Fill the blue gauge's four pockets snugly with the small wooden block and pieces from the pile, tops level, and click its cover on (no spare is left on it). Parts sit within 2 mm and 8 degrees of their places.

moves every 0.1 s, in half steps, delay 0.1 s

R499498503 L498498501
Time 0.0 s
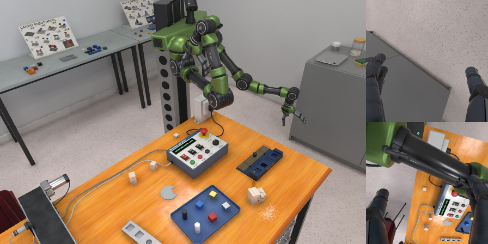C537 R503655570500600500588500452126t500425646i512574647m488574647e533679535 L681801635542588477423548542126t500575645i512426647m488426647e596738682

R499496503 L498496501
R499490503e504494503 L498490501e504488498
R499480503e504484503 L501480502e504478498
R499470503e504474503 L501468502e504466498
R497458504e504462503 L501456502e504456498
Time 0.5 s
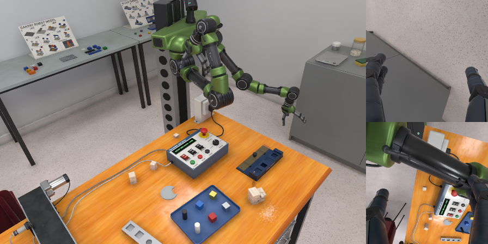C537 R503654570500600500588500452126t500425646i512574647m488574647e533678535 L681800635542588477423548542126t500575645i512426647m488426647e596737682

R499448503e503452501 L498446501e502450499
R499436503e503440501 L498436501e502446499
R498436501e503440501 L498436501e502444499
R499440503e503444501 L498440501e502442499
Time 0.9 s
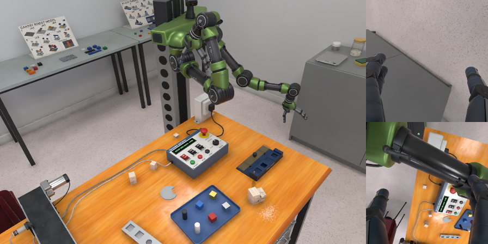C537 R503646570500600500588500452126t500425646i512574647m488574647e533670535 L681792635542588477423548542126t500575645i512426647m488426647e596730682

R499442503e504446503 L499442503e502442499
R499442503e504446503 L499442503e502442499
R499444503e504448503 L499444503e502442499
R497444504e504448503 L499444503e502442499
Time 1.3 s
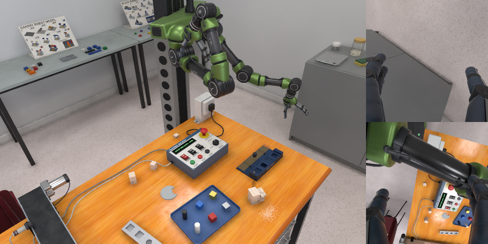C537 R503637570500600500588500452126t500425646i512574647m488574647e534660535 L681782635542588477423548542126t500575645i512426647m488426647e596721682

R497446504e504450503 L498446501e504442498
R499444503e504448503 L498444501e504442498
R498444501e504450503 L498444501e504442498
R499442503e504446503 L498442501e504442498
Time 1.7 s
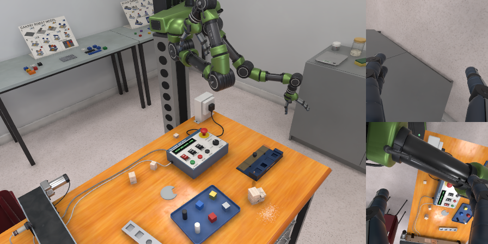C537 R503628570500600500588500452126t500425646i512574647m488574647e534652535 L681773635542588477423548542126t500575645i512426647m488426647e596712682

R499444503e504448503 L499442503e504442498
R497446504e504450503 L499444503e504442498
R499446503e504452503 L499446503e504442498
R499444503e504448503 L498444501e504442498
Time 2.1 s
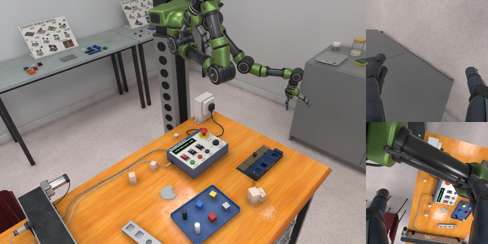C537 R503619570500600500588500452126t500425646i512574647m488574647e534643535 L681764635542588477423548542126t500575645i512426647m488426647e596703682

R499446503e504450503 L498446501e504442498
R497444504e504448503 L498444501e504442498
R497444504e504448503 L499444503e504442498
R497442504e504448503 L499442503e504442498
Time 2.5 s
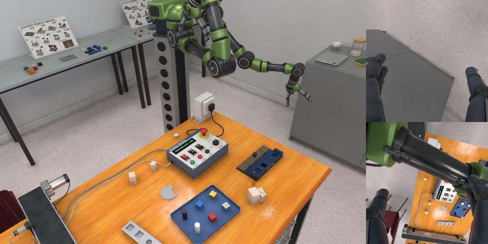C537 R503610570500600500588500452126t500425646i512574647m488574647e534634535 L681756635542588477423548542126t500575645i512426647m488426647e596694682

R499444503e504448503 L499444503e504442498
R499444503e504448503 L499444503e504442498
R499444503e504450503 L498444501e504442498
R499446503e504450503 L498444501e504442498
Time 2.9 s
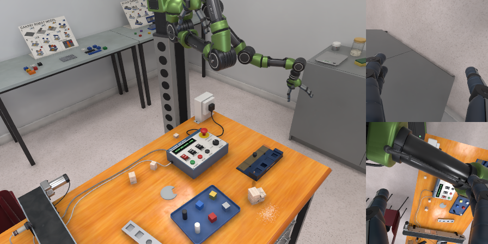C537 R503601570500600500588500452126t500425646i512574647m488574647e533625535 L681747635542588477423548542126t500575645i512426647m488426647e596686682

R499446503e504450503 L498444501e504442498
R497446504e504450503 L499444503e504442498
R497448504e504452503 L499448503e504442498
R497456504e502460504 L499456503e504440498
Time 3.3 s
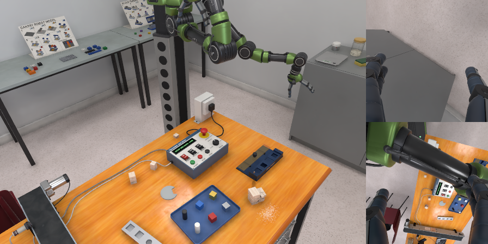C537 R503593570500600500588500452126t500425646i512574647m488574647e533616535 L681738635542588477423548542126t500575645i512426647m488426647e596677682

R499466503e502472504 L499466503e504450498
R499478503 L498478501
hold
hold
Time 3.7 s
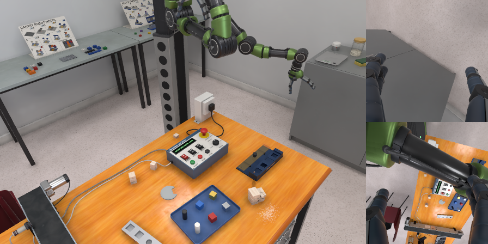C537 R503587570500600500588500452126t500425646i512574647m488574647e533611535 L681732635542588477423548542126t500575645i512426647m488426647e596669682

hold
hold
hold
R488502495501500506500t500508500i500492500m500492500
R479506484502498513500t500512500i500488500m500488500 L499498503
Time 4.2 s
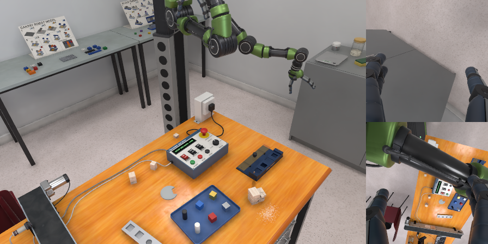C537 R503586570500600500588500452126t500425646i512573647m488573647e533610535 L681732634542588477423548542126t500575645i512426647m488426647e596669682

R460512464504494527500t500511500i500489500m500489500
R443518443509492540500t500510499i500490499m500490499
R423524417511486555500t500511500i500489500m500489500
R412530394514480564500t500511500i500489500m500489500
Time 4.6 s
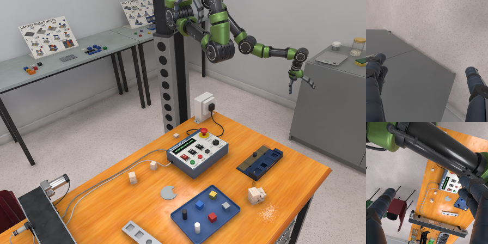C537 R496588564484599504588516455102t500439646i512559647m488559647e531617535 L681732635542588477423548542126t500575645i512426647m488426647e596669682

R411534374513476567500t500512500i500488500m500488500
R416536363515474566500t500511500i500489500m500489500
R424540357515472562500t500511500i500489500m500489500
R434544354517472556500t500511500i500488500m500488500
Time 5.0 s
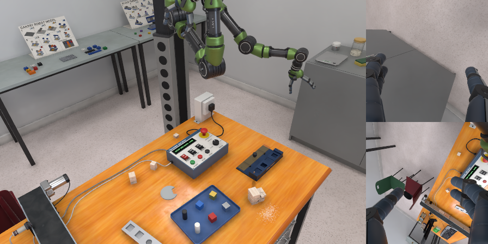C537 R481594544450586508581550468075t500453646i512545647m488545647e522637537 L681732634542588477423548542126t500575645i512426647m488426647e596669682

R440550351516472550500t500512500i500488500m500488500
R444556351517474547500t500512500i500488500m500488500
R445560353517476543500t500505500i500497500m500497500
R444564356517478543500t500509498i500493499m500493499
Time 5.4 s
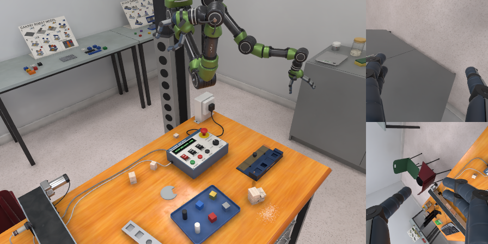C537 R471601520427568508566573485048t500467646i512532647m488532647e513654544 L681732635542588477423548542126t500575645i512426647m488426647e596669682

R441566359516478541500t500504500i500496500m500496500
R436568362514478542500t500508498i500493499m500493499
R431568365514476542500t500518494i500485496m500485496
R423566366514474542500t500503499i500497499m500497499
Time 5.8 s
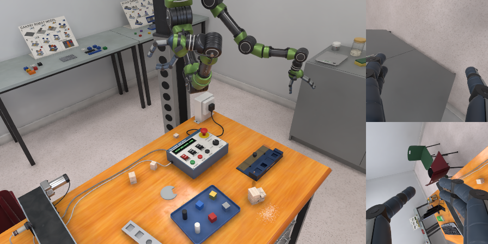C537 R461611497413548505548588499036t500474645i512527646m488527646e505663549 L681732634542588477423548542126t500575645i512426647m488426647e596669682

R417562369513470540500t500496502i500502501m500502501
R410560373513466540500
R406556374512460538500
R403556376514454538500
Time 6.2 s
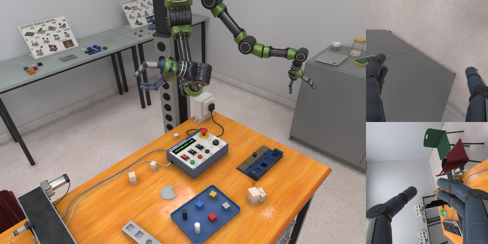C537 R447621475404527494526596513035t500474645i512526646m488526646e496669553 L681732634542588477423548542126t500575645i512426647m488426647e596669682

R402554379515446535500
R401556382518440531500
R408556391520434528500
R420558406524430522500
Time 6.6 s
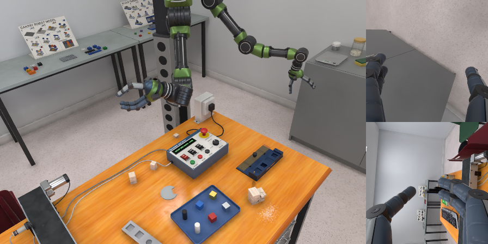C537 R432630455406511468502597525036t500473646i512526647m488526647e487673556 L681732635542588477423548542126t500575645i512426647m488426647e596669682

R436560425526428516500
R451562442529428513500
R467566461533430508500
R482568478537430506500
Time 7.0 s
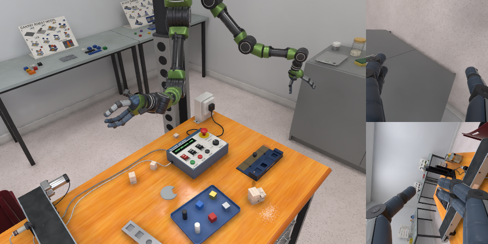C537 R422639441423509437481591536036t500473646i512526647m488526647e477677563 L681732635542588477423548542126t500575645i512426647m488426647e596669682

R500574496540430505500
R514580511544430503500
R526594530553432503500
R535606543559434502500
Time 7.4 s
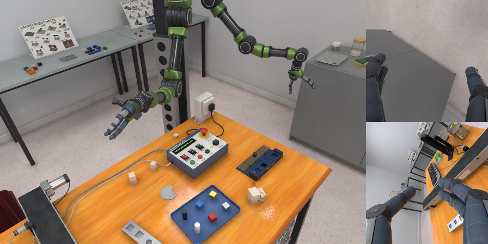C537 R422652439451524416464582545036t500473646i512526647m488526647e471680570 L681732635542588477423548542126t500575645i512426647m488426647e596669682

R543618559563436502500
R548626570569438504500
R550636578573442504500
R548638583577444507500
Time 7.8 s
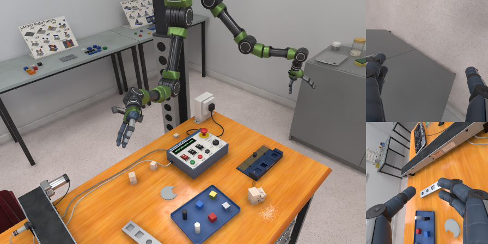C537 R430672447480553418445563554036t500473646i512526647m488526647e467683576 L681732635542588477423548542126t500575645i512426647m488426647e596669682

R546644584580448507500
R546646584582450508500
R545646582588452510500
R545642582590452511500
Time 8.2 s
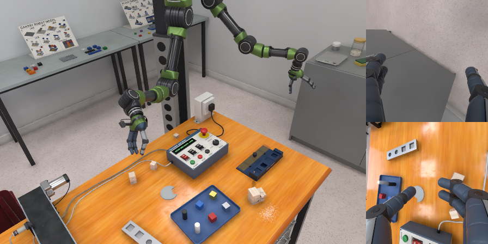C537 R439697460497583444426536557036t500473646i512526647m488526647e465682576 L681732635542588477423548542126t500575645i512426647m488426647e596669682

R544626579586454511500
R540604572577460511500
R530572556558470509500
R520546541542478508500
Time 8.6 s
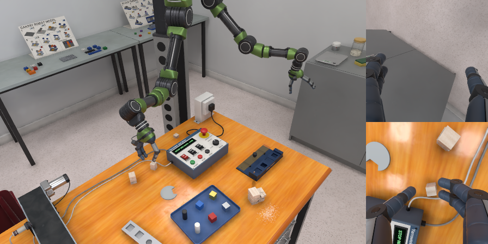C537 R446718473500599487412506547036t500473646i512526647m488526647e465678568 L681732634542588477423548542126t500575645i512426647m488426647e596669682

R511522526524488504500
R504508513
R501502506504498500500
hold
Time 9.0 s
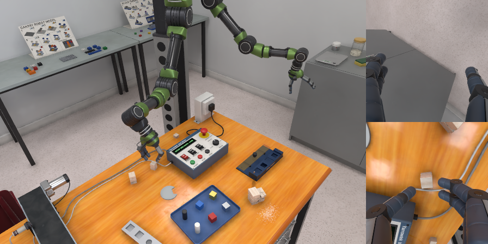C537 R448722477498600500409498541036t500473646i512526647m488526647e465675564 L681732635542588477423548542126t500575645i512426647m488426647e596669682

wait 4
R499496503
hold
hold
hold
R499504503
R498514501
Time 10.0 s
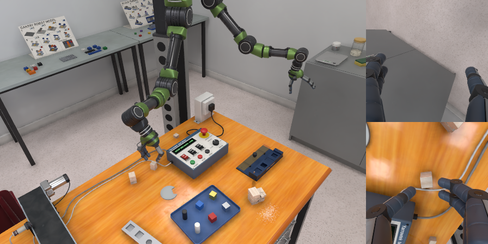C537 R448722477498600501409498541036t500473646i512526647m488526647e465675564 L681732635542588477423548542126t500575645i512426647m488426647e596669682

R498524501
R498530501
R498528501
R499522503
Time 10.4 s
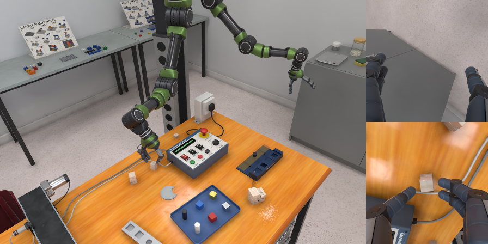C537 R448726477498600501409498541036t500473646i512526647m488526647e465675564 L681732635542588477423548542126t500575645i512426647m488426647e596669682

R499512503
hold
hold
R499500503
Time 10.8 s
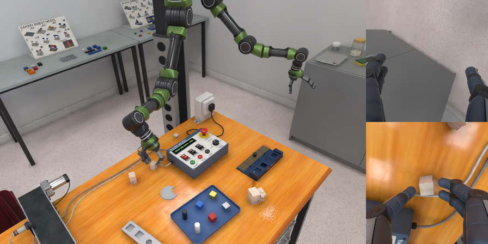C537 R447728477498600501409498541036t500473646i512526647m488526647e465675564 L681732635542588477423548542126t500575645i512426647m488426647e596669682

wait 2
Rt500509500i500492500m500492500
Rt500502500i500499500m500499500
R499498503500498500500t500505498i500496499m500496499
Rt500505500i500495500m500495500
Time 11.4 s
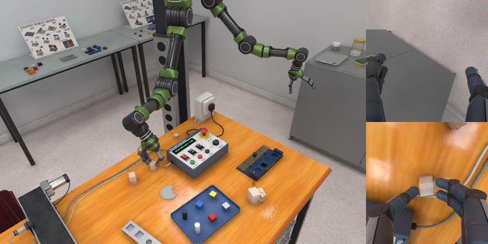C537 R447729477498600501409498541028t500477646i512523647m488523647e465675564 L681732635542588477423548542126t500575645i512426647m488426647e596669682

Rt500505500i500495500m500495500
hold
Rt500499500
Rt500503499i500498499m500498499
Rt500506498i500495499m500495499
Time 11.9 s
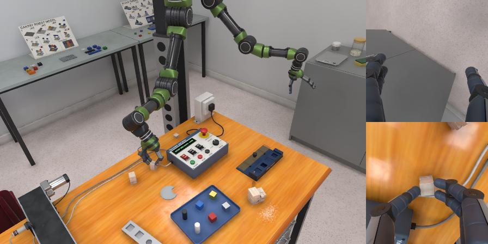C537 R447729477498600501408497540022t500480646i512519647m488519647e465675564 L681732635542588477423548542126t500575645i512426647m488426647e596669682

Rt500509497i500494498m500494498
R501492502
R501478502t500508497i500494498m500494498
R507452501500502500500
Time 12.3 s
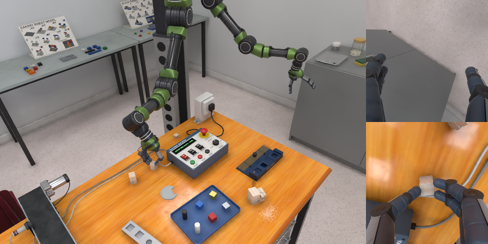C537 R447729477498600501408497540019t500482645i512519646m488519646e465675564 L681732635542588477423548542126t500575645i512426647m488426647e596669682

R521420501
R545394500500504500500i500493498
R575382498500506500500
R603392496500510500500
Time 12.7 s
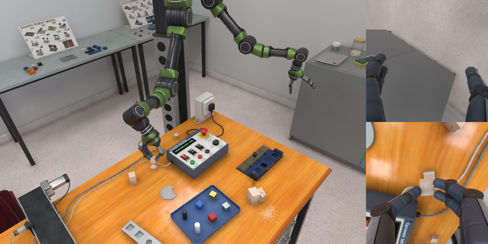C537 R450718477498600501409497541019t500482645i512519646m488518646e466675564 L681732635542588477423548542126t500575645i512426647m488426647e596669682

R629414494500512500500
R647444494502514499500
R656470494502514499500
R657486493502514499500
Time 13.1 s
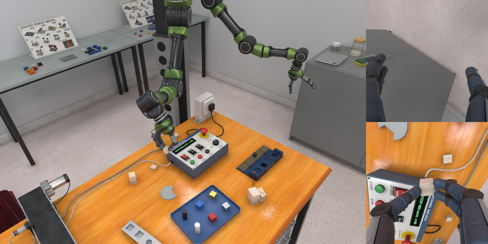C537 R469704476497600501412497547019t500482645i512518646m488518646e474676563 L681732635542588477423548542126t500575645i512426647m488426647e596669682

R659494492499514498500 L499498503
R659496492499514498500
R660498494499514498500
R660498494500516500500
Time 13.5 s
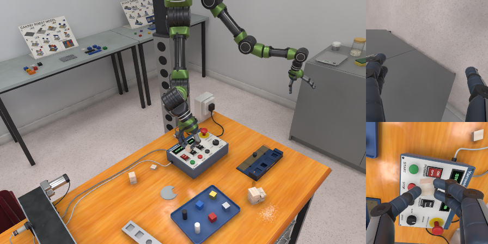C537 R495702474497600502416497553019t500482645i512518646m488518646e484677563 L681732634542588477423548542126t500575645i512426647m488426647e596669682

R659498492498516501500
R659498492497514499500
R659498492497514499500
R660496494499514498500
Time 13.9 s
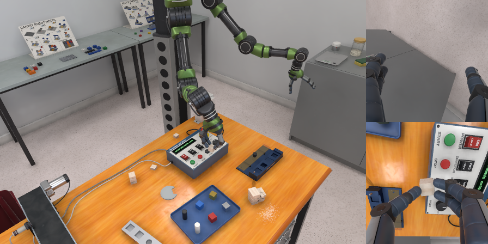C537 R521702472497600502420496560019t500482645i512518646m488518646e495676562 L681732635542588477423548542126t500575645i512426647m488426647e596669682

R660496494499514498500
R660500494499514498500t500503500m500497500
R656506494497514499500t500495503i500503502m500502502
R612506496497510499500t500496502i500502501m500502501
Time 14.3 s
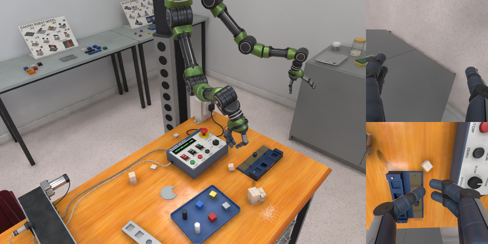C537 R547702471498600503426496567006t500489642i512512645m488513645e507672559 L681732635542588477423548542126t500575645i512426647m488426647e596669682

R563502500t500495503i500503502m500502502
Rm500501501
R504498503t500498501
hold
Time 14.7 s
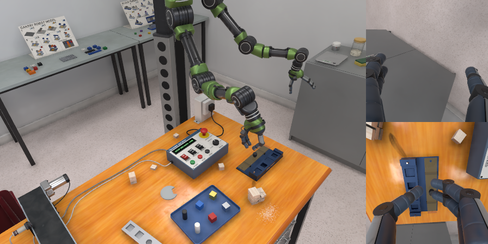C537 R561703470498600502429497570013t500485645i512515647m488515647e514668557 L681732635542588477423548542126t500575645i512426647m488426647e596669682

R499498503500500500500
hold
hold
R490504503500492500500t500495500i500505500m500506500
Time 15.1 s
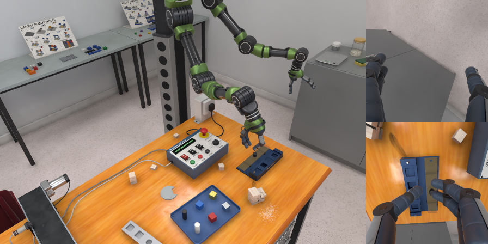C537 R561704470498600502429497570014t500484646i512515647m488515647e514668557 L681732635542588477423548542126t500575645i512426647m488426647e596669682

R477510503500480500500t500490500i500510500m500511500
R453526503500458500500
R430538503499438498500
R404548505499414498500
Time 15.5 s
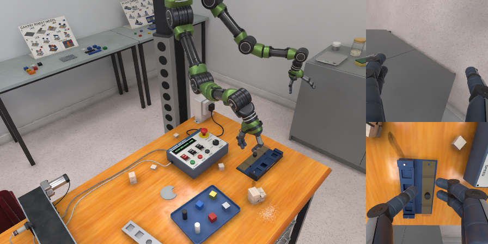C537 R557706470497600502420497559031t500475646i512523647m488524647e512669557 L681732635542588477423548542126t500575645i512426647m488426647e596669682

R388554504499400498500
R386558503499396498500
R394558503499402498500
R417556503499420498500
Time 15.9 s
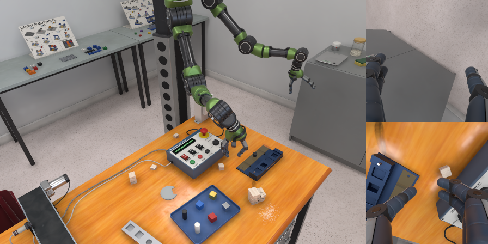C537 R539716470497600500401497510034t500474646i512525647m488526647e503670556 L681732635542588477423548542126t500575645i512426647m488426647e596669682

R439552503500440500500
R463540503500464500500
R479528504
hold
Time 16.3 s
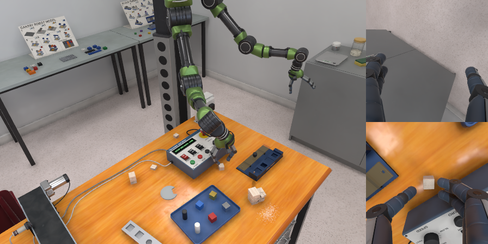C537 R530724470498600499402497478034t500474646i512525647m488526647e498668553 L681732635542588477423548542126t500575645i512426647m488426647e596669682

R497506504500498500500
hold
hold
hold
R502506504511502504500
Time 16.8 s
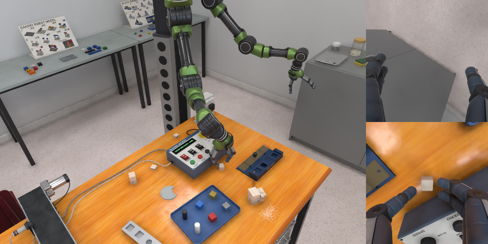C537 R529725470498600499403497477034t500474646i512525647m488526647e498668552 L681732635542588477423548542126t500575645i512426647m488426647e596669682

R503514505521504505500
R503524505
R500530504513502503500
R500528504
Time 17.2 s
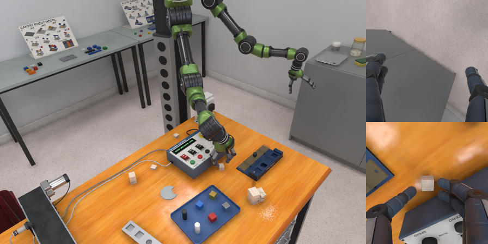C537 R530728471496600507403497478034t500474646i512525647m488526647e499664548 L681732635542588477423548542126t500575645i512426647m488426647e596669682

R499522503
hold
hold
R499500503
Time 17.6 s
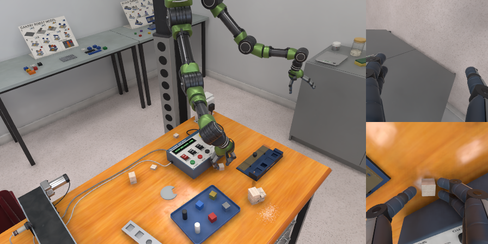C537 R530732471495599510403497478034t500474646i512525647m488526647e499661546 L681732635542588477423548542126t500575645i512426647m488426647e596669682

hold
hold
R498498505498498501500t500505500i500494500m500494500
R496498506497498499500
Rt500505500m500494500
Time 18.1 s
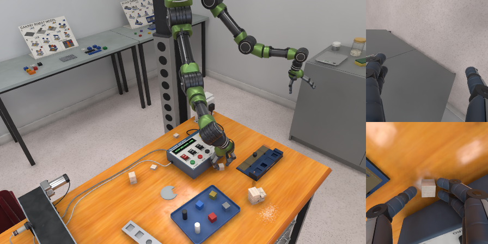C537 R529732471495599509403497477030t500476646i512523647m488524647e499661546 L681732635542588477423548542126t500575645i512426647m488426647e596669682

R496498504t500505500i500494500m500494500
Rt500505500i500495500m500494500
Rt500503499i500497499m500497499
Rt500506497i500495498m500496498
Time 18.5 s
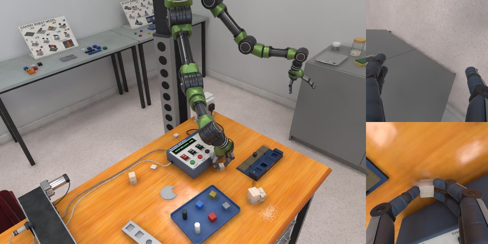C537 R529733471495600508403497477021t500480646i512518647m488518647e499663547 L681732635542588477423548542126t500575645i512426647m488426647e596669682

Rt500510496i500493497m500493497
hold
Ri500494498m500492497
R499490503i500497500m500491497
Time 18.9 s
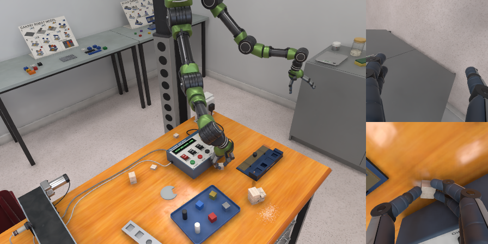C537 R529733471495600508403497477015t500483644i512513645m488518647e499663547 L681732635542588477423548542126t500575645i512426647m488426647e596669682

R499478503t500507498i500499500m500490497
R508456503500502500500
R519430502498510501500
R540420500498520501500
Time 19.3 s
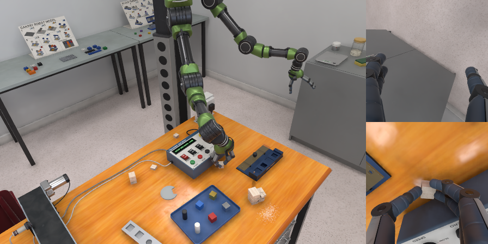C537 R530729471495600508403497478015t500484644i512513645m488518647e499663547 L681732635542588477423548542126t500575645i512426647m488426647e596669682

R564430499498534501500
R593450499498548501500t500507498i500499500m500489497
R617472498496562502500
R636486495496572502500
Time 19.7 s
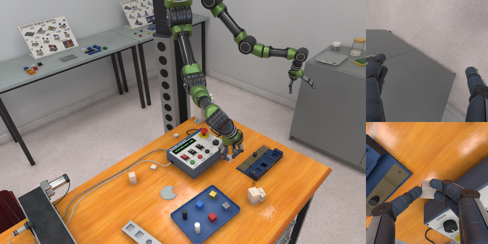C537 R540719471496600508400496497015t500484645i512513645m488518647e502664549 L681732635542588477423548542126t500575645i512426647m488426647e596669682

R645494495496576500500
R642494494496574500500
R629496494495568498500
R607502496495556498500
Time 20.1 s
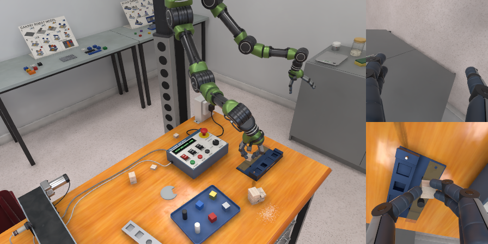C537 R563718469498600508407495538015t500484645i512513646m488518647e512663551 L681732635542588477423548542126t500575645i512426647m488426647e596669682

R581512498496544500500m500488496
R554524500497528499500
R530526501497516499500
R512524501
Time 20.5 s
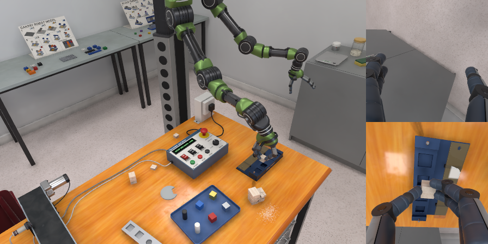C537 R576720468500600507419496558014t500484645i512513646m488518647e520659551 L681732635542588477423548542126t500575645i512426647m488426647e596669682

hold
hold
hold
hold
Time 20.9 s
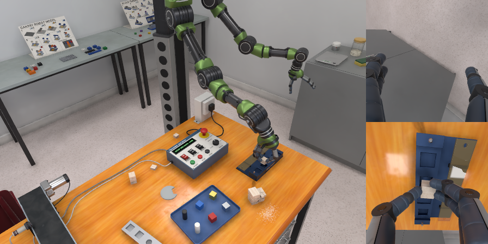C537 R577723468500600506420496560014t500484645i512513646m488518647e521658551 L681732635542588477423548542126t500575645i512426647m488426647e596669682

R500504504500496500500
R502510504500494500500
R503518501500490500500
R503524501500490500500
R501524502
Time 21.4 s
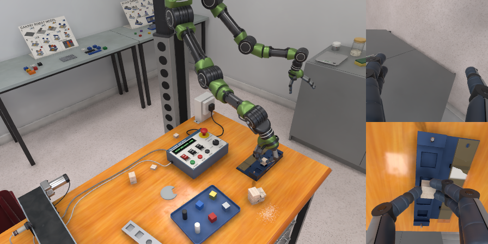C537 R577725468500600507418496558014t500484645i512513646m488518647e522657550 L681732635542588477423548542126t500575645i512426647m488426647e596669682

R499522503
R499514503500498500500
R499508503
R498504505
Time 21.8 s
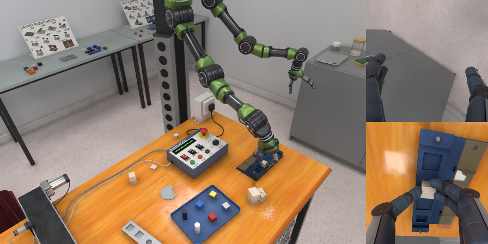C537 R578729468500600507417496555014t500484645i512513646m488518647e523655549 L681732635542588477423548542126t500575645i512426647m488426647e596669682

hold
Ri500500501m500487495
hold
hold
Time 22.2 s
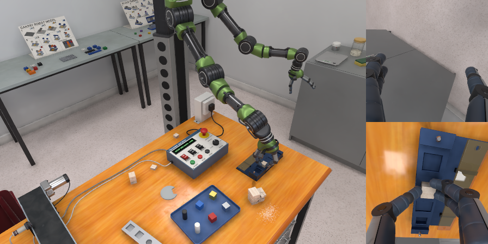C537 R578730468500600507416496555015t500484645i512513646m488518647e523654548 L681732635542588477423548542126t500575645i512426647m488426647e596669682

hold
hold
R498496505
hold
hold
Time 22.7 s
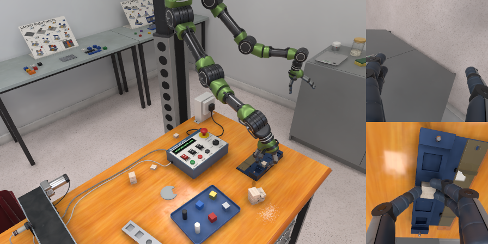C537 R578730468500600507416496555015t500483645i512513646m488518647e523655549 L681732635542588477423548542126t500575645i512426647m488426647e596669682

hold
Rt500505498m500491496
Rt500502499m500497499
Rt500499500i500501500m500501500
Rt500498500i500503500m500502500
Rt500497500i500504500m500503500
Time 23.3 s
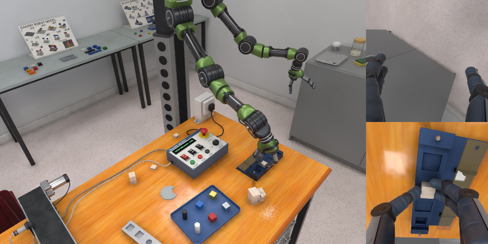C537 R578730468500600507416496555017t500482645i512513646m488519647e523655549 L681732635542588477423548542126t500575645i512426647m488426647e596669682

Rt500496500i500505500m500504500
Rt500494500i500509500m500505500
Rt500496500m500502500
hold
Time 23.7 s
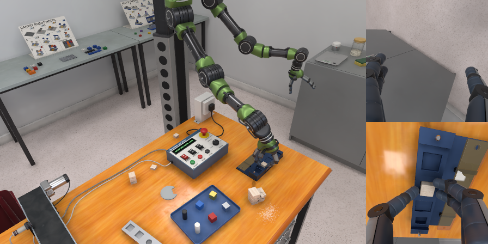C537 R578730468500600507416496555027t500477645i512520646m488523647e523655549 L681732635542588477423548542126t500575645i512426647m488426647e596669682

hold
hold
hold
R497482504t500496500i500504500m500504499
R497462504
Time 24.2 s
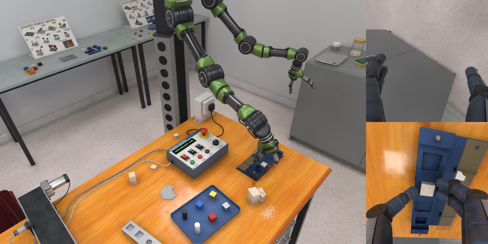C537 R578730468500600507416496555030t500476645i512524646m488523647e523655549 L681732635542588477423548542126t500575645i512426647m488426647e596669682

R488430504m500504500
R476402505
R448384508500498500500
R418384510
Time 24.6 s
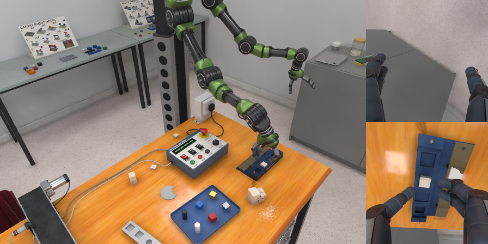C537 R576719468500600507416496555038t500472645i512527646m488527647e521658551 L681732635542588477423548542126t500575645i512426647m488426647e596669682

R383406511498496501500
R360436514498494501500
R343464513
R337482514501494502500
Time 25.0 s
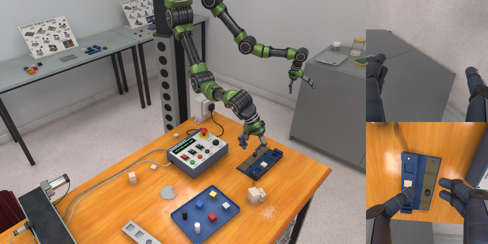C537 R558705470500600505415497553038t500472645i512527646m488528647e512666554 L681732635542588477423548542126t500575645i512426647m488426647e596669682

R334492513501494502500
R334498516499494503500
R334498516498494501500
R334498516498494501500
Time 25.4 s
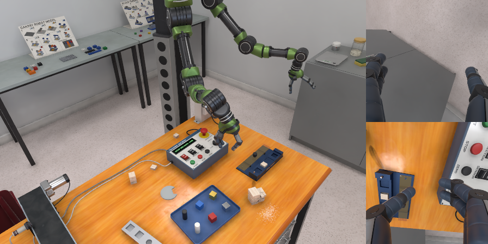C537 R531703471499600504414497550038t500472645i512527646m488528647e500672558 L681732635542588477423548542126t500575645i512426647m488426647e596669682

R334498513498494501500
R334498513498494501500
R335500515499494503500
R335498515499494503500
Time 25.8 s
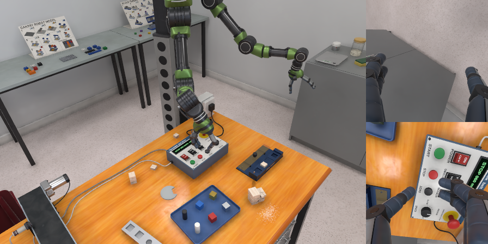C537 R505703473499600503412498547038t500472645i512527646m488528647e489676561 L681732635542588477423548542126t500575645i512426647m488426647e596669682

R335498515498494501500
R335498515498494501500
R335498515498494501500
R339502513498494501500
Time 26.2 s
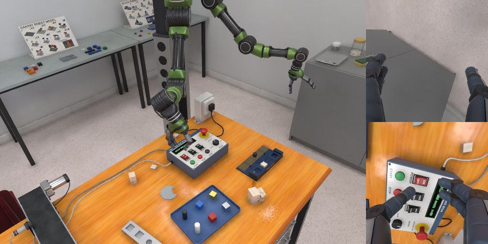C537 R478704475498600502410498544038t500472645i512527646m488528647e478677562 L681732635542588477423548542126t500575645i512426647m488426647e596669682

R351516511498494501500
R369536511
R400562510499496503500
R428584509
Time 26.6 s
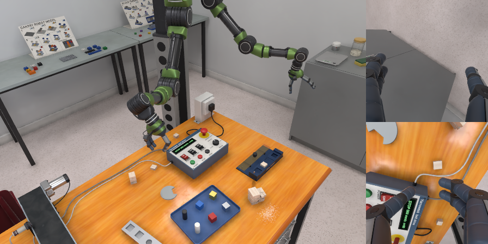C537 R455707477498600501409498542038t500472645i512527646m488528647e468674562 L681731635542588477423548542126t500575645i512426647m488426647e596669682

R459598507
R480598505
R493580504
R497556504
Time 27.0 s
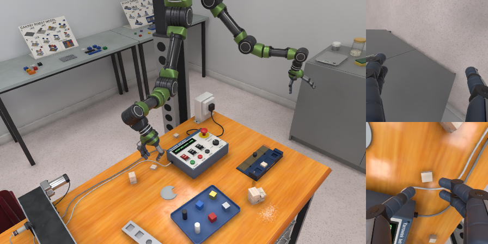C537 R448722477498600501409497541038t500472645i512527646m488528647e465675563 L681732635542588477423548542126t500575645i512426647m488426647e596669682

R499532503
hold
hold
hold
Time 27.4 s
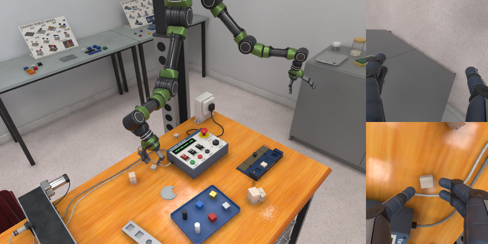C537 R448728477497600501409497541038t500472645i512527646m488528647e465675564 L681732635542588477423548542126t500575645i512426647m488426647e596669682

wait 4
R500498500
hold
hold
hold
R499506503
R497514504501498497500
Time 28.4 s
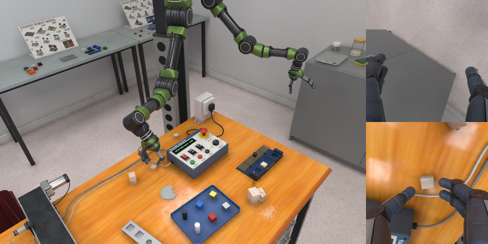C537 R448728477497600501409497541038t500472645i512527646m488528647e465675564 L681732635542588477423548542126t500575645i512426647m488426647e596669682

R497524504
R497530504
R499528503
R499522503
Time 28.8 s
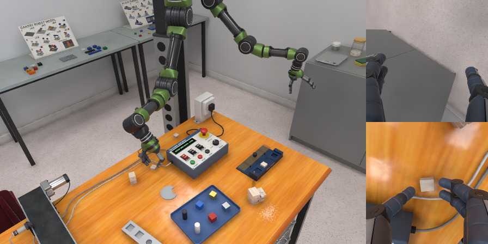C537 R448732477498600502408498540038t500472645i512527646m488528647e465675564 L681732635542588477423548542126t500575645i512426647m488426647e596669682

R499512503
hold
hold
hold
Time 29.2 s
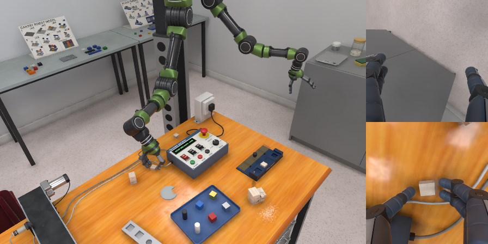C537 R447735477498600502408498540038t500472645i512527646m488528647e465675564 L681732635542588477423548542126t500575645i512426647m488426647e596669682

R499498503498500501500t500503500i500496500m500496500
Rt500511500i500489500m500488500
Rt500502500i500498500m500498500
Rt500501500i500498500m500498500
Rt500504500i500495500m500495500
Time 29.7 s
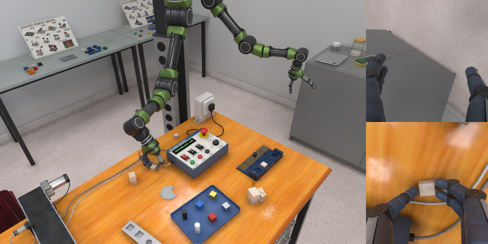C537 R447735477498600501408498540025t500478645i512521647m488521647e465675564 L681732635542588477423548542126t500575645i512426647m488426647e596669682

Rt500504500i500495500m500495500
Ri500495500m500494500
Rt500501499i500499499m500498499
Rt500504498i500497498m500496498
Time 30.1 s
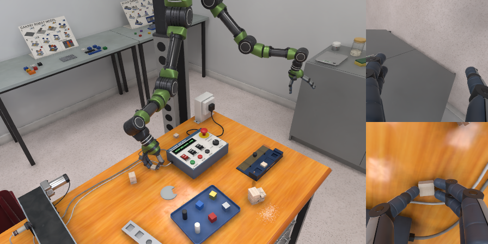C537 R447735477498600501408498540023t500479645i512519647m488519647e465675564 L681732635542588477423548542126t500575645i512426647m488426647e596669682

Rt500508497i500495498m500494497
R499490503t500509497i500494498
R499476503t500508498
R507448501
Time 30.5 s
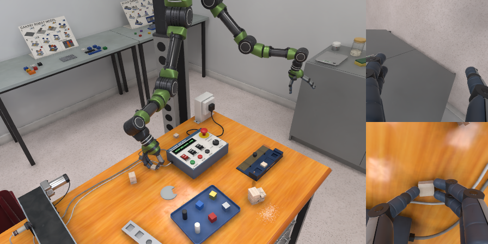C537 R447735477498600501408498540022t500480645i512519646m488518646e465675564 L681732635542588477423548542126t500575645i512426647m488426647e596669682

R524416499500502500500
R551388495500504500500
R581370493500508500500
R611372490500512500500
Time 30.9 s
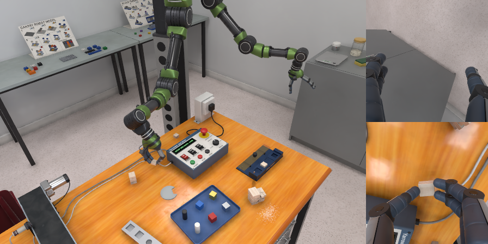C537 R451724477498600501409498541021t500480645i512519646m488519646e466676564 L681731635542588477423548542126t500575645i512426647m488426647e596669682

R636388486500514500500
R652416483500514500500
R661448483500516500500
R663472482500516500500
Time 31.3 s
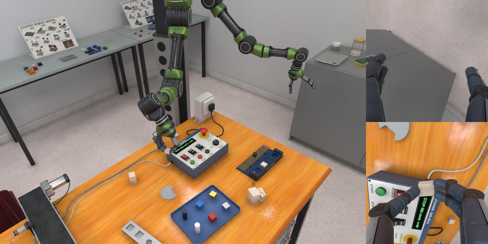C537 R470706474497600501412497547021t500480645i512519646m488519646e474676562 L681732635542588477423548542126t500575645i512426647m488426647e596669682

R665488481499516498500
R665494481499516498500
R665496481499516498500
R665498481499516498500
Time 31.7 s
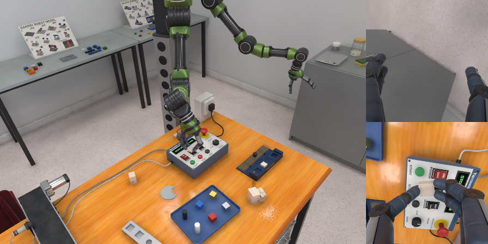C537 R497702471497600501416497555021t500480645i512519646m488519646e485676561 L681732635542588477423548542126t500575645i512426647m488426647e596669682

R664498484499516498500
R664498484499516498500
R663498482497516499500
R663506482497516499500
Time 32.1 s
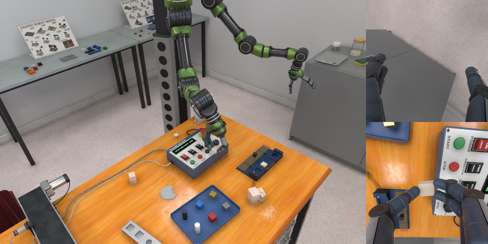C537 R523702467498600502422497562021t500480645i512519646m488519646e496673558 L681732635542588477423548542126t500575645i512426647m488426647e596669682

R665520481497516499500
R659542484500514500500
R649570484500514500500
R623590488497512499500
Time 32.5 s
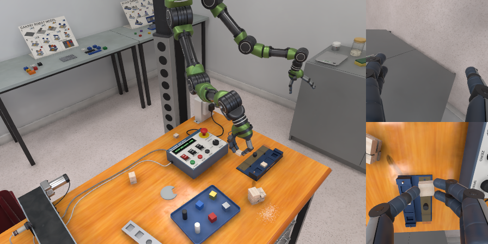C537 R550706463498600502428497569021t500480645i512519646m488519646e509667554 L681732635542588477423548542126t500575645i512426647m488426647e596669682

R596600490497510499500
R563590496
R533568499
R512544501
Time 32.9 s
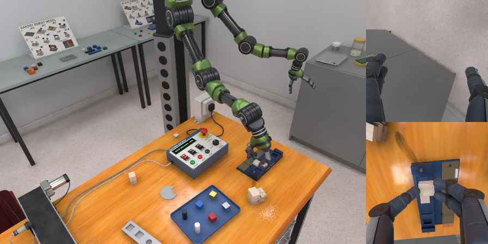C537 R568721461497600503432496573021t500480645i512519646m488519646e519659550 L681732634542588477423548542126t500575645i512426647m488426647e596669682

hold
hold
hold
hold
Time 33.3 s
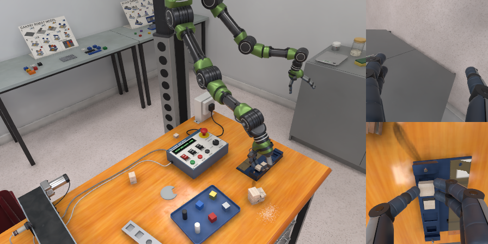C537 R570726461498600502432497573021t500480645i512519646m488519646e520657549 L681732635542588477423548542126t500575645i512426647m488426647e596669682

hold
R498500505
R498504505
R498508505498500501500
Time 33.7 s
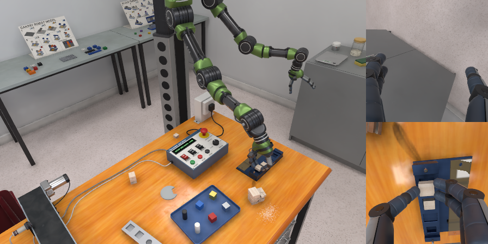C537 R570727461498600502432497573021t500480645i512519646m488519646e520658550 L681732635542588477423548542126t500575645i512426647m488426647e596669682

R498512505498498501500
R498512505
R500510504
R499506503
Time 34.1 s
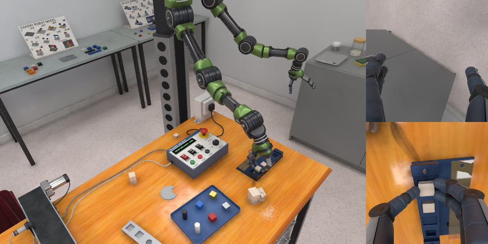C537 R570729461497600501432497573021t500480645i512519646m488519646e520658550 L681732635542588477423548542126t500575645i512426647m488426647e596669682

R499502503
hold
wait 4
R498498505
hold
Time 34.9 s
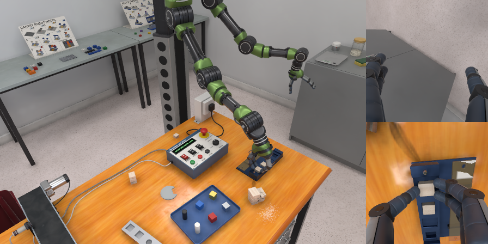C537 R570730461498600501431498573021t500480645i512519646m488519646e520657550 L681732635542588477423548542126t500575645i512426647m488426647e596669682

hold
hold
Rt500506498i500496499m500496499
Rt500502500i500499500m500499500
Rt500499500i500501500m500501500
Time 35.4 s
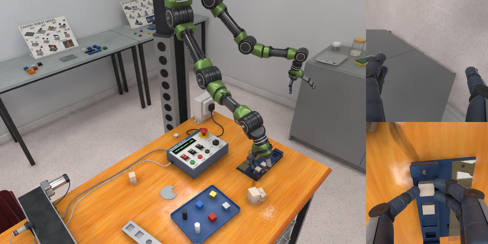C537 R570730461498600501431498573021t500480645i512519646m488519646e520658550 L681732635542588477423548542126t500575645i512426647m488426647e596669682

Rt500498500i500502500m500502500
Rt500496500i500503500m500503500
Rt500497500
hold
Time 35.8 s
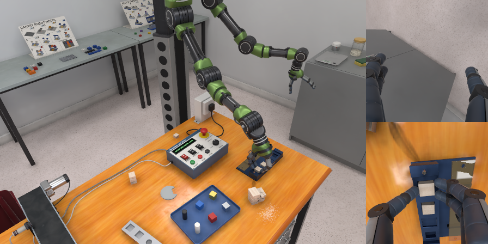C537 R569730461498600501431498573025t500478645i512521646m488521646e520658550 L681732635542588477423548542126t500575645i512426647m488426647e596669682

Ri500501500m500502500
Ri500501500
Rt500499501i500501500
Ri500501500m500501500
Ri500501500
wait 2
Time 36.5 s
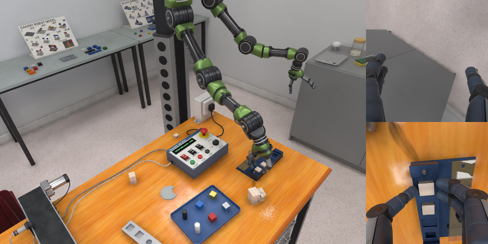C537 R569730461497600501431497573031t500475646i512524647m488524647e520658550 L681732635542588477423548542126t500575645i512426647m488426647e596669682

R497482504t500493500i500507500m500507500
R497464504
R488432504
R477406503500502500500
R450388503500504500500
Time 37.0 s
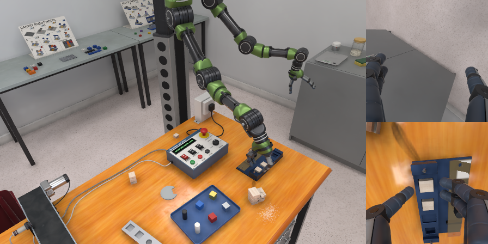C537 R569726461498600501431498573044t500469646i512530647m488530647e519659551 L681732635542588477423548542126t500575645i512426647m488426647e596669682

R425382502500508500500
R391402501500510500500
R367426501500512500500
R349458501502512499500
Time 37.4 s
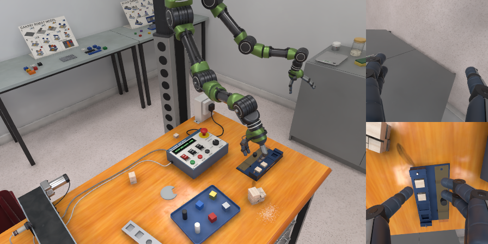C537 R559708461498600500434499575045t500468646i512531647m488531647e514664553 L681732635542588477423548542126t500575645i512426647m488426647e596669682

R342478500502512499500
R339492499503512501500
R339498499501514502500
R339498499501514502500
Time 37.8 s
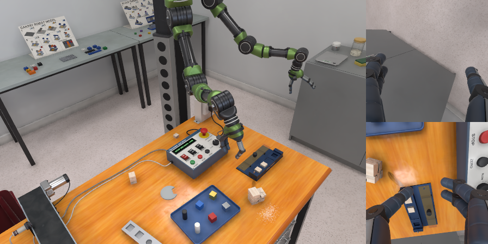C537 R535703461499600501439499579045t500468646i512531647m488531647e503670555 L681732635542588477423548542126t500575645i512426647m488426647e596669682

R339498499500514500500
R339498499500514500500
R339498499500514500500
R339498499501514502500
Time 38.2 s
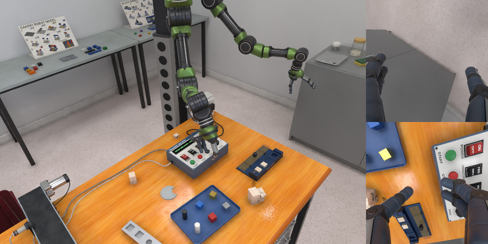C537 R509703460499600501445499584045t500468646i512531647m488531647e492673557 L681732635542588477423548542126t500575645i512426647m488426647e596669682

R339496499500512500500
R339498499500512500500
R339498499500514500500
R339498499501514502500
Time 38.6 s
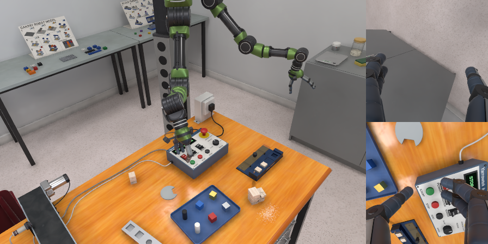C537 R483703460499600501452498588045t500468646i512531647m488531647e481673557 L681732635542588477423548542126t500575645i512426647m488426647e596669682

R339498499501514502500
R339502499500514500500
R339508499500514500500
R344528501500512500500
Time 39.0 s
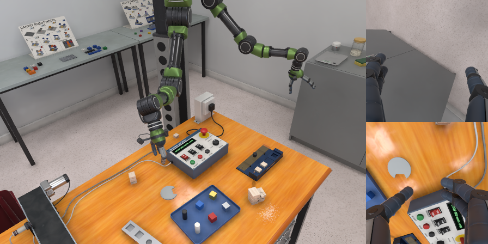C537 R457704459499600502459498591045t500468646i512531647m488531647e471670555 L681732635542588477423548542126t500575645i512426647m488426647e596669682

R355548500500512500500
R378570502500510500500
R404578501498508501500
R436570502
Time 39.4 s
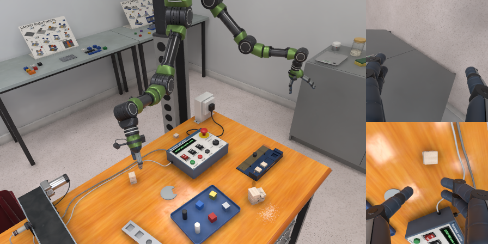C537 R433710459500600503465497594045t500468646i512531647m488531647e460665553 L681731635542588477423548542126t500575645i512426647m488426647e596669682

R463552503
R482530504499502503500
hold
hold
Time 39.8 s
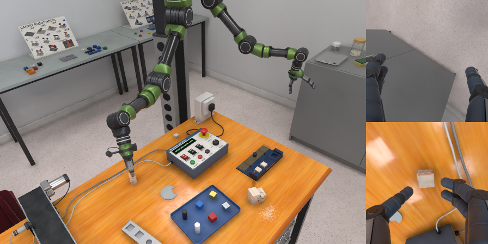C537 R425720459500600502467498594045t500468646i512531647m488531647e456662553 L681732635542588477423548542126t500575645i512426647m488426647e596669682

hold
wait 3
R501498502
R500498500
hold
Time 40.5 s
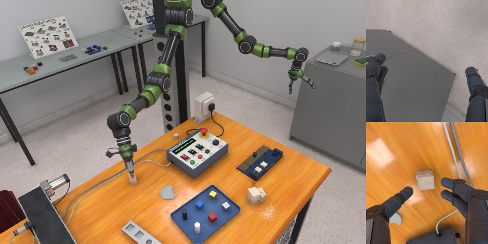C537 R425721459499600502467497595045t500468646i512531647m488531647e456663553 L681732635542588477423548542126t500575645i512426647m488426647e596669682

R500496500
hold
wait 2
R499504503
R497514504
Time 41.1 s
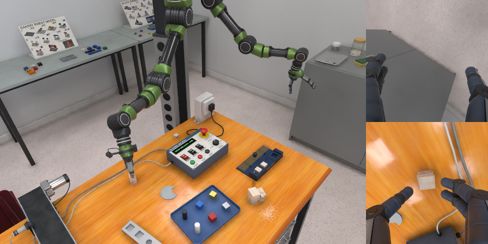C537 R425721459499600502467497595045t500468646i512531647m488531647e456662552 L681732635542588477423548542126t500575645i512426647m488426647e596669682

R498524505
R498528505499500498500
R499526503
R499520503
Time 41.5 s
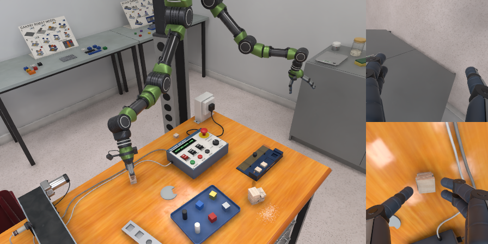C537 R425725459499600502467497595045t500468646i512531647m488531647e456662552 L681732635542588477423548542126t500575645i512426647m488426647e596669682

R501512502
hold
hold
hold
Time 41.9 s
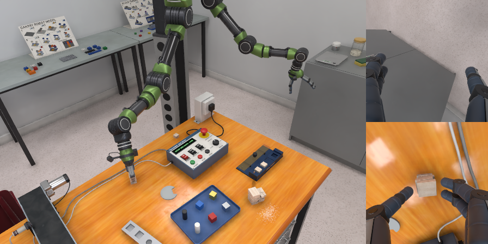C537 R425727459500600502467498595045t500468646i512531647m488531647e456662552 L681732635542588477423548542126t500575645i512426647m488426647e596669682

R499498503
hold
Rt500509500i500492500m500491500
R499498503501500502500t500502500i500499500m500499500
Rt500506498i500496499m500496499
Rt500506500i500495500m500495500
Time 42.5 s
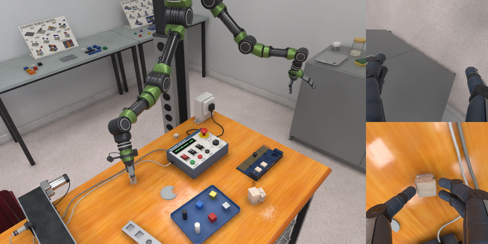C537 R425727459499600502467497594037t500473646i512527647m488527647e456662552 L681732635542588477423548542126t500575645i512426647m488426647e596669682

Rt500505500i500495500m500495500
Rm500496500
Rt500499500i500499500m500499500
Rt500504499i500498499m500498499
Rt500507498i500496499m500495499
Rt500510497i500494498m500493498
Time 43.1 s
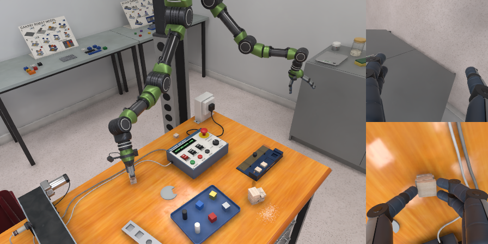C537 R425727459499600503467497594030t500476646i512524647m488523647e456662552 L681732635542588477423548542126t500575645i512426647m488426647e596669682

R499494503
R499482503i500493498
R501464502m500493498
R507434501
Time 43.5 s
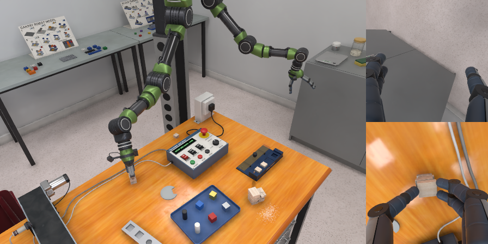C537 R425727459499600503467497594027t500478645i512523646m488523646e456662552 L681732635542588477423548542126t500575645i512426647m488426647e596669682

R519406502
R543400501500498500500
R571410503500494500500
R604438502502492499500
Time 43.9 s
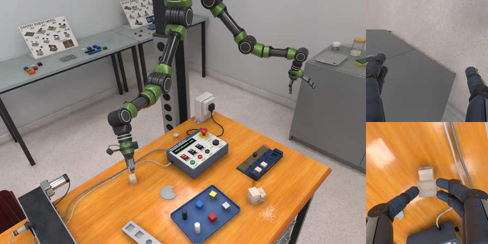C537 R428715459499600502467497594027t500478645i512523646m488523646e458663553 L681732635542588477423548542126t500575645i512426647m488426647e596669682

R631464502502490499500
R648484500502488499500
R657494502500488500500
R661496501500488500500
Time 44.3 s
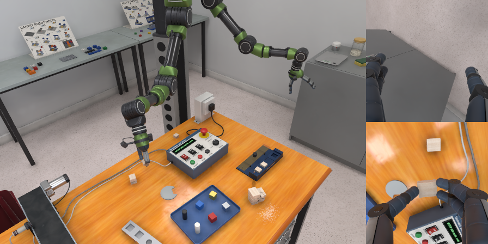C537 R447707458499600503462497593027t500478645i512523646m488523646e466668554 L681732635542588477423548542126t500575645i512426647m488426647e596669682

R662498502499488498500
R662498502499486498500
R662498502499486498500
R664498501500486500500
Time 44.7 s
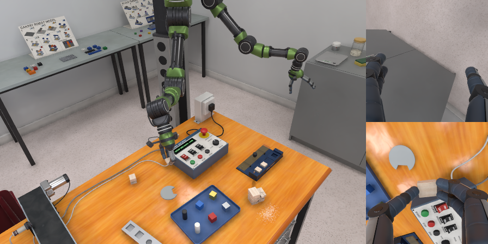C537 R473707458498600502456497590027t500478645i512523646m488523646e477671556 L681732635542588477423548542126t500575645i512426647m488426647e596669682

R664498501500488500500
R664498501500488500500
R664498501499488498500
R662498502501488497500
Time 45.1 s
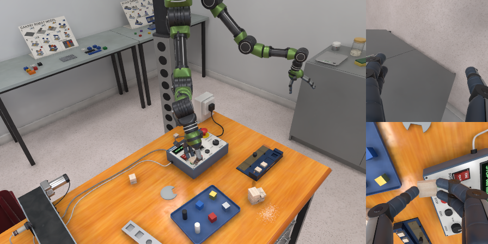C537 R499707458498600502450497586027t500478645i512523646m488523646e488672555 L681732635542588477423548542126t500575645i512426647m488426647e596669682

R662498502499486498500
R662500502500486500500
R659510501500488500500
R644528502500488500500
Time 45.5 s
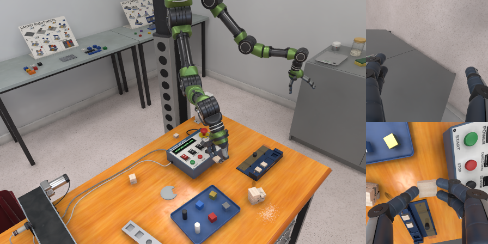C537 R525707457498600503443497582027t500478645i512523646m488523646e499669553 L681732635542588477423548542126t500575645i512426647m488426647e596669682

R624546503499490498500
R591550504
R562542503499496498500
R533524504
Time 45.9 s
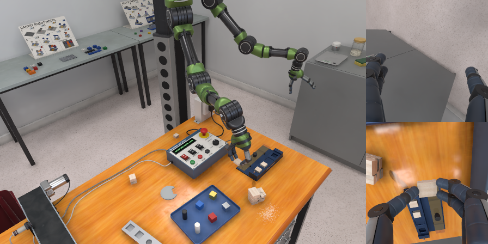C537 R547714457498600503439496579027t500478645i512523646m488523646e509664551 L681732635542588477423548542126t500575645i512426647m488426647e596669682

hold
hold
hold
R499498503
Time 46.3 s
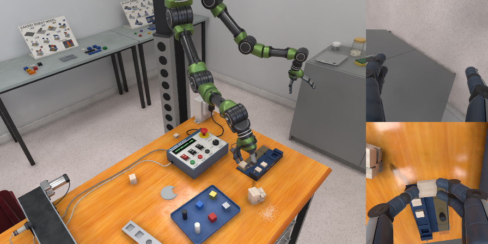C537 R551717457498600503438497578027t500478645i512523646m488523646e511663551 L681732635542588477423548542126t500575645i512426647m488426647e596669682

hold
B502504502
B507515507
B513529513
B518540518
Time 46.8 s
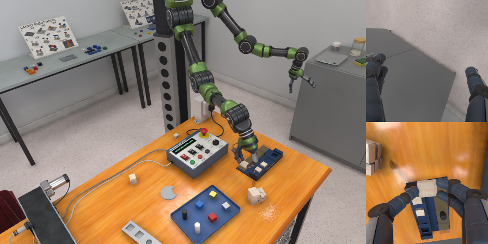C537 R554717459499600503437497578027t500478645i512523646m488523646e514663553 L683731637543588478423548542126t500575645i512426647m488426647e598669684

B520544520
B518539518
B513527512
B506512505
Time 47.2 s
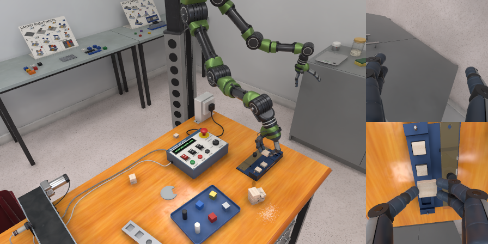C537 R583716476497600502433497574027t500478645i512523646m488523646e536663566 L702733661543588479420547537126t500575645i512426647m488426647e612669702

hold
hold
hold
hold
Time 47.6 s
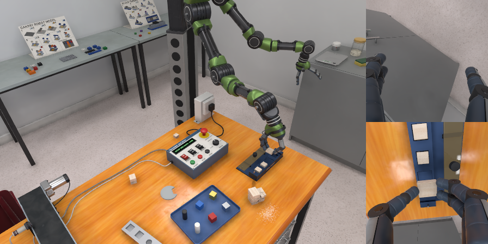C537 R585717477498600503433497574027t500478645i512523646m488523646e539663568 L703731663544588480420548537126t500575645i512426647m488426647e614669704

hold
hold
hold
hold
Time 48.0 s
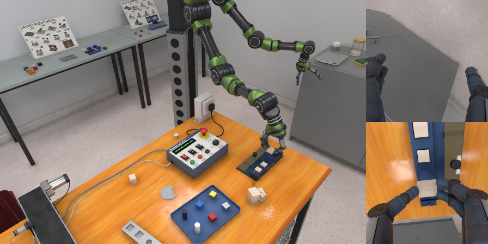C537 R587717478498600502432497574027t500478645i512523646m488523646e539663568 L704732664543588480420548537126t500575645i512426647m488426647e615669705

hold
hold
hold
R499502503
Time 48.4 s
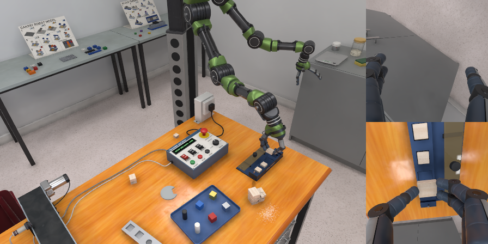C537 R586717477498600503433497574027t500478645i512523646m488523646e539663568 L703732663543588480420548537126t500575645i512426647m488426647e615669704

R498512501
R498526501
R500534500
R501534502497500499500
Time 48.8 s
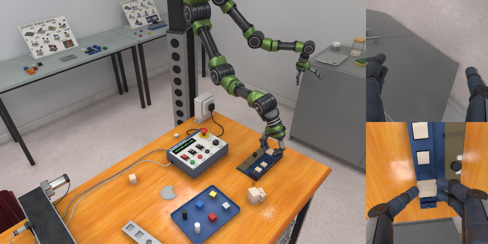C537 R586719477498600503432497574027t500478645i512523646m488523646e539663567 L704732663543588480420548537126t500575645i512426647m488426647e615669704

R501526502
R499516503
hold
hold
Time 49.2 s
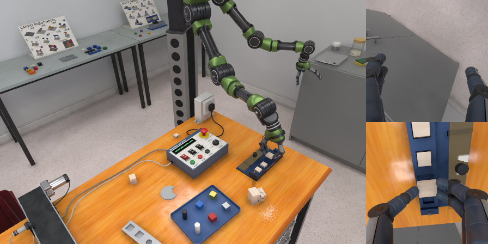C537 R587724477498600502432498574027t500478645i512523646m488523646e539663568 L704732663543588480420548537126t500575645i512426647m488426647e615669704

hold
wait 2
R499502503
R499508503
R499514503499500503500
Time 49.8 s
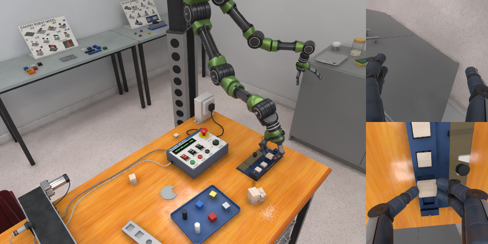C537 R587725477498600502432498574027t500478645i512523646m488523646e539663568 L703732663543588480420548537126t500575645i512426647m488426647e615669704

R499518503
R501518502
R499516503
R499510503
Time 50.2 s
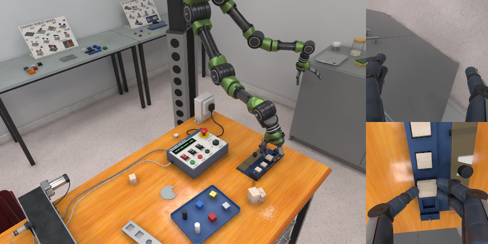C537 R587728477497600502432497574027t500478645i512523646m488523646e540663567 L703732663543588480420548537126t500575645i512426647m488426647e615669704

R499506503
hold
hold
hold
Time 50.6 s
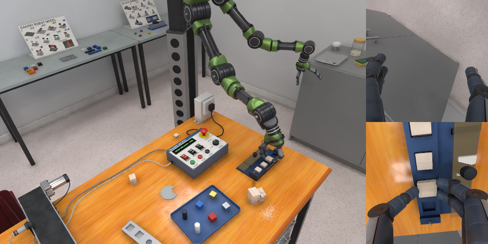C537 R587730477497600501433497574027t500478645i512523646m488523646e540663567 L703732663543588480420548537126t500575645i512426647m488426647e615669704

Rt500505499i500495499m500494499
Rt500502500i500498500m500498500
Rt500499500i500501500m500501500
Rt500498500i500502500m500502500
Rt500497500i500504500m500504500
hold
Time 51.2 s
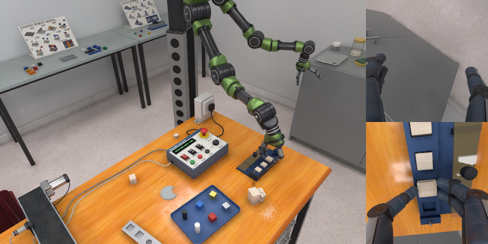C537 R587730477497600501432497574030t500477645i512524646m488524647e540662567 L703732663543588480420548537126t500575645i512426647m488426647e615669704

Rt500497500i500502500m500502500
Rt500497500
hold
hold
Rt500499500
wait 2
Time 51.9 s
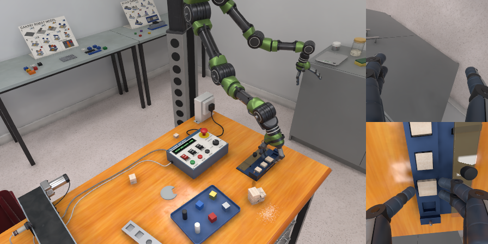C537 R587730477497600501432497574038t500472645i512527647m488527647e540662567 L703732663543588480420548537126t500575645i512426647m488426647e615669704

R499484503t500501500i500499500
R496464502
R483432502502500499500
R463402503504500496500
R432380507506498495500
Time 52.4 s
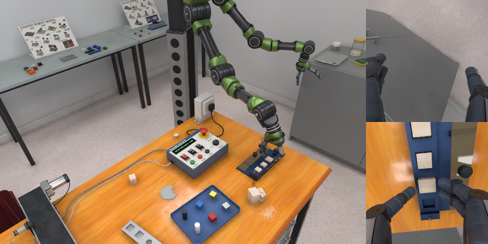C537 R586725476497600501432497574037t500473645i512526647m488527647e539663568 L704732663543588480420548537126t500575645i512426647m488426647e615669704

R401372516507498492500
R365384525507498492500
R337404532508498489500
R319438536510496488500
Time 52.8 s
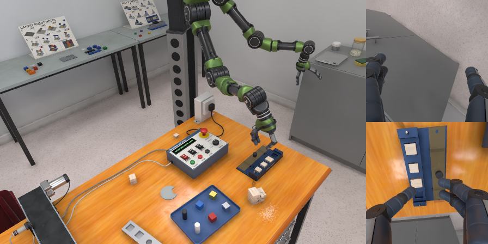C537 R573706478501600504432498573037t500473645i512526646m488527647e532667569 L704732663543588480420548537126t500575645i512426647m488426647e615669704

R310466536510496488500
R308486537511496490500
R308494535511496490500
R308496537510496488500
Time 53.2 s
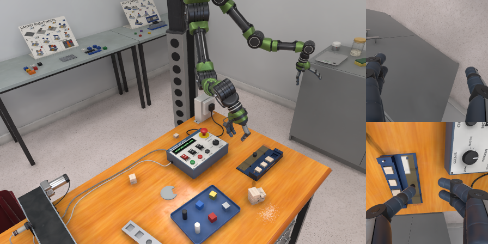C537 R544699483508599509431499572037t500473645i512526646m488527647e517673572 L703732663543588480420548537126t500575645i512426647m488426647e615669704

R309498539510496488500
R311498542506496490500
R314498548504498489500
R322498555498498492500
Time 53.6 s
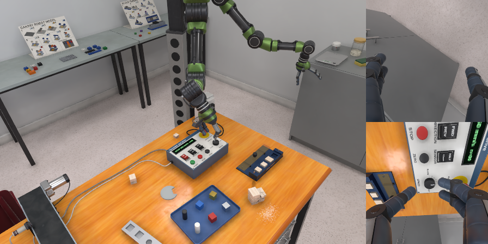C537 R513699489514598514429500570037t500473645i512526646m488527647e503675574 L703732663543588480420548537126t500575645i512426647m488426647e615669704

R332498566494498492500
R348498580491498495500
R365498596489498501500
R391502614487498509500
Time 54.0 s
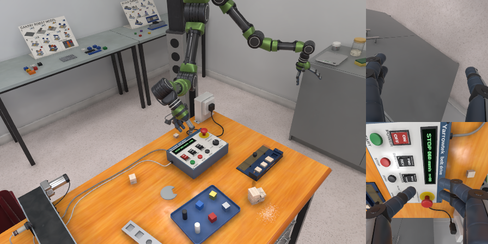C537 R486699499518598511428505570037t500473645i512526646m488527647e491676580 L703731663543588480420548537126t500575645i512426647m488426647e615669704

R418512628487498515500
R453534635490496521500
R484558631494496523500
R513584616496498524500
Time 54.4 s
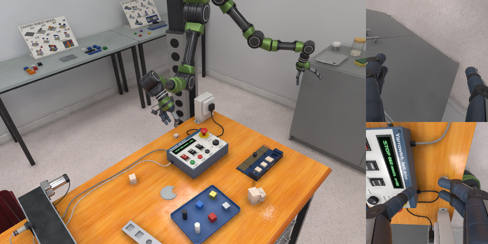C537 R470700517512599504427506568037t500473645i512526646m488527647e489684595 L703731663543588480420548537126t500575645i512426647m488426647e615668704

R529600595498500523500
R527606563499500516500
R517600534
R506580513
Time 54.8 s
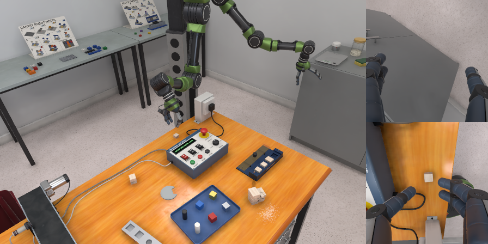C537 R473715533500600502427498568037t500473645i512526646m488527647e500692613 L704732663543588480420548537126t500575645i512426647m488426647e615668704

R502558504
R499532503
hold
R499504503
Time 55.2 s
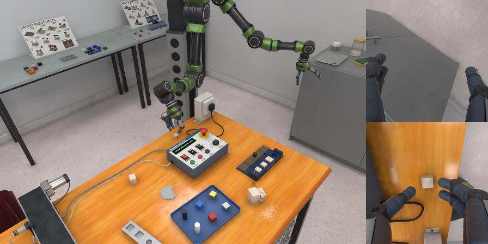C537 R474726535498600502426497568037t500473645i512526646m488527647e503693618 L703731663543588480420548537126t500575645i512426647m488426647e615669704

hold
hold
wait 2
R500506504
R501516506498502501500
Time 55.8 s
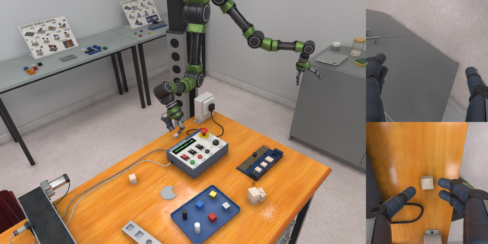C537 R474727535498600502426497568037t500473645i512526646m488527647e503693618 L703732663543588480420548537126t500575645i512426647m488426647e615669704

R501526506
R500532504
R499530503
R499526503
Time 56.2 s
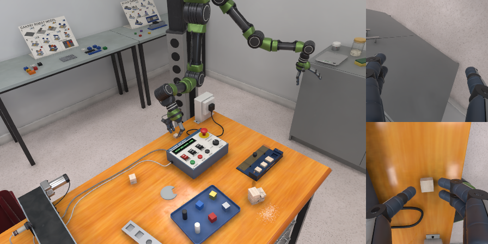C537 R474731535498600502427497568037t500473645i512526646m488527647e504693620 L703732663543588480420548537126t500575645i512426647m488426647e615669704

hold
hold
hold
hold
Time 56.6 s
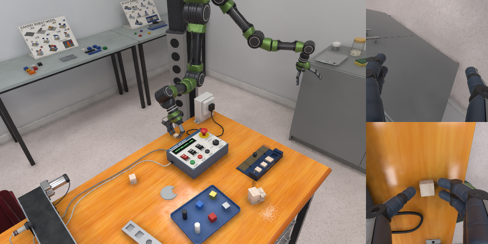C537 R474734535498600501427497568037t500473645i512526646m488527647e504693620 L703732663543588480420548537126t500575645i512426647m488426647e615669704

Rt500504500i500496500m500495500
Rt500511500i500489500m500488500
R499498503502502499500t500503499i500498499m500497499
Rt500502500i500498500m500497500
Rt500501500i500499500m500499500
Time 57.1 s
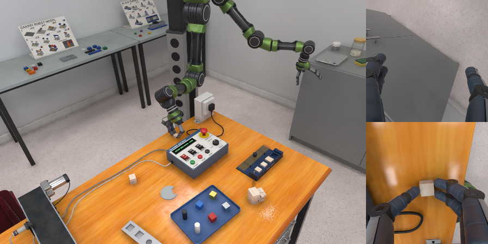C537 R474734535498600502427497569024t500479645i512520646m488520646e504693620 L703732663543588480420548537126t500575645i512426647m488426647e615669704

R499500503500500500500t500505499i500496499m500495499
Rt500508498i500493499m500493499
Rt500499500i500496500m500496500
Rt500501500i500499500m500499500
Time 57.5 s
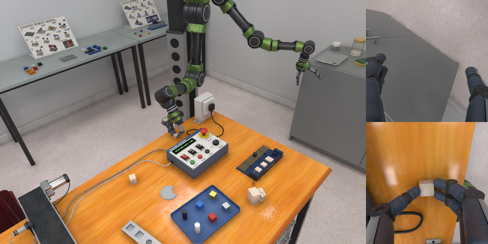C537 R474734536498600502427497569021t500480645i512518646m488518647e504693620 L703732663543588480420548537126t500575645i512426647m488426647e615669704

Rt500505499i500498499m500497499
Rt500509497i500496498m500495498
hold
R498500501t500508497i500494498m500494498
Rm500493498
Rt500507498
hold
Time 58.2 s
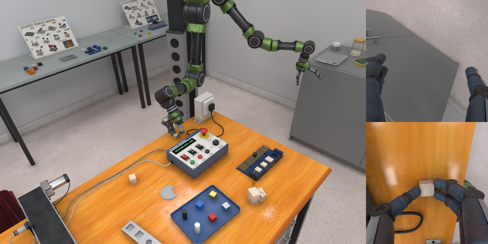C537 R474734536498600502427497569019t500482645i512519646m488518647e504693620 L703732663543588480420548537126t500575645i512426647m488426647e615669704

hold
R498486501
R499466503
R498432501
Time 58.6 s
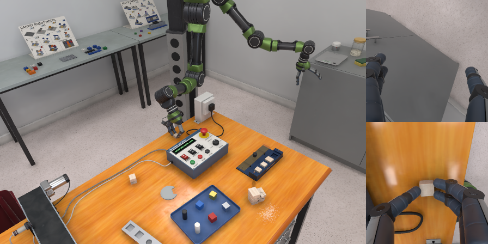C537 R474734536498600502427497569019t500481645i512519646m488518647e504693620 L703732663543588480420548537126t500575645i512426647m488426647e615669704

R496404497499500498500
R484380477499500494500
R472368453500500487500
R470368421504500480500
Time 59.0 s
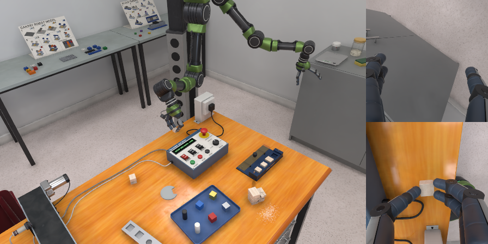C537 R473721535499600502427498569019t500481645i512519646m488518647e502692616 L704732663543588480420548537126t500575645i512426647m488426647e615669704

R478378397505500475500
R504404377507502474500
R534434371509502478500
R568462377512502483500
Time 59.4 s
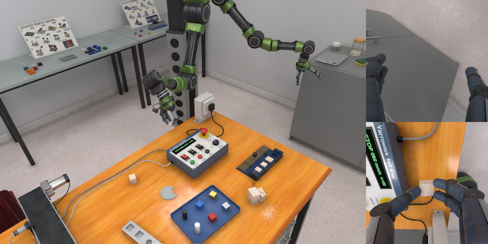C537 R470702519511599504428505569019t500481645i512519646m488518647e490685597 L703731663543588480420548537126t500575645i512426647m488426647e615669704

R597480389513502489500
R626492406513502496500
R647498423512502501500
R664498439509502505500
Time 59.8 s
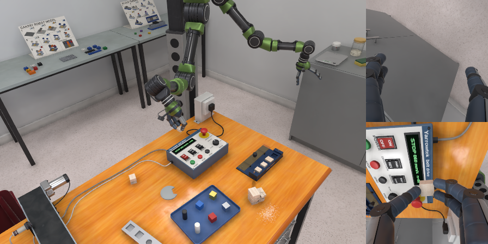C537 R484697501519598512429505570019t500481645i512519646m488518647e490677581 L703732663543588480420548537126t500575645i512426647m488426647e615668704

R675498451504502507500
R683498463500502509500
R686498470495502509500
R690496477493502508500
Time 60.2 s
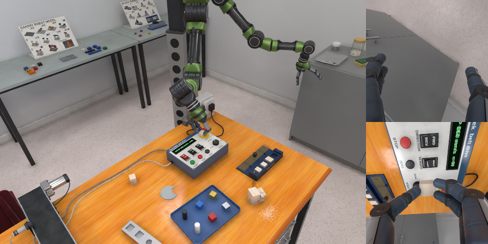C537 R511697491515598516430499571019t500481645i512519646m488518647e502675574 L703732663543588480420548537126t500575645i512426647m488426647e615669704

R692498483491502509500
R694502486489502510500
R695512488489502510500
R698534489490502512500
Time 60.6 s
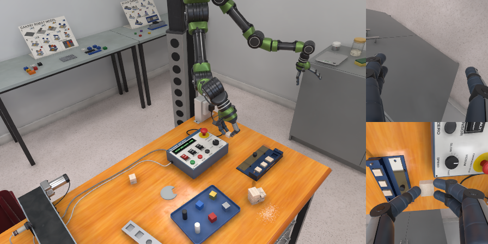C537 R542697487510599512430498572019t500481645i512519646m488518647e516674573 L703732663543588480420548537126t500575645i512426647m488426647e615669704

R696556490490502512500
R686582493490502512500
R669600494489502510500
R638606499490502507500
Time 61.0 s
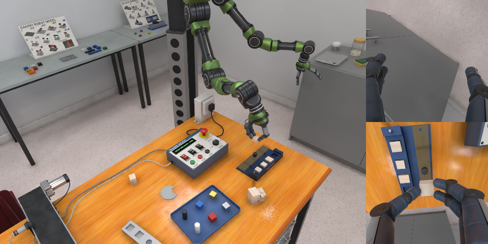C537 R573705484503600508431496573019t500481645i512519646m488518647e531670572 L704732663543588480420548537126t500575645i512426647m488426647e615669704

R606602503490502507500
R566582507
R535558507
R513532505496500500500
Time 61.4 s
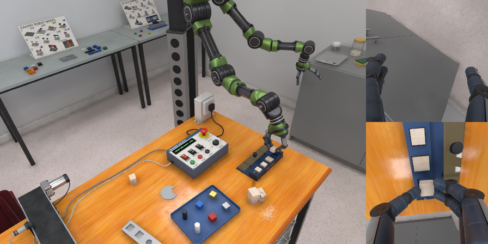C537 R593722484498600504432496574019t500481645i512519646m488518647e541666572 L704732663543588480420548537126t500575645i512426647m488426647e615669704

hold
R499504503
hold
hold
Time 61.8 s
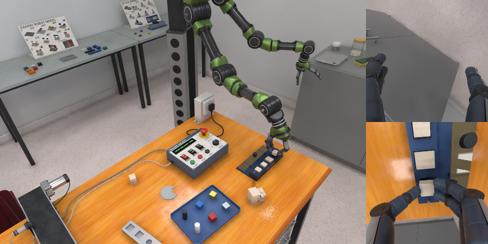C537 R595726484498600502432497574019t500481645i512519646m488518646e542666572 L703732663543588480420548537126t500575645i512426647m488426647e615669704

hold
hold
hold
R497494504
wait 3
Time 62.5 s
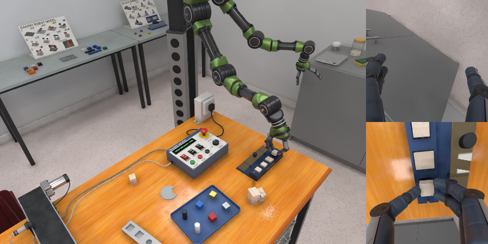C537 R595726484498600502432497574019t500481645i512519646m488518646e542666572 L704732663543588480420548537126t500575645i512426647m488426647e615669704

hold
R499500503500498500500
R499504503
R501510502500496500500
R499512503500496500500
R499512503500496500500
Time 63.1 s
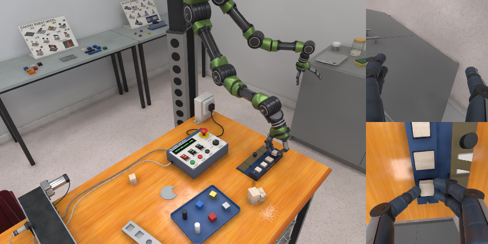C537 R595727484498600502432497573019t500481645i512519646m488518646e542666572 L703732663543588480420548537126t500575645i512426647m488426647e615669704

R499510503
R499508503
hold
R499502503
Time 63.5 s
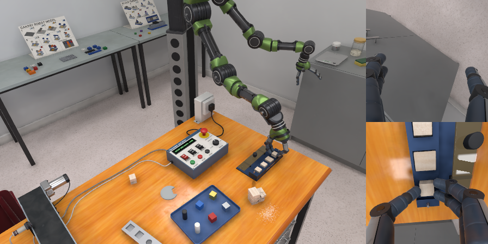C537 R595729484498600502430497572019t500481645i512519646m488518646e542666572 L703732663543588480420548537126t500575645i512426647m488426647e615669704

hold
hold
hold
Rt500505499i500496499m500494498
Rt500502500i500499500m500498500
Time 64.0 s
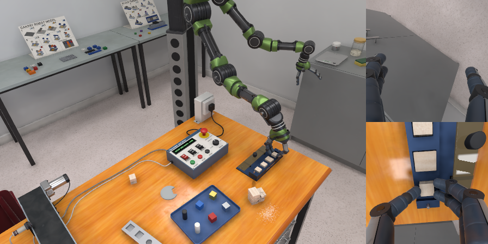C537 R595730484498600502430497572019t500481645i512519646m488518647e542666572 L703732663543588480420548537126t500575645i512426647m488426647e615669704

Rt500499500i500501500m500501500
Rt500498500i500502500m500502500
Rt500497500i500503500m500503500
Ri500503500m500503500
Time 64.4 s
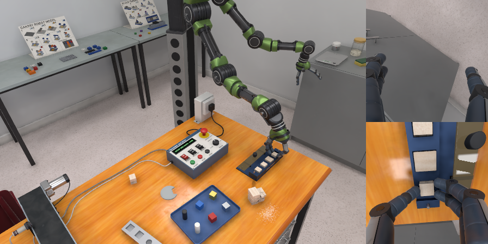C537 R595730484498600502430497572022t500480645i512520646m488519647e542666572 L703732663543588480420548537126t500575645i512426647m488426647e615669704

Ri500502500m500503500
Rt500498500
Ri500501500
Rm500501500
Rt500499500
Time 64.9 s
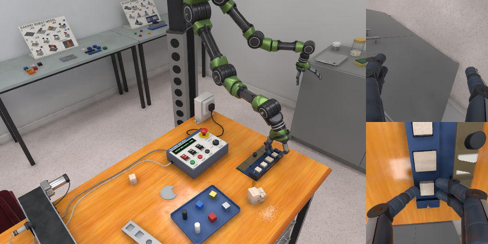C537 R595730484498600502430497572030t500476645i512523646m488523647e542666572 L703732663543588480420548537126t500575645i512426647m488426647e615669704

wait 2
R499484503t500499500i500501500m500501500
R497470504
R491452504
R481446503
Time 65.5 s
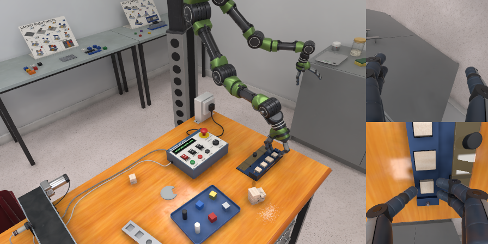C537 R595727484498600502430497572031t500475645i512524646m488524647e542666572 L704732663543588480420548537126t500575645i512426647m488426647e615669704

R461454502499502498500
R438470502
R415484504499504498500
R402492504496504497500
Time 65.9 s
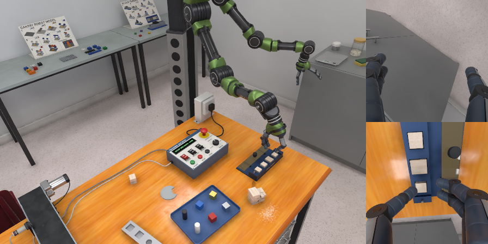C537 R588721484499600502431498572031t500475645i512524646m488524647e539669574 L704732663543588480420548537126t500575645i512426647m488426647e615669704

R406498504
R419502504
R445508503
R468514503
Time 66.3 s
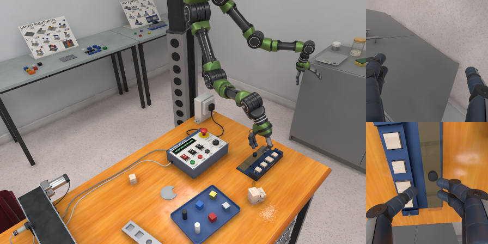C537 R574721485500600500432500573031t500475645i512524646m488524647e531674578 L703731663543588480420548537126t500575645i512426647m488426647e615669704

R486512503
hold
hold
hold
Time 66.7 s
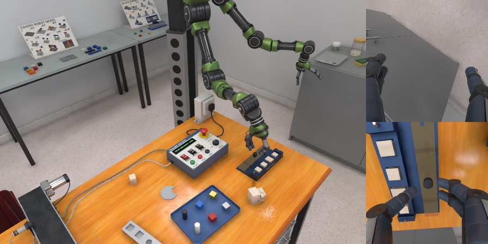C537 R571723485500600500432500573031t500475645i512524646m488524647e530676578 L704732663543588480420548537126t500575645i512426647m488426647e615669704

hold
R499506503
R501514502499500498500
R501524502
R499530503
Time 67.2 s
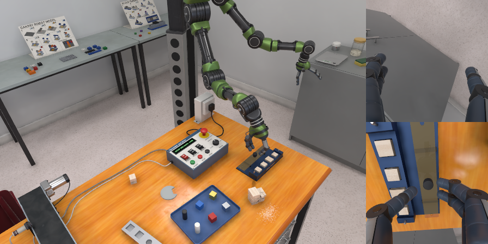C537 R572725485500600500432500573031t500475645i512524646m488524647e530676579 L703732663543588480420548537126t500575645i512426647m488426647e615669704

R499528503
R499522503
R499512503
hold
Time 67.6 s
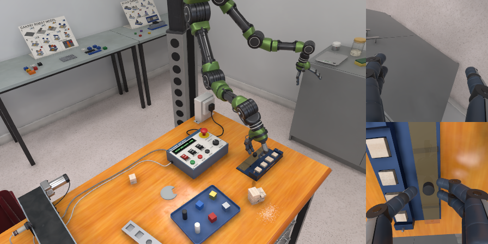C537 R572729485500600500432500573031t500475645i512524646m488524647e529676579 L703732663543588480420548537126t500575645i512426647m488426647e615669704

hold
hold
Rt500504500i500496500m500495500
Rt500505500m500494500
Ri500496500
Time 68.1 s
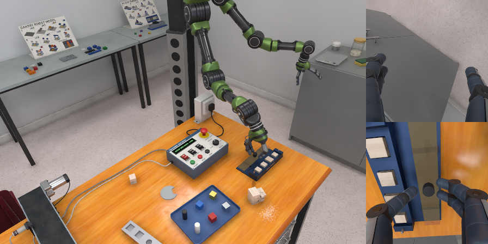C537 R572730485501600500432500573028t500477645i512522646m488522647e529676579 L703732663543588480420548537126t500575645i512426647m488426647e615669704

Rt500505500i500496500m500494500
Rt500505500i500496500m500494500
Rt500505500i500496500m500494500
Rt500505500i500496500m500494499
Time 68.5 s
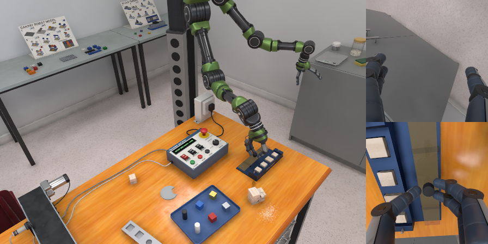C537 R572730485501600500432500573017t500483645i512518646m488515647e529676579 L703732663543588480420548537126t500575645i512426647m488426647e615669704

Rt500505500i500496500m500494499
Rt500499500i500496500m500499499
Ri500496500
Rt500502499i500501500m500498499
Rt500511497i500496499m500493498
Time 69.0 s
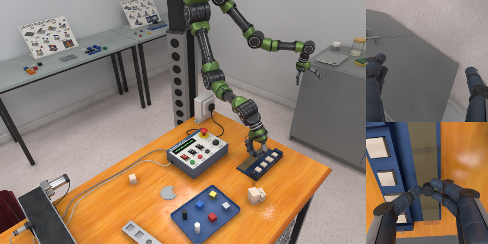C537 R572730485501600500432500573013t500483646i512514647m488514647e529676579 L703732663543588480420548537126t500575645i512426647m488426647e615669704

Rt500517494i500492497m500489497
Rt500515494i500490496m500488496
Rm500487495
Ri500490496
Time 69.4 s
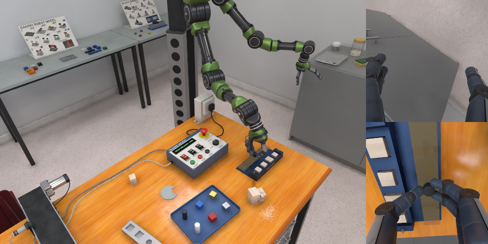C537 R572730485501600500432500573009t500487645i512514647m488513647e529676579 L703732663543588480420548537126t500575645i512426647m488426647e615669704

hold
hold
R499484503
R499470503
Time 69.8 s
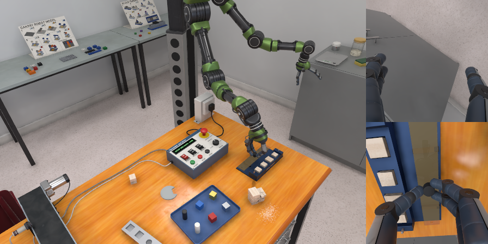C537 R572730485501600500432500573009t500487645i512514646m488513647e529676579 L703732663543588480420548537126t500575645i512426647m488426647e615669704

R502454499
R506450495
R520460481
R534476465501498502500
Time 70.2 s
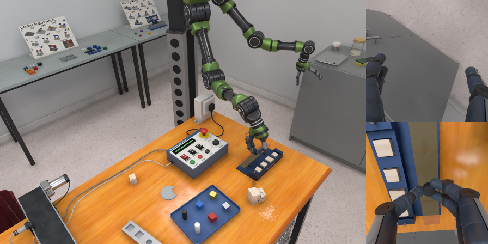C537 R572724484501600500432501573009t500487645i512514646m488513647e530676578 L703732663543588480420548537126t500575645i512426647m488426647e615669704

R548488452502500504500
R553494445i500489495
R545494451501500502500t500515493i500487495m500485494
R533494463t500517492i500486494m500484493
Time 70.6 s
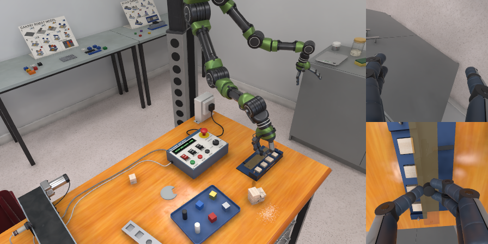C537 R578722477499600501432499573009t500487645i512514646m488513647e535668570 L703732663543588480420548537126t500575645i512426647m488426647e615669704

R520494481i500486494m500483493
Rt500517492
Rt500512495i500490496m500487495
hold
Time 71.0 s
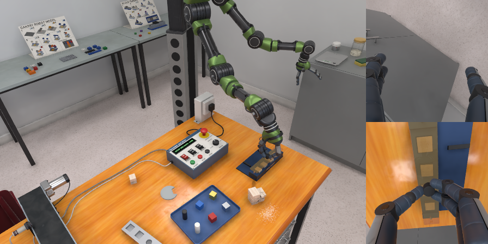C537 R583722472499600501432498573008t500487645i512513646m488513647e538661565 L704732663543588480420548537126t500575645i512426647m488426647e615669704

hold
R498498501
R498500501503500501500
R496504502
R497506504504500500500
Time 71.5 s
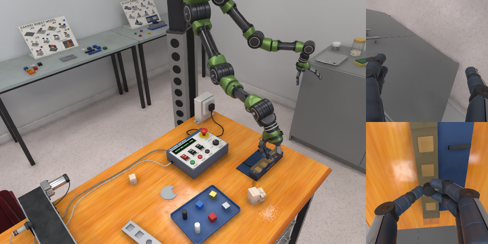C537 R583722472499600501432498573009t500487645i512513646m488513647e538660564 L703732663543588480420548537126t500575645i512426647m488426647e615669704

R499508503
R499508503
R499508503
R499508503
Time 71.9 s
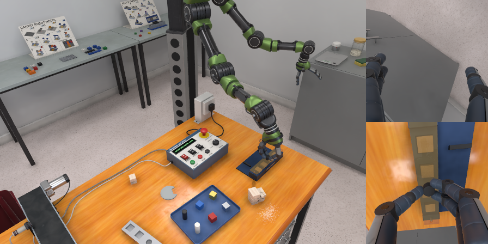C537 R583723472499600503432497573009t500487645i512513646m488513647e538659563 L703732663543588480420548537126t500575645i512426647m488426647e615669704

hold
hold
hold
hold
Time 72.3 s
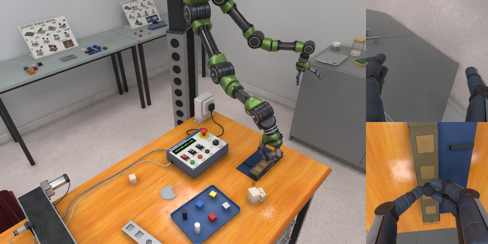C537 R583725472499600504432497573009t500487645i512513646m488513647e538659563 L703732663543588480420548537126t500575645i512426647m488426647e615669704

R499504503
R499512503
R499518503
R497522504t500513495i500488495m500486494
R497524504t500515493i500486494m500484493
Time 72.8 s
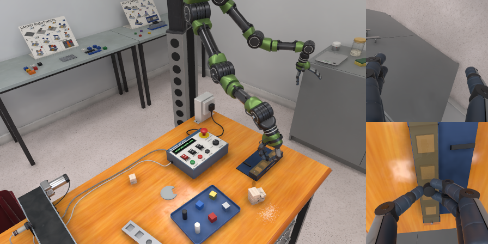C537 R583725472499600503432497573009t500488645i512514646m488513647e539658562 L703731664543588480420548537126t500575645i512426647m488426647e615669704

R497528504t500516493i500485494m500483493
hold
Rt500517492i500486495m500484494
R497518504
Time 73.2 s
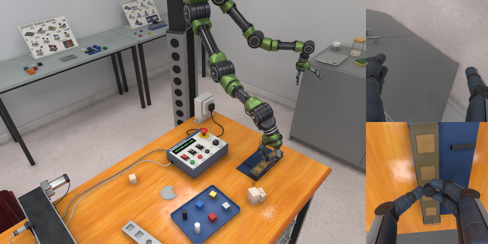C537 R583726472499600503432497573008t500488644i512514646m488513646e539657562 L703731664543588480420548537126t500575645i512426647m488426647e615668704

R497512504
R497506504
R497502504
R497500504
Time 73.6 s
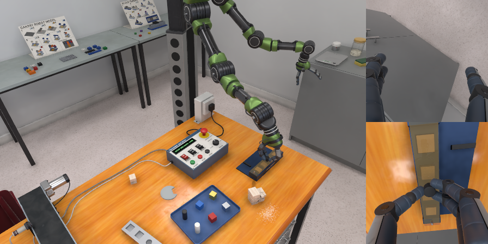C537 R583726472499600503432497573008t500488644i512514646m488513646e539657562 L704732664543588480420548537126t500575645i512426647m488426647e615669704

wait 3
R499500503t500513494i500489496m500487495
R499496503t500505498i500496499m500496499
Rt500499500i500501500m500501500
R499494503t500498500i500502500m500502500
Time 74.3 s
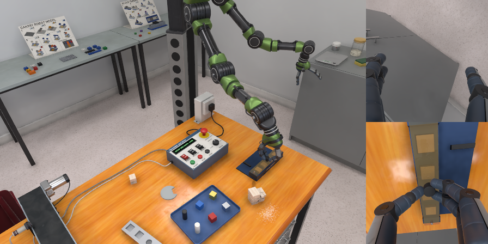C537 R583726472499600504432496573010t500487644i512514646m488514647e539658562 L703732663543588480420548537126t500575645i512426647m488426647e615669704

Rt500497500i500503500m500503500
R499494503t500496500i500504500m500504500
R499490503t500487501i500513500m500513500
R499486503t500479501i500522500m500523499
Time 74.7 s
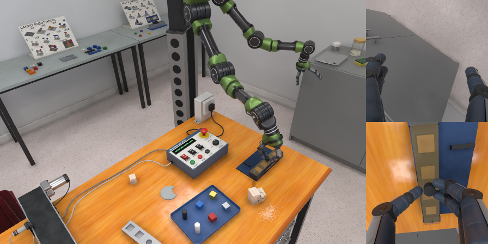C537 R583725472499600503432497573017t500483645i512518646m488518647e539658563 L704732663543588480420548537126t500575645i512426647m488426647e615669704

R499476503t500478500i500521500m500522499
R499460503t500484500i500514500m500514500
R499436503i500506500m500506500
R499412503
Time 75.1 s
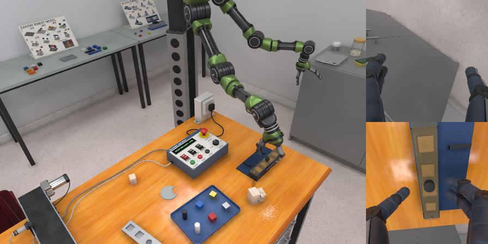C537 R583721472499600503432497573061t500461645i512539647m488539647e538659563 L703732663543588480420548537126t500575645i512426647m488426647e615669704

R498396505
R498390505
R498404505
R499426503
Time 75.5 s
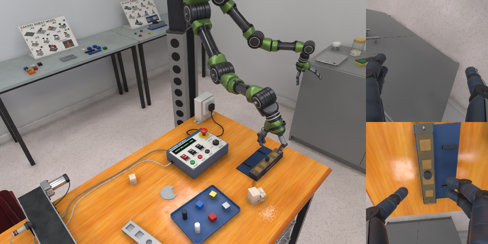C537 R583705472499600503432497573064t500459645i512540647m488540647e538659563 L703732663543588480420548537126t500575645i512426647m488426647e615669704

R499454503
hold
hold
hold
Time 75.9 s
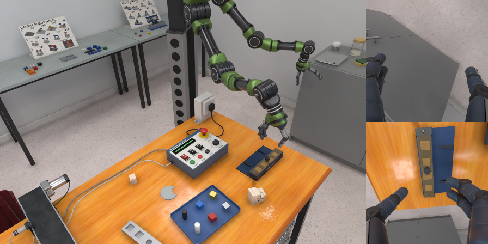C537 R583698472499600503432497573064t500459645i512540647m488540647e539657562 L703732663543588480420548537126t500575645i512426647m488426647e615669704

hold
hold
hold
hold
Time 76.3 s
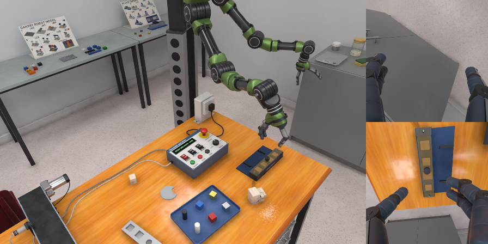C537 R583698472499600503432497573064t500459645i512540647m488540647e539657562 L704732663543588480420548537126t500575645i512426647m488426647e615669704

hold
hold
hold
hold
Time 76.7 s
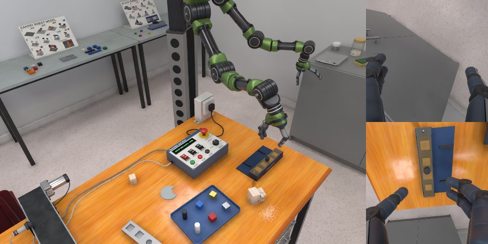C537 R583698472499600504432497573064t500459645i512540647m488540647e539657562 L703732663543588480420548537126t500575645i512426647m488426647e615669704

done
